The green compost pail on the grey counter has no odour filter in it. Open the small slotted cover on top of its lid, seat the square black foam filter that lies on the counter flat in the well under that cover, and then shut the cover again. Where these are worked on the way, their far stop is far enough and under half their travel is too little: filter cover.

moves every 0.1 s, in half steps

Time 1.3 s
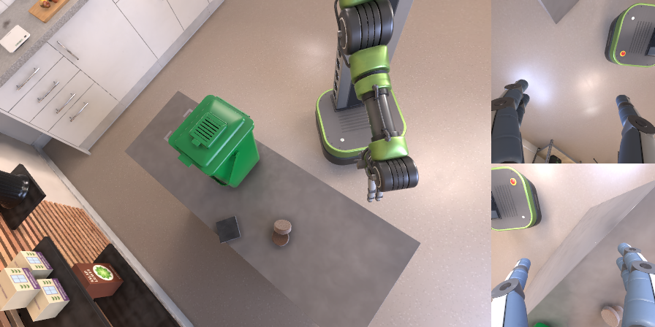C564 R543711319500600500510500400126t500425646i512574647m488574647e536624383 L653711330500600500490500600126t500575645i512426647m488426647e646624394

R500498504 L500498504
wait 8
R495496502498502499500t500501500i500499500m500499500 L492496502t500499500i500501500m500501500
R471492491494514499500t500509500i500491500m500491500 L457498499495494504500t500491500i500509500m500509500
R441486478488528498500t500512500i500488500m500488500 L416498494490488510500t500488500i500512500m500512500
R417482472485538498500t500511500i500489500m500489500 L384496494487482515500t500489500i500511500m500511500
R404480471482544499500t500510499i500490499m500490499 L369490495488480516500t500489500i500511500m500511500
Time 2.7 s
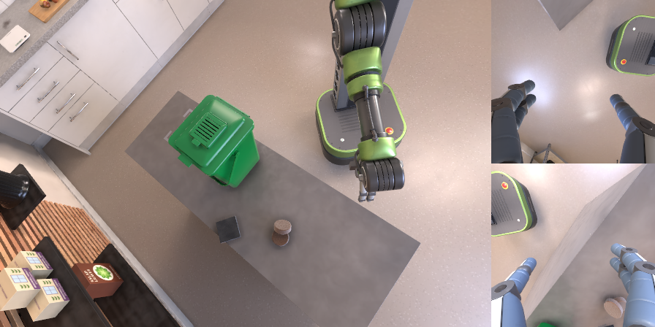C564 R536709316501600495498495400109t500436646i512562647m488562647e532626384 L642711329496600496485503599110t500564646i512437647m488437647e643627396

R402478475482544499500t500511500i500489500m500489500 L368484499489480519500t500497500i500502500m500502500
R401476476482546499500t500511500i500489500m500489500 L368480502491480520500t500485501i500512501m500512501
R403472477483544497500t500512500i500488500m500488500 L369476504491482520500t500496500i500504500m500504500
R405470481483544497500t500511498i500489497m500489497 L371472505491482520500
R407466482480544498500t500511494i500489493m500489493 L372468508493482521500t500493500i500505500m500505500
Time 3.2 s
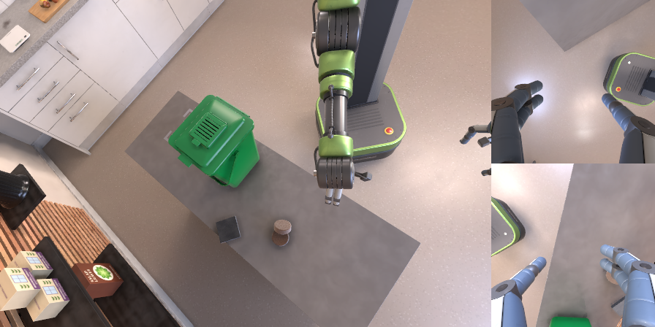C564 R515705310499599483467484407077t500452645i512546646m488546646e522628387 L614707328485598488471507595090t500554646i512447647m488447647e635632403

R407462482480544498500t500512488i500488487m500488487 L372466511493482521500t500480499i500515500m500515500
R408454485480544498500t500512485i500488486m500488486 L375462514493482521500t500496500i500503500m500503500
R409448486482544499500t500511489i500489490m500489490 L376460517494484519500t500508499i500495499m500495499
R412444489483544497500t500502500i500499500m500499500 L375458519493484521500
R413440492483544497500t500509497i500494498m500494498 L376456520493484521500
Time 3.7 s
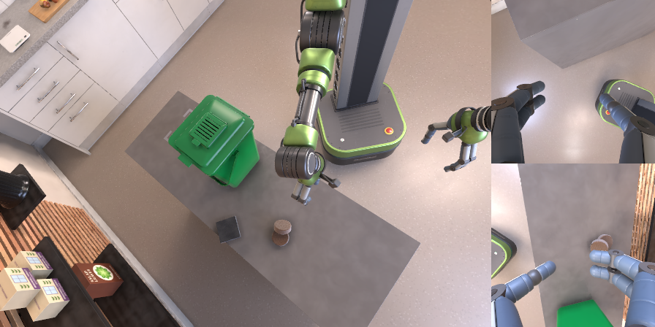C564 R496696306493596472440474425044t500468631i512530632m488530632e513630392 L588700330474594480458507590086t500552646i512448647m488448647e629636409

R412434497481544496500t500502499i500497499m500497499 L377454523493484521500
R413430499481544496500t500501497i500498498m500498498 L379452524493484521500i500499500m500499500
R415428505481544496500t500502498i500498499m500498499 L379450524493484521500
R415426512484544496500t500501500i500500499m500500499 L379452524493484521500
R414426518484546496500t500501500 L379450524493482521500
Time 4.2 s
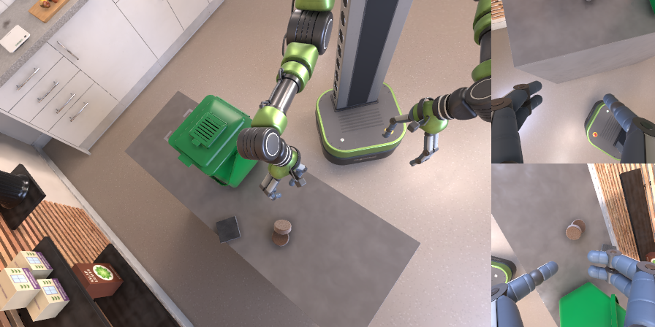C564 R478682305486592463419468451038t500472629i512527631m488527631e506632396 L562690334464589472447505585092t500555645i512446646m488446646e623639415

R414424523485546494500 L379450524493482521500
R413426529485546494500 L381450525493482521500
R411428535488544493500 L380450526493484521500
R408432545489544491500 L380450526493482521500
R405434550490544490500m500500501 L379450524493482521500
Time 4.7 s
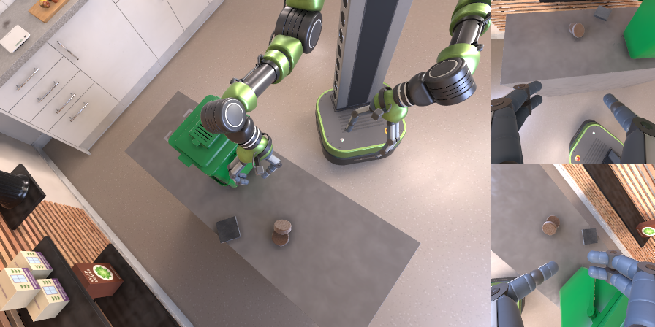C564 R459667310478589461406469483038t500472630i512527630m488527630e500632401 L536680337456582462436501577092t500555645i512446646m488446646e616639420

R403438558490546490500i500500501 L379450524493482521500
R402442564492546489500 L379450524493482521500
R399446569493546487500 L379450524493482521500
R399450574494544485500 L381448525493484521500
R398454576494544485500 L380450526493484521500
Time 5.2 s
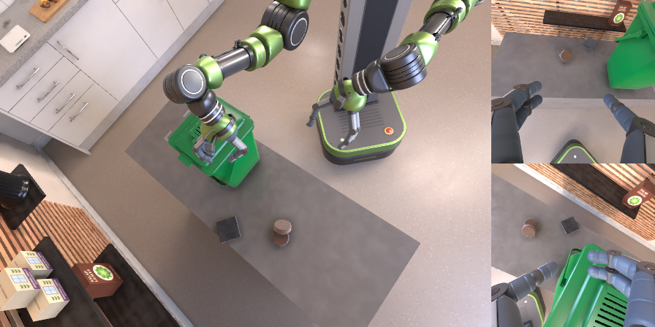C564 R438656323474589464404478516038t500472630i512527631m488527631e491631406 L510670341451573453427495568092t500555645i512446646m488446646e607637422

R398458580497542485500 L380448526493484521500
R397458582497542485500 L380448529491482520500
R403460579498538483500 L380448529491482520500
R431472558498526487500 L381448532491484520500
R463482532 L381446532491484520500
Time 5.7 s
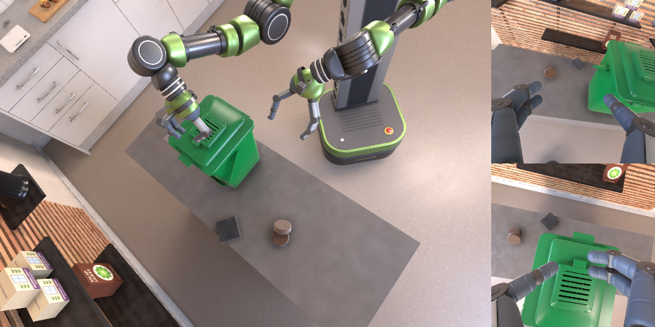C564 R417648338475592469410489542038t500472630i512527631m488527631e480627411 L485660346448563443420487559092t500555645i512446646m488446646e595632423

L383444533491484520500
L392446533494484519500
L425458527494488515500
L461476517
hold
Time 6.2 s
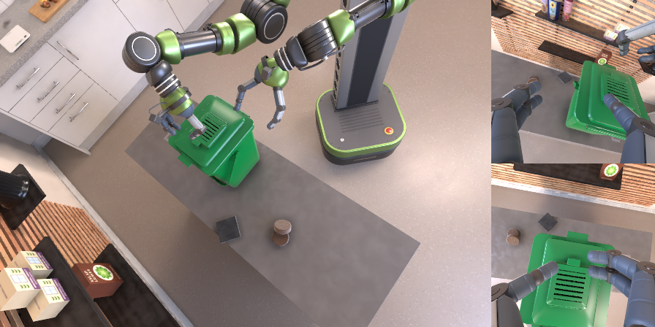C564 R415648339475592470411490544038t500472630i512527631m488527631e479627411 L465651351447554435417481552092t500555645i512446646m488446646e583624424

hold
hold
R503498502
hold
R503498504 L504498505
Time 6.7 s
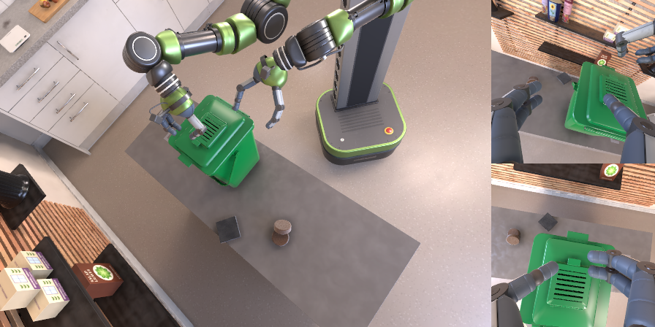C564 R416648339475592470411490544038t500472630i512527631m488527631e479627411 L465650351447554434417481552092t500555645i512446646m488446646e583624424

R504496505 L506496506
hold
hold
hold
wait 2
R503508504e498508499 L501508503e495504497
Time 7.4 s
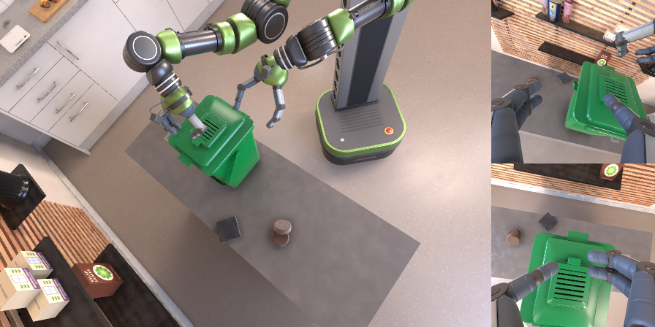C564 R416647339475592470411490544038t500472630i512527631m488527631e479627412 L465650351447554434417481552092t500555645i512446646m488446646e584624425

R503524504e498524499 L503524504e495520497
R503544504e498540499 L503544504e495536497
R501558503e500550500 L503558504e497546498
R502560501e500554500 L503560502e495548497
R502558501e498552499 L503558502e495548497
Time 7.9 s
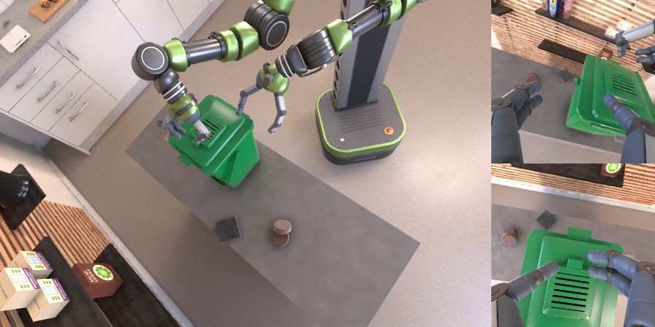C564 R416656340475592470411490544038t500472630i512527631m488527631e479635412 L465659351447554434417481552092t500555645i512446646m488446646e583632425

R503548502e498550499 L503548502e495548497
R503536504e496546495 L503536504e495548497
hold
R503504504
hold
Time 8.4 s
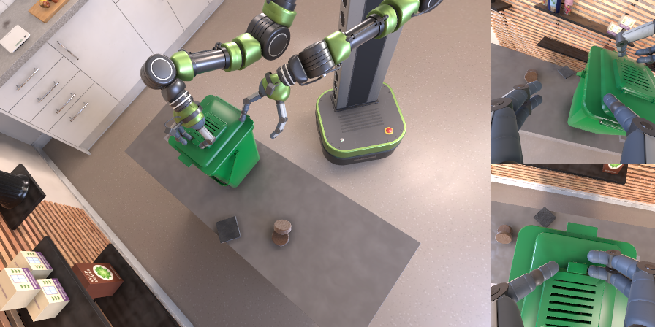C564 R416664339475592470411490544038t500472630i512527631m488527631e479643412 L465666351447554434417481552092t500555645i512446646m488446646e583640425

hold
hold
hold
R495496504502502501500 L493498505
R489496508502504501500 L483500509502502501500
R489504508 L482510511
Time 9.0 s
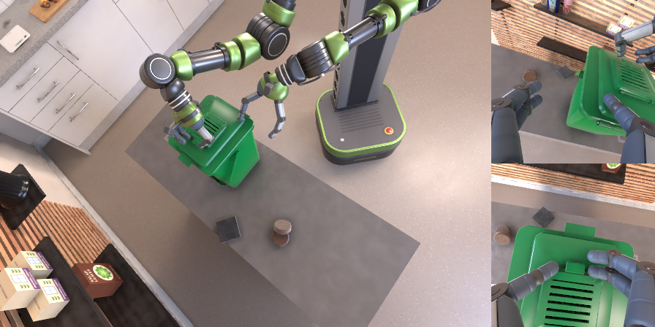C564 R415663340474592471411490545038t500472630i512527631m488527631e478643411 L463666352446554435417480552092t500555645i512446646m488446646e583639424

R494518506 L491526508
R500522504 L497538505
R503520504 L503540504
R502512501 L504540505
Lt500498501
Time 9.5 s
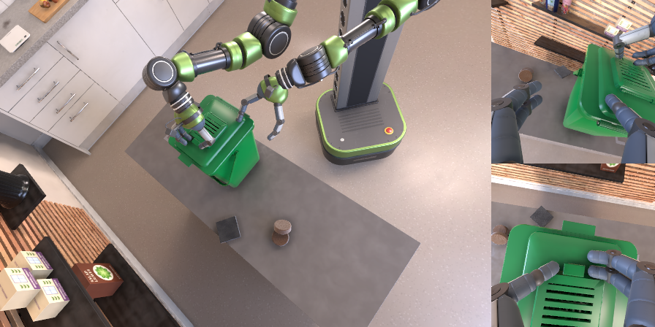C564 R415666340474592470411489545037t500473629i512527631m488527631e479643412 L463669352444552435418476552095t500558645i512446646m488446646e581638424

R499508502
Lt500495501
Rt500498501 L499532506498502487500t500494501
Rt500504501i500495500m500495500
L501532507t500494502
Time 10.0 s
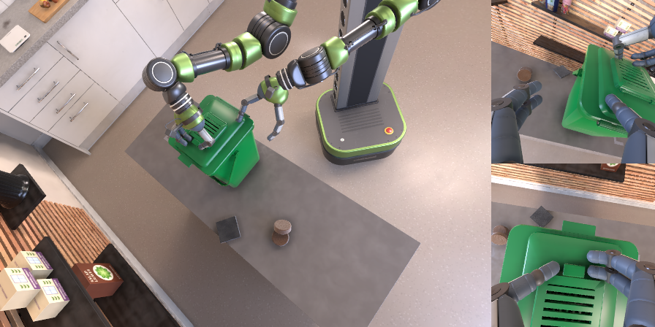C564 R414667340474592470411490545034t500474629i512525631m488525631e478643412 L463669352444551435418475552095t500558645i512446646m488446646e582638424

Ri500495500m500495500 Lt500493502
Rt500505500i500495500m500495500
Rt500505500i500495500m500499500 Lt500492502
Rt500505500i500495500
Rt500500499i500495500 Lt500492501
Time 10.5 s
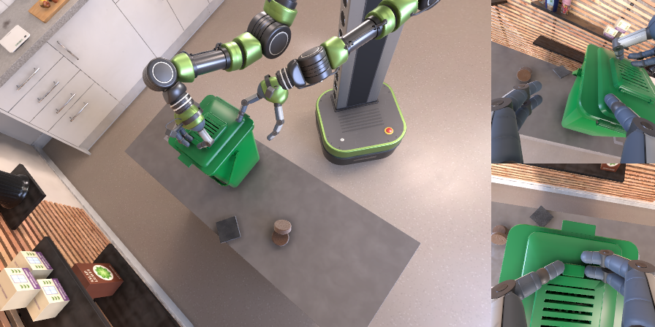C564 R414667340474592471411490545023t500480630i512518631m488523631e479643412 L462669352443551435418475552094t500557646i512446646m488446646e582638424

Rt500499500i500495500 Lt500492501
Ri500495500 Lt500491501
Ri500495499
Ri500495499
R501502503i500495500
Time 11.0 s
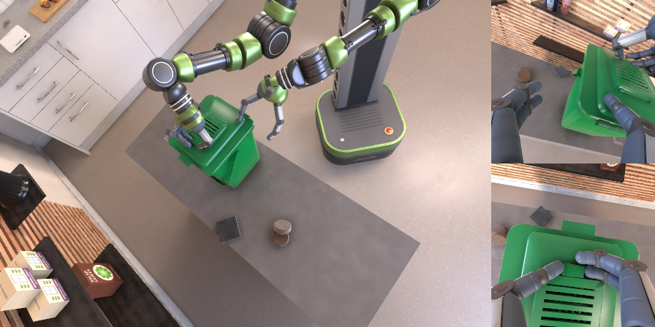C564 R414667340474592471411490545021t500479630i512511630m488523631e479643412 L462669352443551435418475552093t500556645i512446646m488446646e581638424

Ri500495500 Lt500491501
Ri500495500
Ri500495500 L502534505
Rt500508496i500496497m500493497
Rt500516490i500491493m500487494
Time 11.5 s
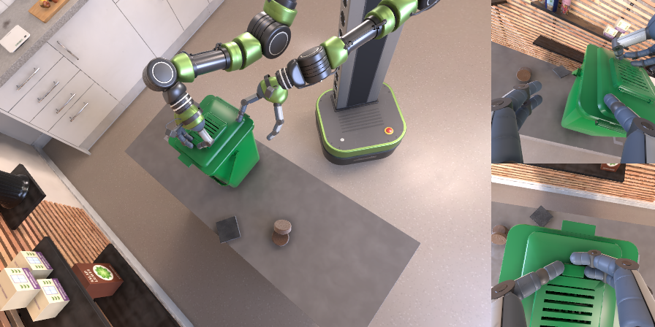C564 R414667340474592471411490545015t500481629i512505629m488521631e479643412 L462669352443551435418475552093t500556645i512446646m488446646e581638424

Rt500522485i500488490m500482491 Lt500490501
Rt500518488i500490493
R498502503t500516490i500493497m500481492 Lt500490502
R498500503t500516490m500481491
R498498503 L504534505
R498496503m500480491
hold
R498494503 Lt500489501
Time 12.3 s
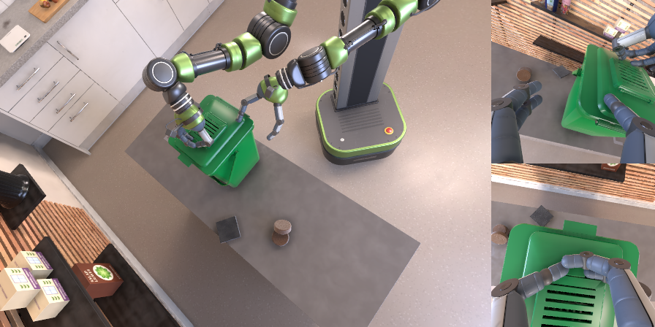C564 R414667340474592471411490545005t500486627i512495624m488521631e479643412 L462669352443551435418475552093t500556646i512446646m488446646e581638424

R498492503t500517488i500496498
R498490503
R498488503 Lt500489501
R499488502
R499486502
R500484500t500518487i500496497m500479489
R500482500
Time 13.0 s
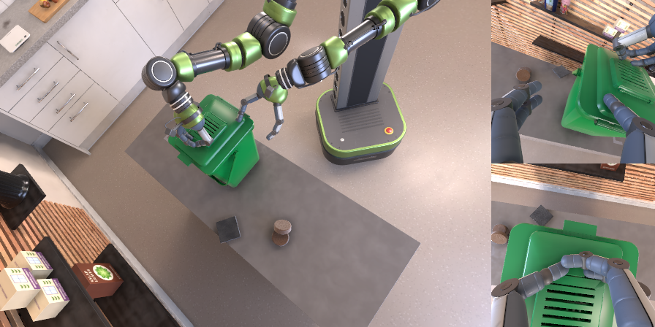C564 R414666341475592471411490545005t500486627i512494624m488521631e479643412 L462669352443551436418475552092t500555646i512446646m488446646e582638424

R500482500
R500482500
R501494503 L504534505t500489501
hold
hold
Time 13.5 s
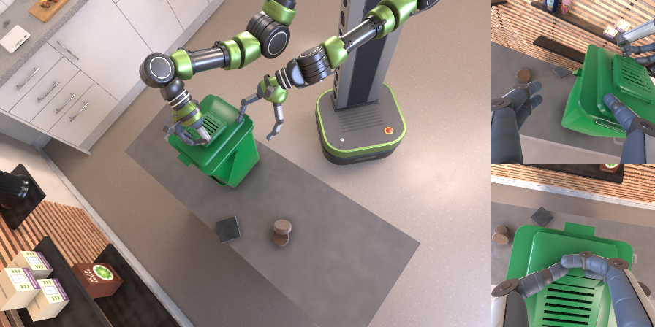C564 R414663341474592471411489545005t500486627i512494624m488521631e478643412 L462669352444551435418475552093t500556645i512446646m488446646e581638424

Rt500517489i500497498m500480491
Rt500514492i500499500m500483493 Lt500488501
Rt500513492
R500500500t500510494i500502501m500486494
Rt500508496i500503502m500488496
R503486504493500505500t500506497i500504502m500490496
R509458512482500515500t500505498m500491497
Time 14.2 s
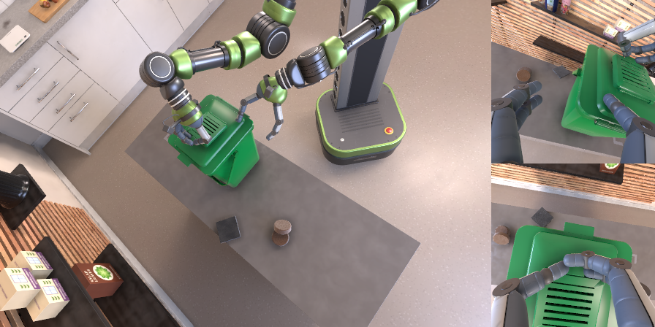C564 R414662341473591469411489545007t500486628i512498627m488521631e478643412 L462669352443551435418475552092t500555645i512446646m488446646e581638424

R519438520472500525500t500504498i500503502
R524430527464500530500t500503498i500503502m500492497
R530434533463500532500
R534440537463500532500
R536446541463500532500t500502499i500502501m500494498
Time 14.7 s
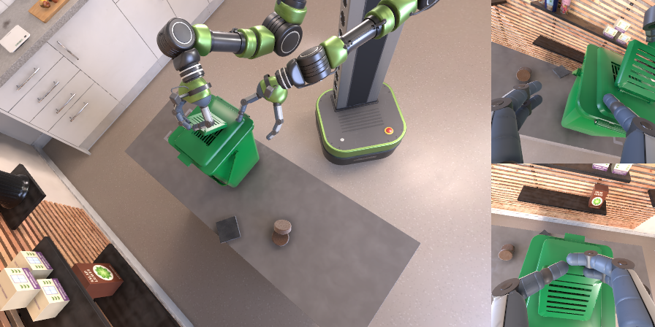C564 R419648346455573449415482549009t500485628i512501629m488520631e487652421 L462669352443551435418475552092t500555645i512446646m488446646e581638424

R541452546463500532500 Lt500489501
R543460550463500532500
R548466553463500532500
R549476555463500532500
R550482558463500532500
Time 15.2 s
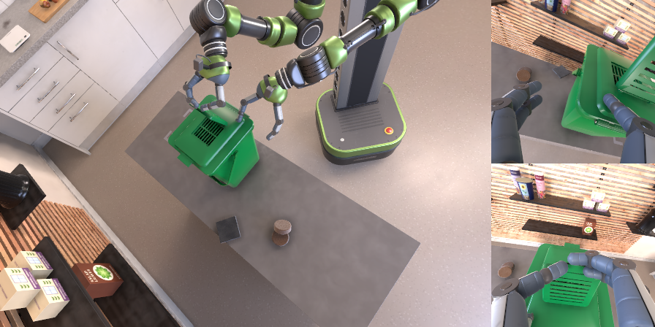C564 R428640356441545433420477555010t500485628i512502629m488521632e504663434 L462669352443551435418475552092t500555645i512446646m488446646e581638424

R550492558463500532500
R550500558463500532500t500503499i500499500m500493497
R550508558463500532500t500502499i500500501m500494497
R550516558463500532500
R549524555463500532500
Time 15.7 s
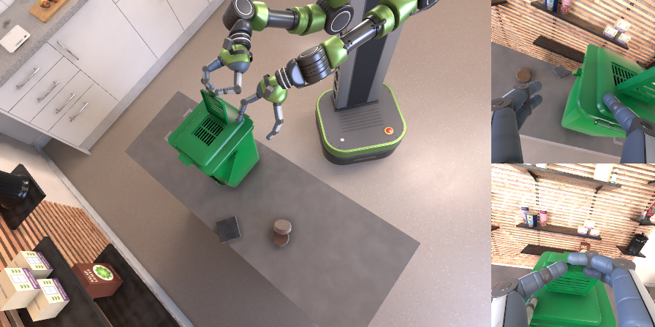C564 R438640368435512425425474561010t500484629i512502630m488521632e530668449 L462669352444551435418475552092t500555645i512446646m488446646e581638424

R548532553463500534500i500500499
R538532542468500528500t500501500i500500499m500497499
R524522527t500500501i500500499m500499500
Rt500498500i500502501m500502500
Rt500497500i500503501m500503500
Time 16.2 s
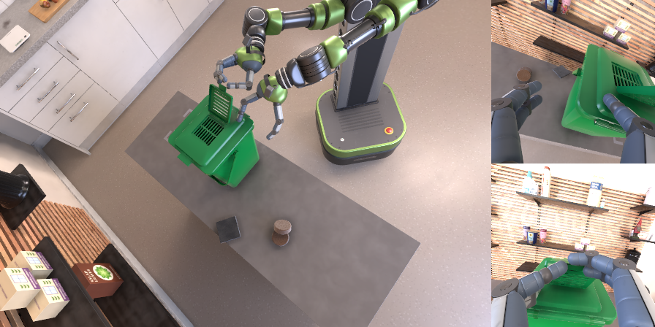C564 R444644375435490425428474565011t500483629i512503629m488521632e547666454 L462669352444551435418475552092t500555645i512446646m488446646e581638424

Rt500495500i500506501m500505500
R498502499t500487500i500522501m500511499
Rt500490501i500522501m500508499 Lt500490501
Rt500493500m500503498
Ri500509500m500498499 Lt500490502
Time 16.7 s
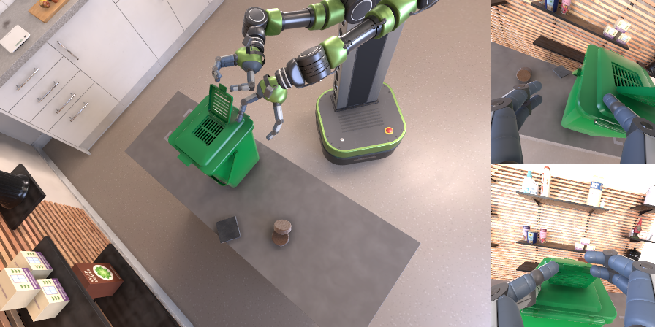C564 R444644375435490425428474565038t500472629i512524631m488530631e547666454 L462669352444551435418475552092t500555645i512446646m488446646e581638424

hold
hold
hold
Lt500489501
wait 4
R497502498
hold
Lt500489500
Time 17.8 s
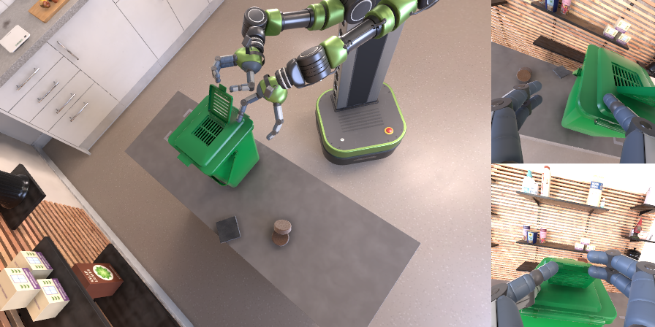C564 R444645375435490425428474565038t500472629i512527631m488527631e547666454 L462669352444551435418475552092t500555646i512446646m488446646e581638424

hold
hold
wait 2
R514492512500502500500t500492505i500509505m500508505 L503520502498504487500
R526484526500504500500t500495502i500505500m500504500 L503504499
R537478537504504497500t500488510i500512509m500511509 L506488497498504487500
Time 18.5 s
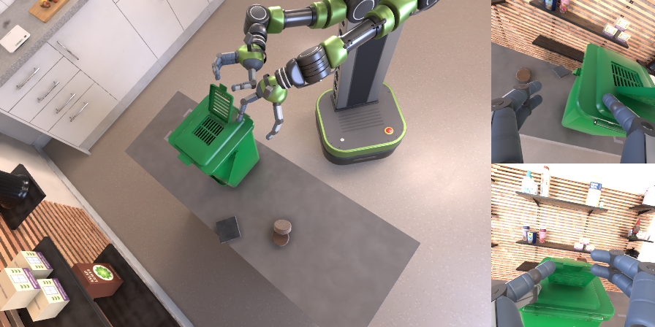C564 R446643377434490425429474566048t500467632i512532633m488532633e549666455 L462669352444552436418476553090t500553645i512446646m488446646e581638424

R537476537508504493500t500492508i500507505m500506505 L515474490t500491501
R540474523514502487500t500487513i500509512m500509512 L534458476t500494501
R542470503519500483500t500496505i500503505m500504505 L554446461t500500501
R524454465519500479500t500491505i500510507m500511507 L585452467t500507500
R501440429518502476500t500486501i500516503m500516503 L607466482t500509499
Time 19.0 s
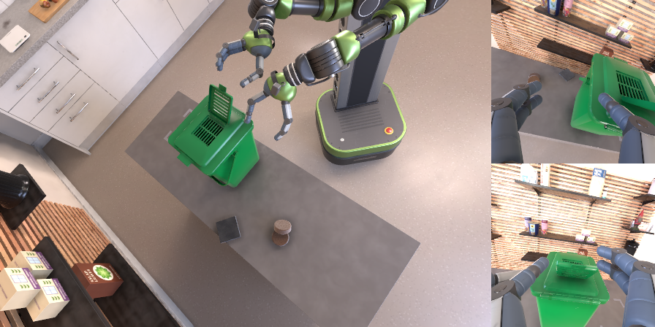C564 R452637377433505426427474564075t500453644i512545645m488545645e553664456 L471661347445554436418480554086t500549646i512446646m488446646e585641422

R477440398516504475500t500478502i500519503m500519503 L623480498
R465450382514506476500t500475501i500526501m500526501 L626486504
R460470372512510475500t500483500 L628488505
R459486369512512475500t500490499 L631488505
R457502368512514475500 L631486505
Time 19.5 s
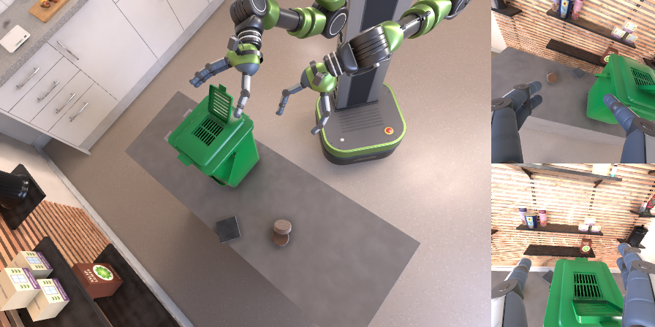C564 R444631352432525431427481566126t500426645i512574647m488574647e525667446 L497658347445554436418480554092t500555645i512446646m488446646e603654428

R455516372513516477500 L631486507
R453528375513518477500 L630486506
R452540377514520478500 L630486506
R450548380514520478500 L628486505
R451556383514520480500 L628486505
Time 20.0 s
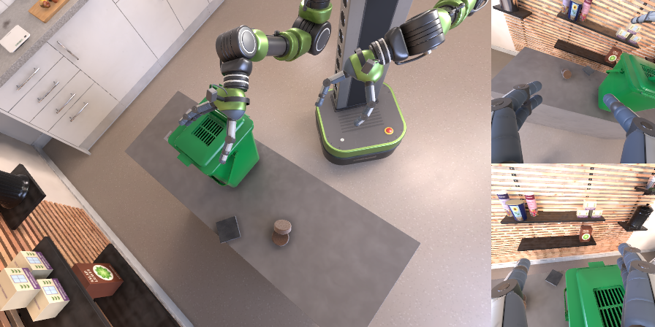C564 R435638326428542444434485574126t500425645i512574647m488575647e510662426 L523655348445554436418480554092t500555645i512446646m488446646e618662435

R452560386514522480500 L628486505
R454564387513522482500 L630486506
R455568388513522482500 L630486506
R458572387513522482500 L630486506
R463578390510522483500 L628486505
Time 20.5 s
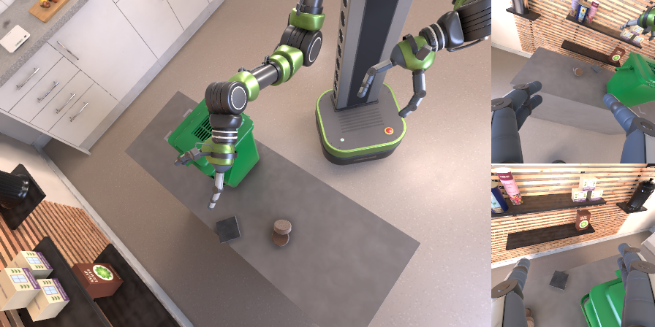C564 R425651302427556460445486582126t500425645i512574647m488574647e501653407 L550652349445554436418480554092t500555645i512446646m488446646e630665442

R468584395508522482500 L621486506
R474596407506524481500 L587490505
R481608423505524480500 L548494504
R485624453502524480500
R488628480501522482500
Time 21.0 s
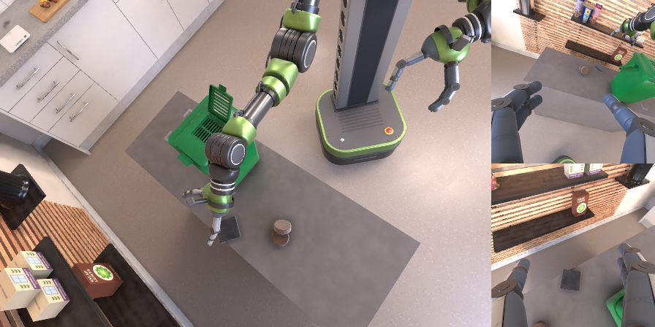C564 R421672285430567475458489590126t500425645i512574647m488574647e496639391 L563651349445554436418480554092t500555645i512446646m488446646e635667447

R491598500500516488500
R496554507
hold
hold
hold
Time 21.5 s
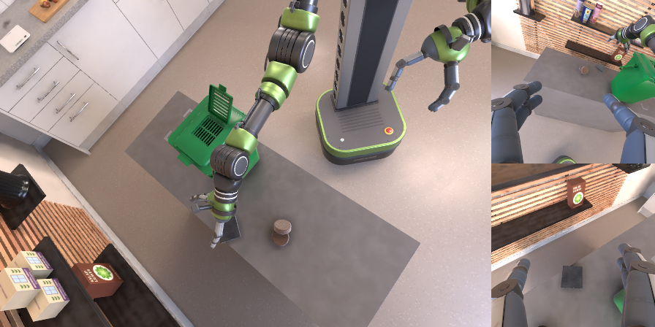C564 R420682285431569478462491592126t500425645i512574647m488574647e495637388 L563651349445554436418480554092t500555645i512446646m488446646e635667447

hold
hold
hold
R502496505 L501498503
R503494506 L501498503
hold
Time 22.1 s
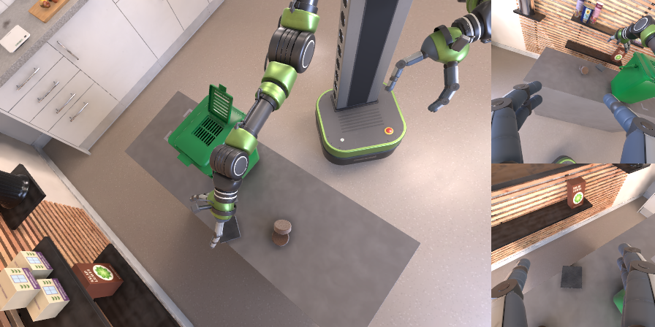C564 R420682285431569478462491592126t500425645i512574647m488574647e495637389 L563651349445554436418480554092t500555645i512446646m488446646e635667447

hold
hold
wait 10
R503500502 L502502501
R503508502e498506495 L502510501e498510495
R503520502e498520495 L503522504e498524495
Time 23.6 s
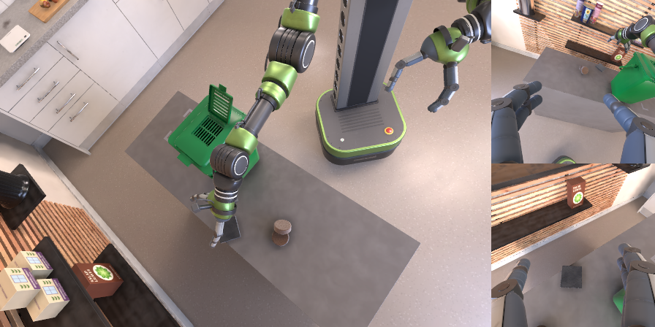C564 R420682285431569478462491592126t500425645i512574647m488574647e495637389 L563652349445554436418480554092t500555645i512446646m488446646e635667446

R501536503e498536495 L503538504e498540495
R501550503e498546495 L503552504e499550497
R501562503e498548495 L502564501e502554501
R503560504e498550495 L502562501e500554500
R503556504e500548496 L503558504e500554500
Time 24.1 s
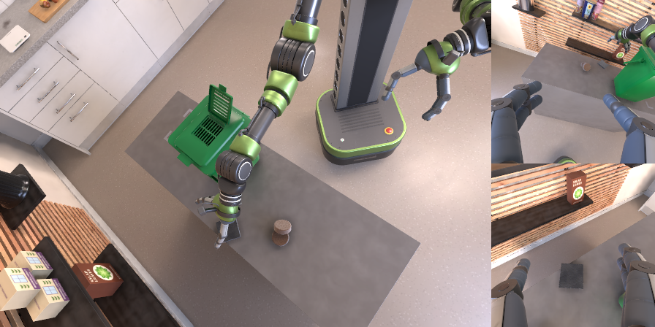C564 R420693285431570479462491592126t500425645i512574647m488574647e495646389 L563662349445554436418480554092t500555645i512446646m488446646e635676447

R503550504e500548496 L503554504e499552497
R503548504e498548495 L503550504e499552497
R503548502e498548495 L503550504e497552496
R502550501e498548495 L501552503e497554496
R502552501e498550495 L501554503e497554496
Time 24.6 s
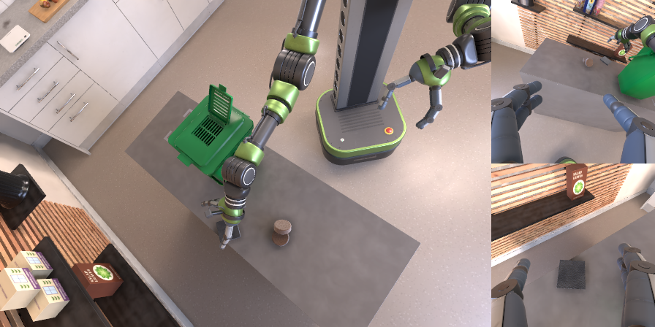C564 R420704285431569479462491592126t500425645i512574647m488574647e495657389 L563673349445554436418480554092t500555645i512446646m488446646e635687447

R501552503e497550496 L502554501e497554496
R503550504e499550497 L503552502e498554495
R503548504e499550497 L503550502e498552495
R503546504e499550497 L503550504e498552495
R503548504e498548495 L501550503e497552496
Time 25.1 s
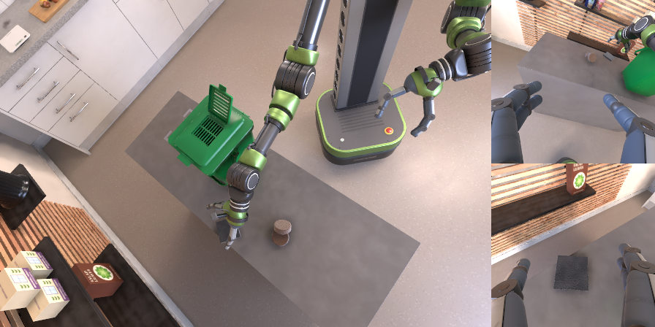C564 R420715285431569479462491592126t500425645i512574647m488574647e495668389 L563685349445554436418480554092t500555645i512446646m488446646e635698447

R501548503e498548495 L501550503e497552496
R502546501e498548495 L501546503e498552495
R502536501e499550497 L503538504e496552491
R503522502e499538497 L503526502e496538491
L503512502
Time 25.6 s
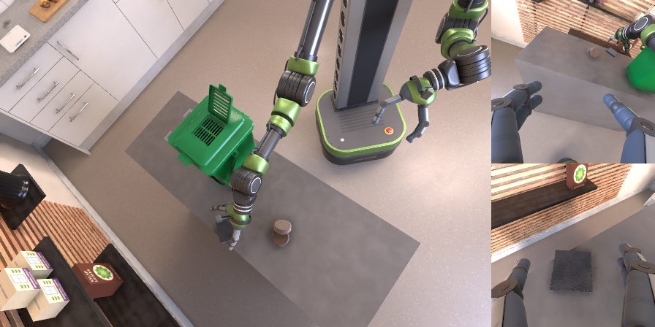C564 R420724285431569478462491592126t500425645i512574647m488574647e495679389 L563694349445554436418480554092t500555645i512446646m488446646e635709447

R503502504
hold
hold
hold
hold
R502510501502504501500t500504501i500496500m500496500
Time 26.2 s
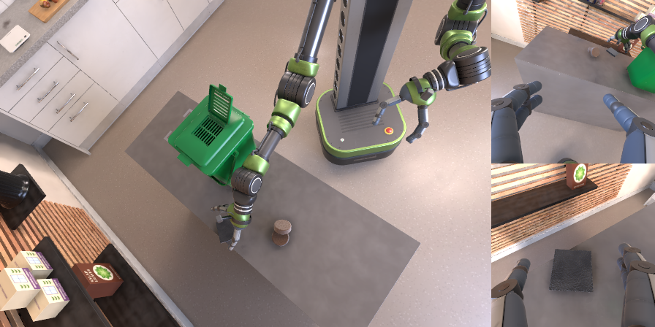C564 R420725285431569479462491592126t500425645i512574647m488574647e495680389 L563694349445554436418480554092t500555645i512446646m488446646e635709446

R500524500t500512501i500488500m500488500
R503534499500504500500t500512500
R502534501t500510499i500490499m500490499
R502530501500502500500t500510499i500490499m500490499
R501526503t500501500i500499500m500499500
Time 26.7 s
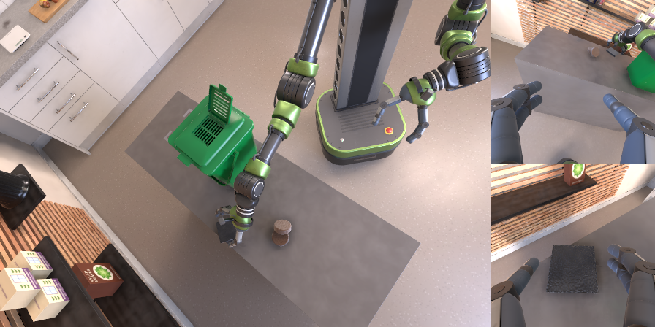C564 R420731285431569481464490593100t500441645i512558647m488558647e495678387 L563694349445554436418480554092t500555645i512446646m488446646e635710446

R501520503t500507501i500495501m500495501
R503514504t500501500i500499500m500499500
Rt500506500i500494500m500494500
Rt500509500i500493500m500493500
Rt500500499i500501500m500501500
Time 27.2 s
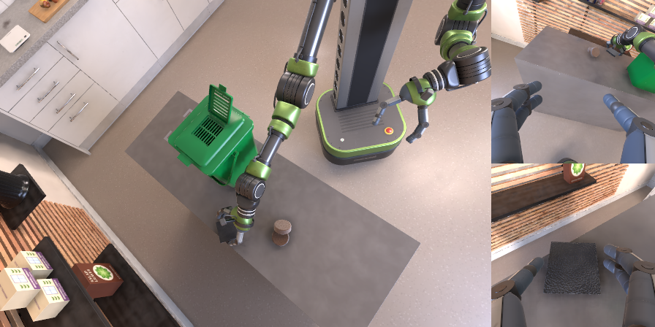C564 R420734285431569481465490593087t500448646i512552647m488553647e494677386 L563694349445554436418480554092t500555645i512446646m488446646e635710446

Rt500499500i500501500m500500499
hold
hold
hold
hold
R503496502
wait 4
R501502503
R501506503
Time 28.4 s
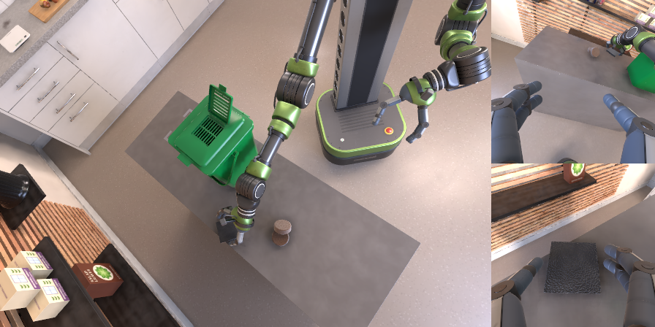C564 R420734285431569481465490593092t500445646i512554647m488554646e494677386 L563694349445554436418480554092t500555645i512446646m488446646e635710446

R501510503
R503510504
R503512504
R503496504t500499500
hold
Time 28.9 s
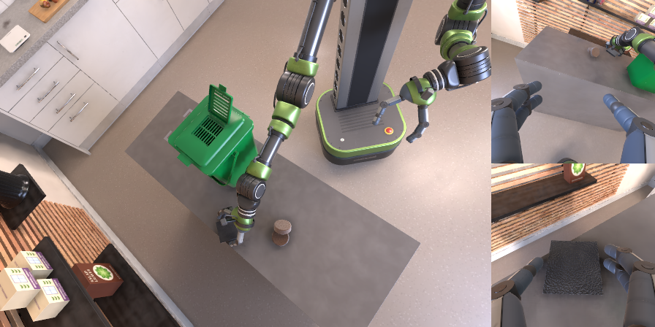C564 R420735285431569480465491593092t500445646i512554647m488554646e494677386 L563694350445554436418480554092t500555645i512446646m488446646e635709446

hold
hold
Rt500499499
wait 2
Rt500501500
R503496504498498499500t500504501i500499500m500496501
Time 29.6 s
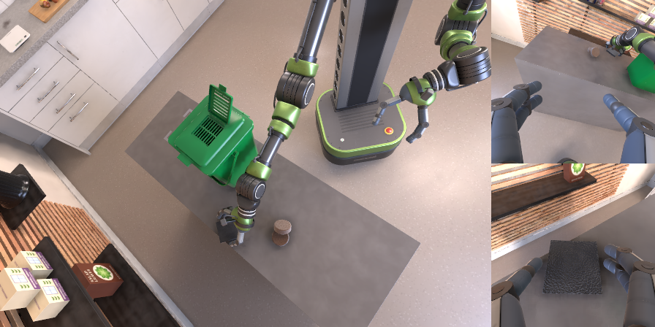C564 R420735285431569481465490593093t500445645i512554647m488554646e494677386 L563694349445554436418480554092t500555645i512446646m488446646e635710446

Rt500507501i500490500m500494501
Rt500506500
Rm500495500
Rt500504500m500496500
Rt500501500i500501500m500501500
Rt500503500i500499500m500499500
Rm500499500
hold
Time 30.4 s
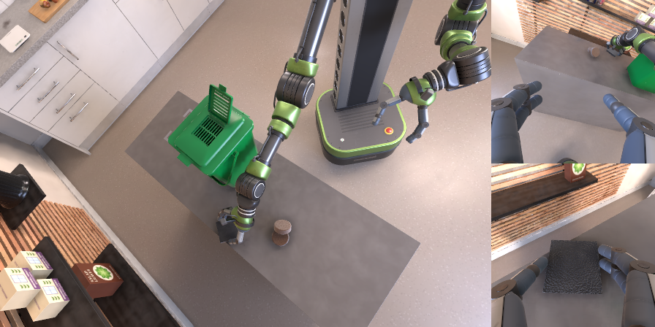C564 R420735285431570480464491593075t500454645i512545647m488546647e494677387 L563694349445554436418480554092t500555645i512446646m488446646e635710446

hold
Rt500503500i500499500m500498500
hold
Ri500498500
Rt500502500m500498500
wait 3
R503494504 L501496503
R503486504e499486497 L501488503e499490497
R501474503e499472497 L501474503e499476497
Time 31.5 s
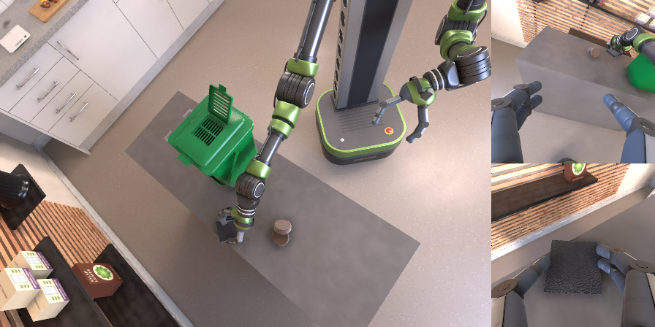C564 R420734285431570480464491593070t500457645i512543647m488545647e494678387 L563693349445554436418480554092t500555645i512446646m488446646e635709446

R502456501e498454495 L503458502e499460497
R502442501e499448497 L503444502e498450495
R503432504e501446498 L503436502e498446492
R503434504e501444498 L501438503e497444494
R503436504e501444498 L501438503e498444495
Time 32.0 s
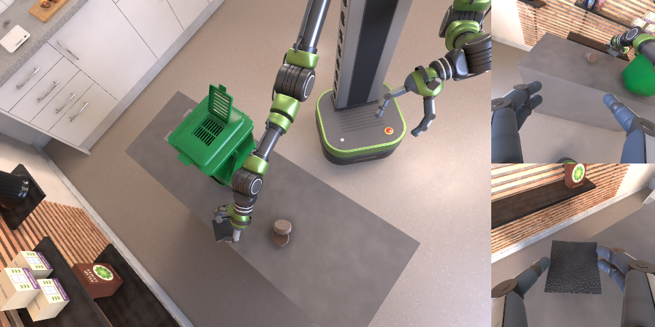C564 R420723285431570480464491593070t500457645i512543647m488544647e494669387 L563682349445554436418480554092t500555645i512446646m488446646e635700446

R503440504e499442497 L501442503e499444497
R503440504e499440497 L503442504e499444497
R503442504e500440496 L503444502e500444500
R501444503e498438495 L503446502e500444500
R502442501e498440495 L502444501e499444497
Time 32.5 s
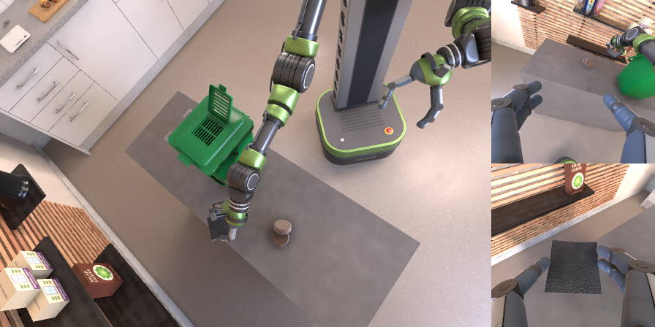C564 R420711285431570480464491593070t500457645i512543647m488544647e494657387 L563670349445554436418480554092t500555645i512446646m488446646e635688446

R502442501e500442496 L501444503e499446497
R503442502e499444497 L501446503e499446497
R503446504e499442497 L503448504e500446500
R503448504e500440496 L503450504e500446500
R503454504e498438495 L503456504e501446503
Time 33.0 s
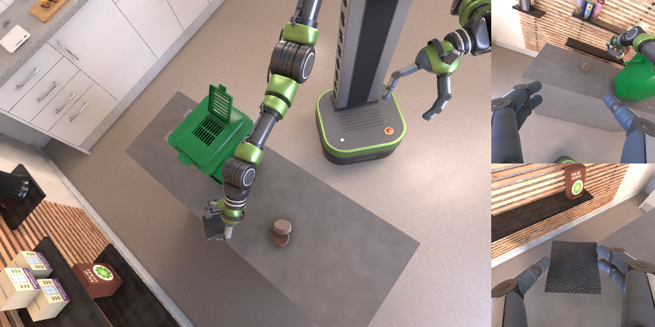C564 R420701285431570480464491593070t500457645i512543647m488544647e494646387 L563660349445554436418480554092t500555645i512446646m488446646e635677446

R503466504e497450494 L503468502e501458503
hold
hold
hold
L501496503
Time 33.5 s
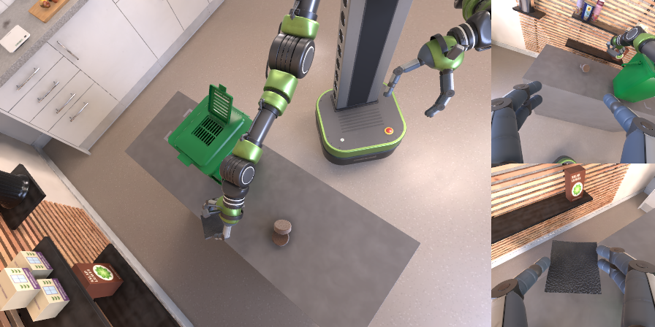C564 R420698285431570480464491593070t500457645i512543647m488544647e494640387 L563657349445554436418480554092t500555645i512446646m488446646e635672447

L501496503
hold
R502492501
R503462495503496502500
R504420484508490502500
R508382482510486503500
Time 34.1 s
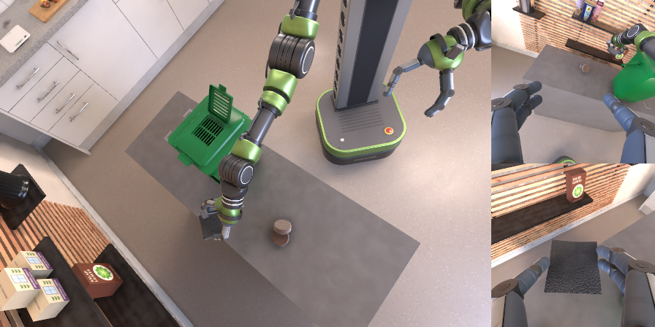C564 R420694284431570480462489592070t500457645i512543647m488544647e494640386 L563657349445554436418480554092t500555645i512446646m488446646e635672447

R511364485511482504500
R513362501511482504500
R514362517509482505500
R512372544507482504500
R508384567506482501500
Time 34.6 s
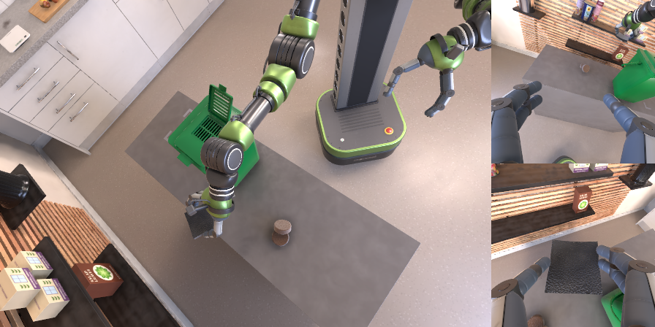C564 R422666284432569476451482585070t500457645i512543647m488544647e494640387 L563657349445554436418480554092t500555645i512446646m488446646e635672447

R506404591504480500500
R503424609502480497500
R499444624500480496500
R494458632499480493500
R491468635497478494500
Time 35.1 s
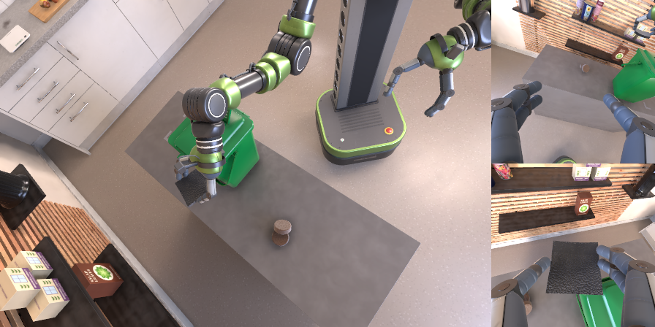C564 R422651305437571467439482577070t500457645i512543647m488544647e492649398 L563657349445554436418480554092t500555645i512446646m488446646e635672447

R485474636495476493500
R483482637492474493500
R481488636491474495500
R483500637490474497500
R485510634490476497500
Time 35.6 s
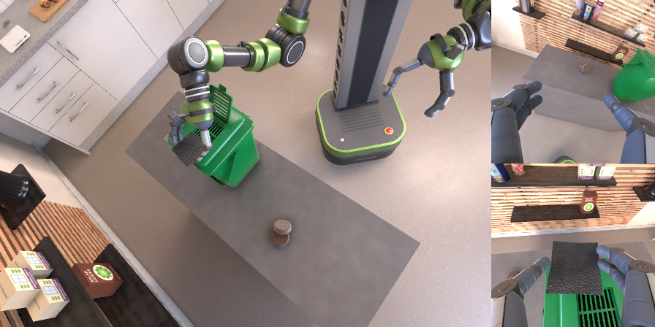C564 R419647332447571453425488566070t500457645i512543647m488544647e489657415 L563657349445554436418480554092t500555645i512446646m488446646e635672446

R491512603492482498500
R493508561
hold
hold
hold
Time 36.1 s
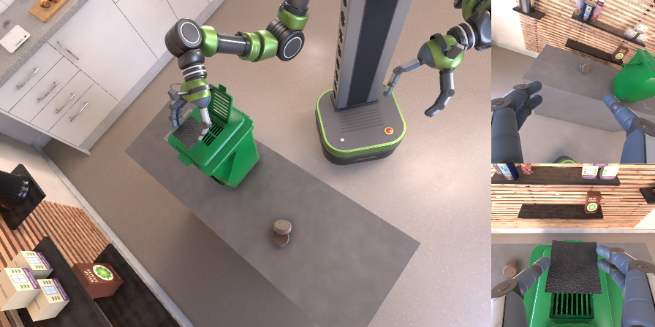C564 R417649345452569446420491560070t500457645i512543647m488544647e489660423 L563657349445554436418480554092t500555645i512446646m488446646e635672446

hold
R503498504
hold
hold
R503500504
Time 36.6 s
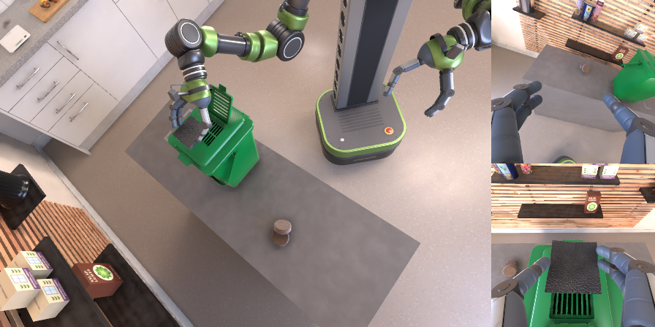C564 R417649345452569447420491560070t500457645i512543647m488544647e489660423 L563657349445554436418480554092t500555645i512446646m488446646e635672446

hold
hold
hold
R523518524510500490500
R542540544520500481500
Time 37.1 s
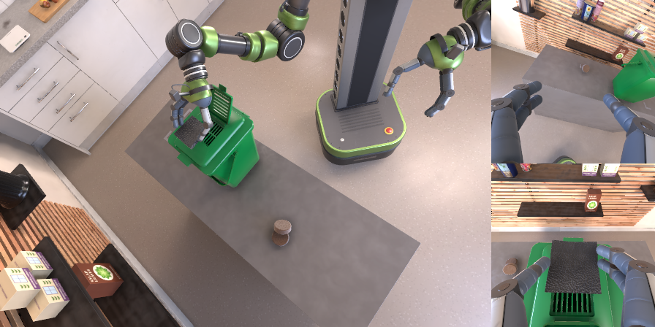C564 R418651346454572448420491560070t500457645i512543647m488544647e489660423 L563657349445554436418480554092t500555645i512446646m488446646e635672446

R548558553520500481500
R540560543513500489500
R524546527
R513530514
R504516505
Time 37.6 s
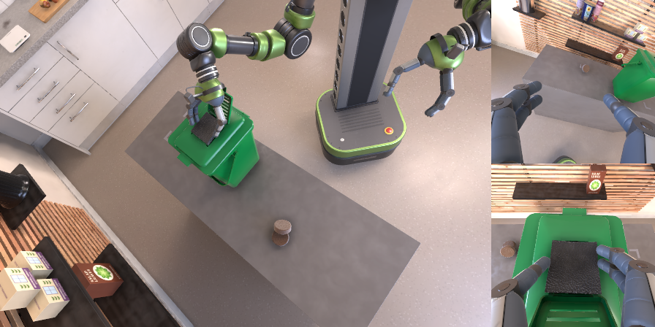C564 R425661353458579454420492559070t500457645i512543647m488544647e495664427 L563657349445554436418480554092t500555645i512446646m488446646e635672446

R502510501
R502506501
R503504504
R503502504
hold
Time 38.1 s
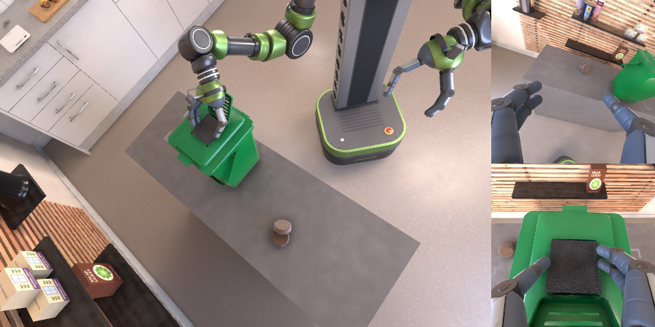C564 R425663353458579454420492559070t500457645i512543647m488544647e495664428 L563657349445554436418480554092t500555645i512446646m488446646e635672446

hold
hold
hold
R502498501
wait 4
Rt500498500i500501500m500501500
Rt500494500i500505500m500504500
Rt500492500i500508500m500506500
Rt500492500m500506500
Rt500494500
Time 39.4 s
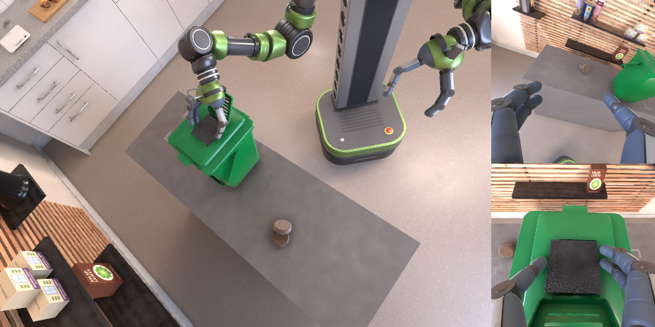C564 R424663353459579454420492559082t500450645i512549647m488549647e495664428 L563657349445554436418480554092t500555645i512446646m488446646e635672446

Rt500495500
hold
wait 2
R500486500
R499472497t500501500
R495456493
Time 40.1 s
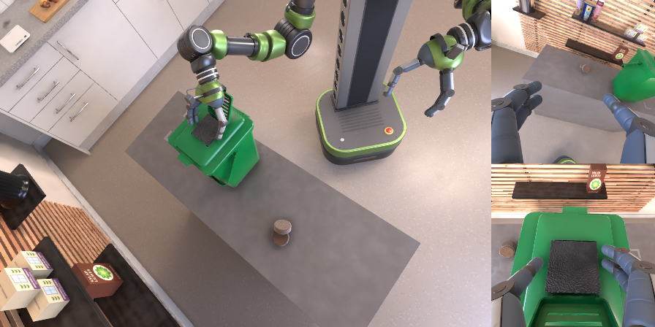C564 R424662353459579454420492559088t500446645i512550647m488551647e495664427 L563657349445554436418480554092t500555645i512446646m488446646e635672446

R492450491t500502500
R492460493
hold
R502490501
hold
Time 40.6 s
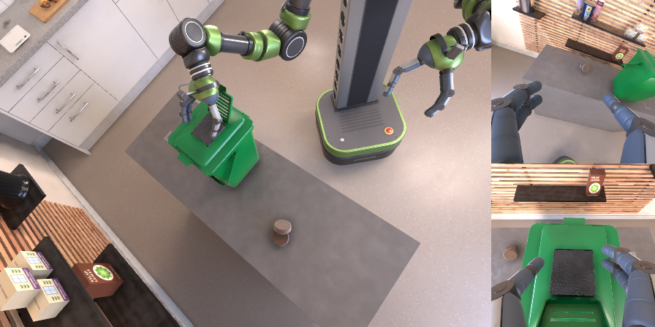C564 R423655351459579454420492559086t500447645i512550647m488551647e491661424 L563657349445554436418480554092t500555645i512446646m488446646e635672446

hold
hold
R474514526
R451528546
R451538546
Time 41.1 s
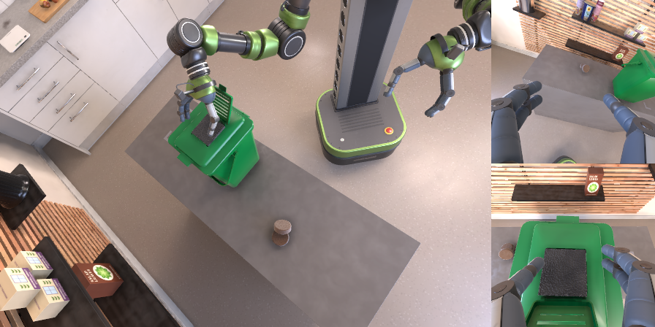C564 R418658355459579454420492559086t500447645i512550647m488551647e490661426 L563657349445554436418480554092t500555645i512446646m488446646e635672446

R472536530
R490526510
R496514503
R498504499
R497496498
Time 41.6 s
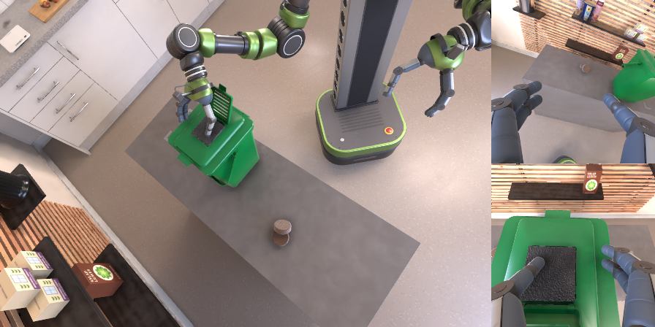C564 R415663357459579454420492559086t500447645i512550647m488551647e490662428 L563657349445554436418480554092t500555645i512446646m488446646e635672446

R498484499
R504472497
R531460481
R559456464
R558464466
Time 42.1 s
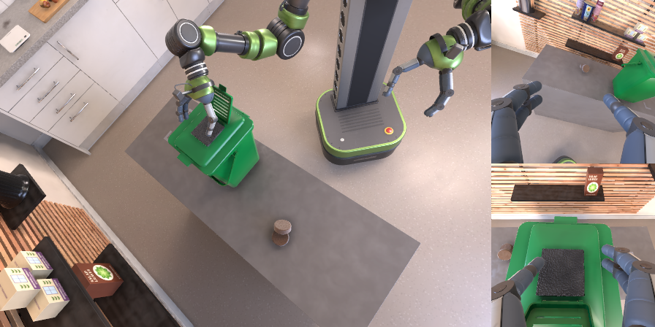C564 R420657353459579454420492559086t500447645i512550647m488551647e489661426 L563657349445554436418480554092t500555645i512446646m488446646e635672446

R537480479
R515492494
hold
R501498503
hold
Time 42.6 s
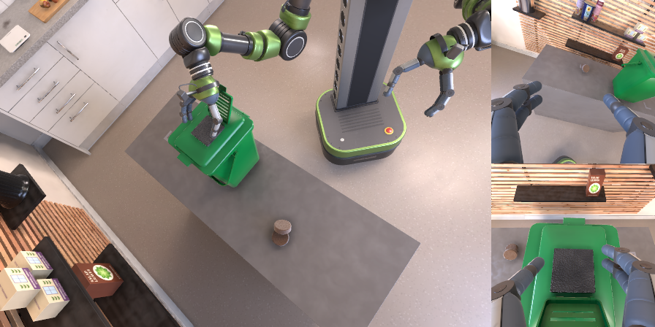C564 R423655351459579454420492559086t500447645i512550647m488551647e491661424 L563657349445554436418480554092t500555645i512446646m488446646e635672446

R518480508493500501500t500508500i500493500m500492500
R547452519479500500500t500512500i500489500m500489500
R565432532472500500500t500512500m500489500
R565432543473500503500t500512500i500489500m500489500
R556442548481500505500t500512500i500488500m500488500
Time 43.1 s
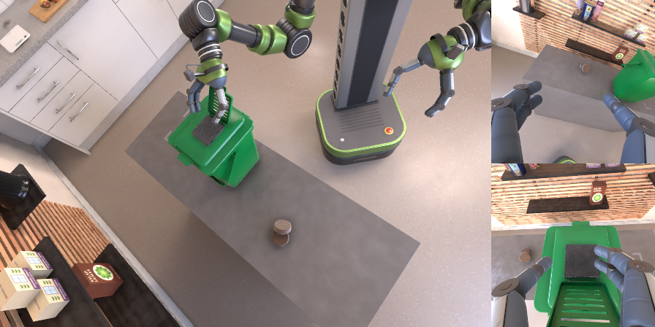C564 R432646356458571444420499560060t500462646i512538647m488538647e495664428 L563657349445554436418480554092t500555645i512446646m488446646e635672446

R548452550486500508500t500512500i500488500m500488500
R553456557487500511500t500512500i500487500m500488500
R566458574484500512500t500512500i500487500m500487500
R579468588483500514500t500512500i500487500m500487500
R587486595484500512500m500491500
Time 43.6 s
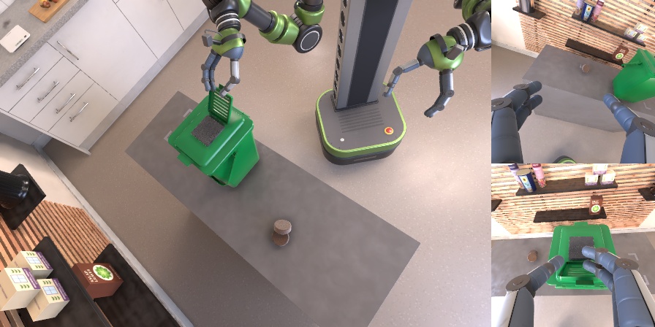C564 R444637369452561437420500560024t500479646i512520647m488520647e504669437 L563657349445554436418480554092t500555645i512446646m488446646e635672446

R578516585488500509500t500509497i500492498m500493498
R561548567t500503500i500496500m500496500
R536568541t500508497i500492497m500493497
R514576517t500517492i500485494m500485494
R497566498t500502499i500497499m500497499
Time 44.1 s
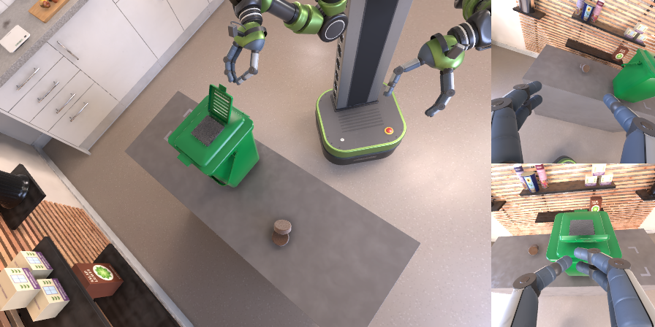C564 R453648380451557434420500560000t500494641i512507643m488508643e526673447 L563657349445554436418480554092t500555645i512446646m488446646e635672446

R486548488t500507497i500494498m500494498
R474522476t500490506i500508504m500507504
R463498463
R451482449t500492504
R445476439
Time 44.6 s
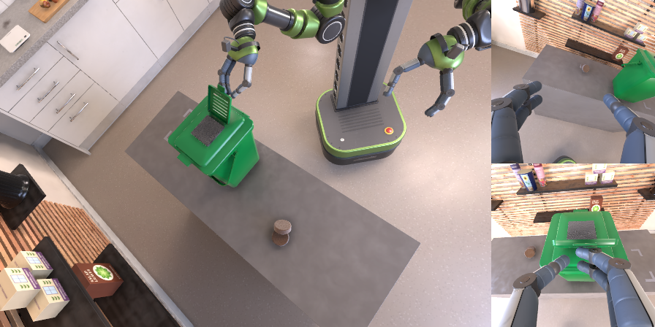C564 R446651372451557435420500560010t500486646i512513647m488513646e523673446 L563657349445554436418480554092t500555645i512446646m488446646e635672446

R441478434
R439484433
R436494430
R430506421
R427518418
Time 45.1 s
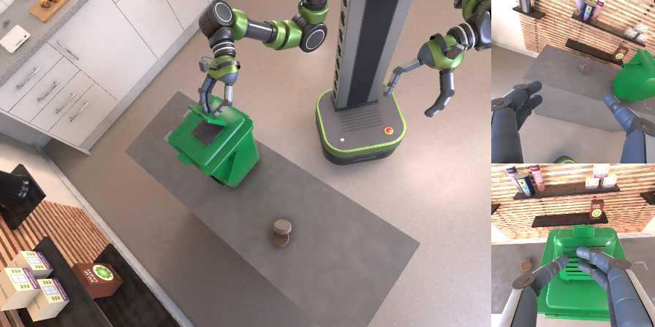C564 R433650357451558435420500560012t500485646i512514647m488513647e508670437 L563657349445554436418480554092t500555645i512446646m488446646e635672446

R429528419
R437536428
R451540445
R467542465
R484538484
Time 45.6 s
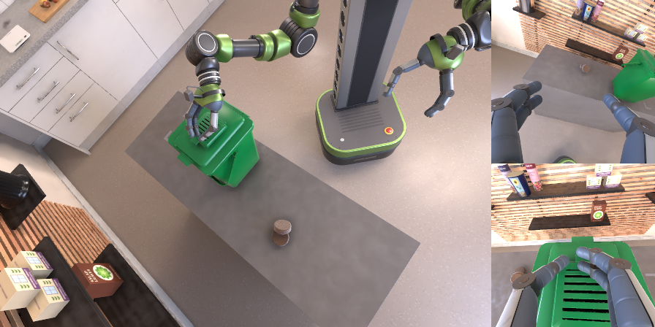C564 R421658344451558435420500560012t500485646i512514647m488513647e500666431 L563657349445554436418480554092t500555645i512446646m488446646e635672446

R496536495
R502532501
R503530502
hold
Rm500502501
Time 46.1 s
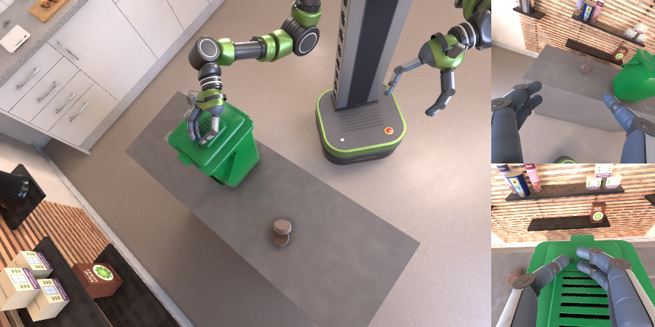C564 R421660343449556434420498560011t500485646i512514647m488513645e501667431 L563657350445554436418480554092t500555645i512446646m488446646e635672446

hold
hold
R503502502t500492500i500509500m500511502
R504478505t500483500i500517500m500523502
R514446517t500476500i500524500m500534501
R524414532t500477500i500523500m500539498
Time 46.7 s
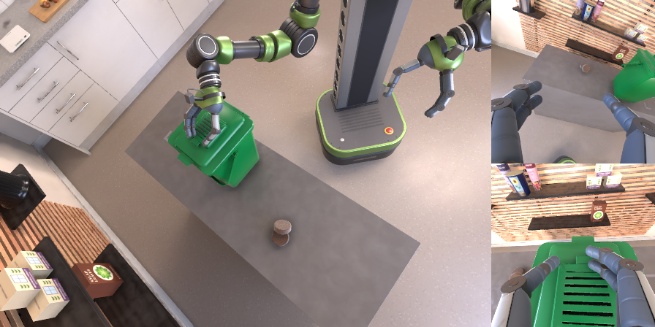C564 R422656344451557435420499560049t500467646i512531647m488536647e500666430 L563657349445554436418480554092t500555645i512446646m488446646e635672446

R542402560498500499500m500517499
R554406583m500502499
R556422605m500494501
R551438618m500494501
R540456628
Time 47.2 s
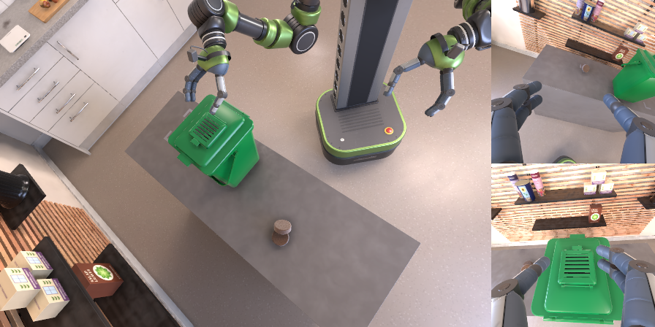C564 R431640362451557434420500560070t500456646i512542647m488544647e500667435 L563657349445554436418480554092t500555645i512446646m488446646e635672446

R533468629
R521482597
R513490555
hold
hold
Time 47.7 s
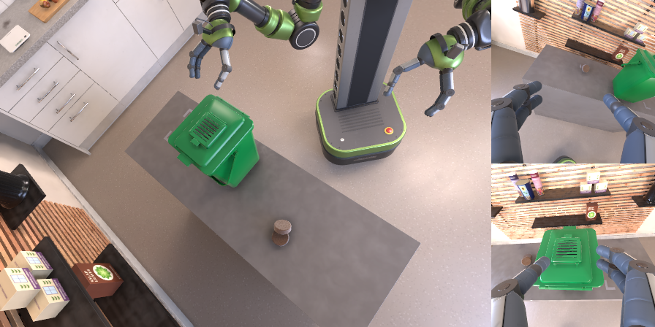C564 R434637377451557434420500560070t500456646i512543647m488543647e503669441 L563657349445554436418480554092t500555645i512446646m488446646e635672446

hold
hold
hold
hold
hold
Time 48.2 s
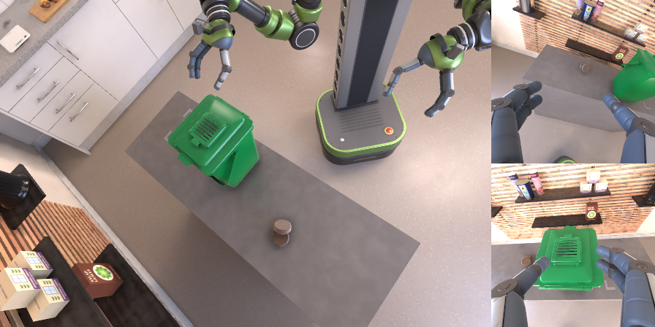C564 R434637377451557434420500560070t500456646i512543647m488543647e503669441 L563657349445554436418480554092t500555645i512446646m488446646e635672446

hold
hold
hold
hold
hold
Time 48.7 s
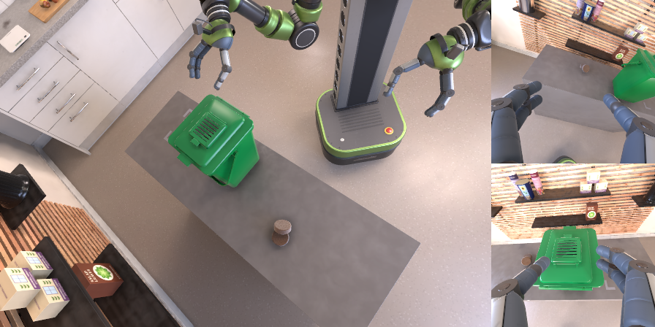C564 R434637377451557434420500560070t500456646i512543647m488543647e503669441 L563657349445554436418480554092t500555645i512446646m488446646e635672446

done
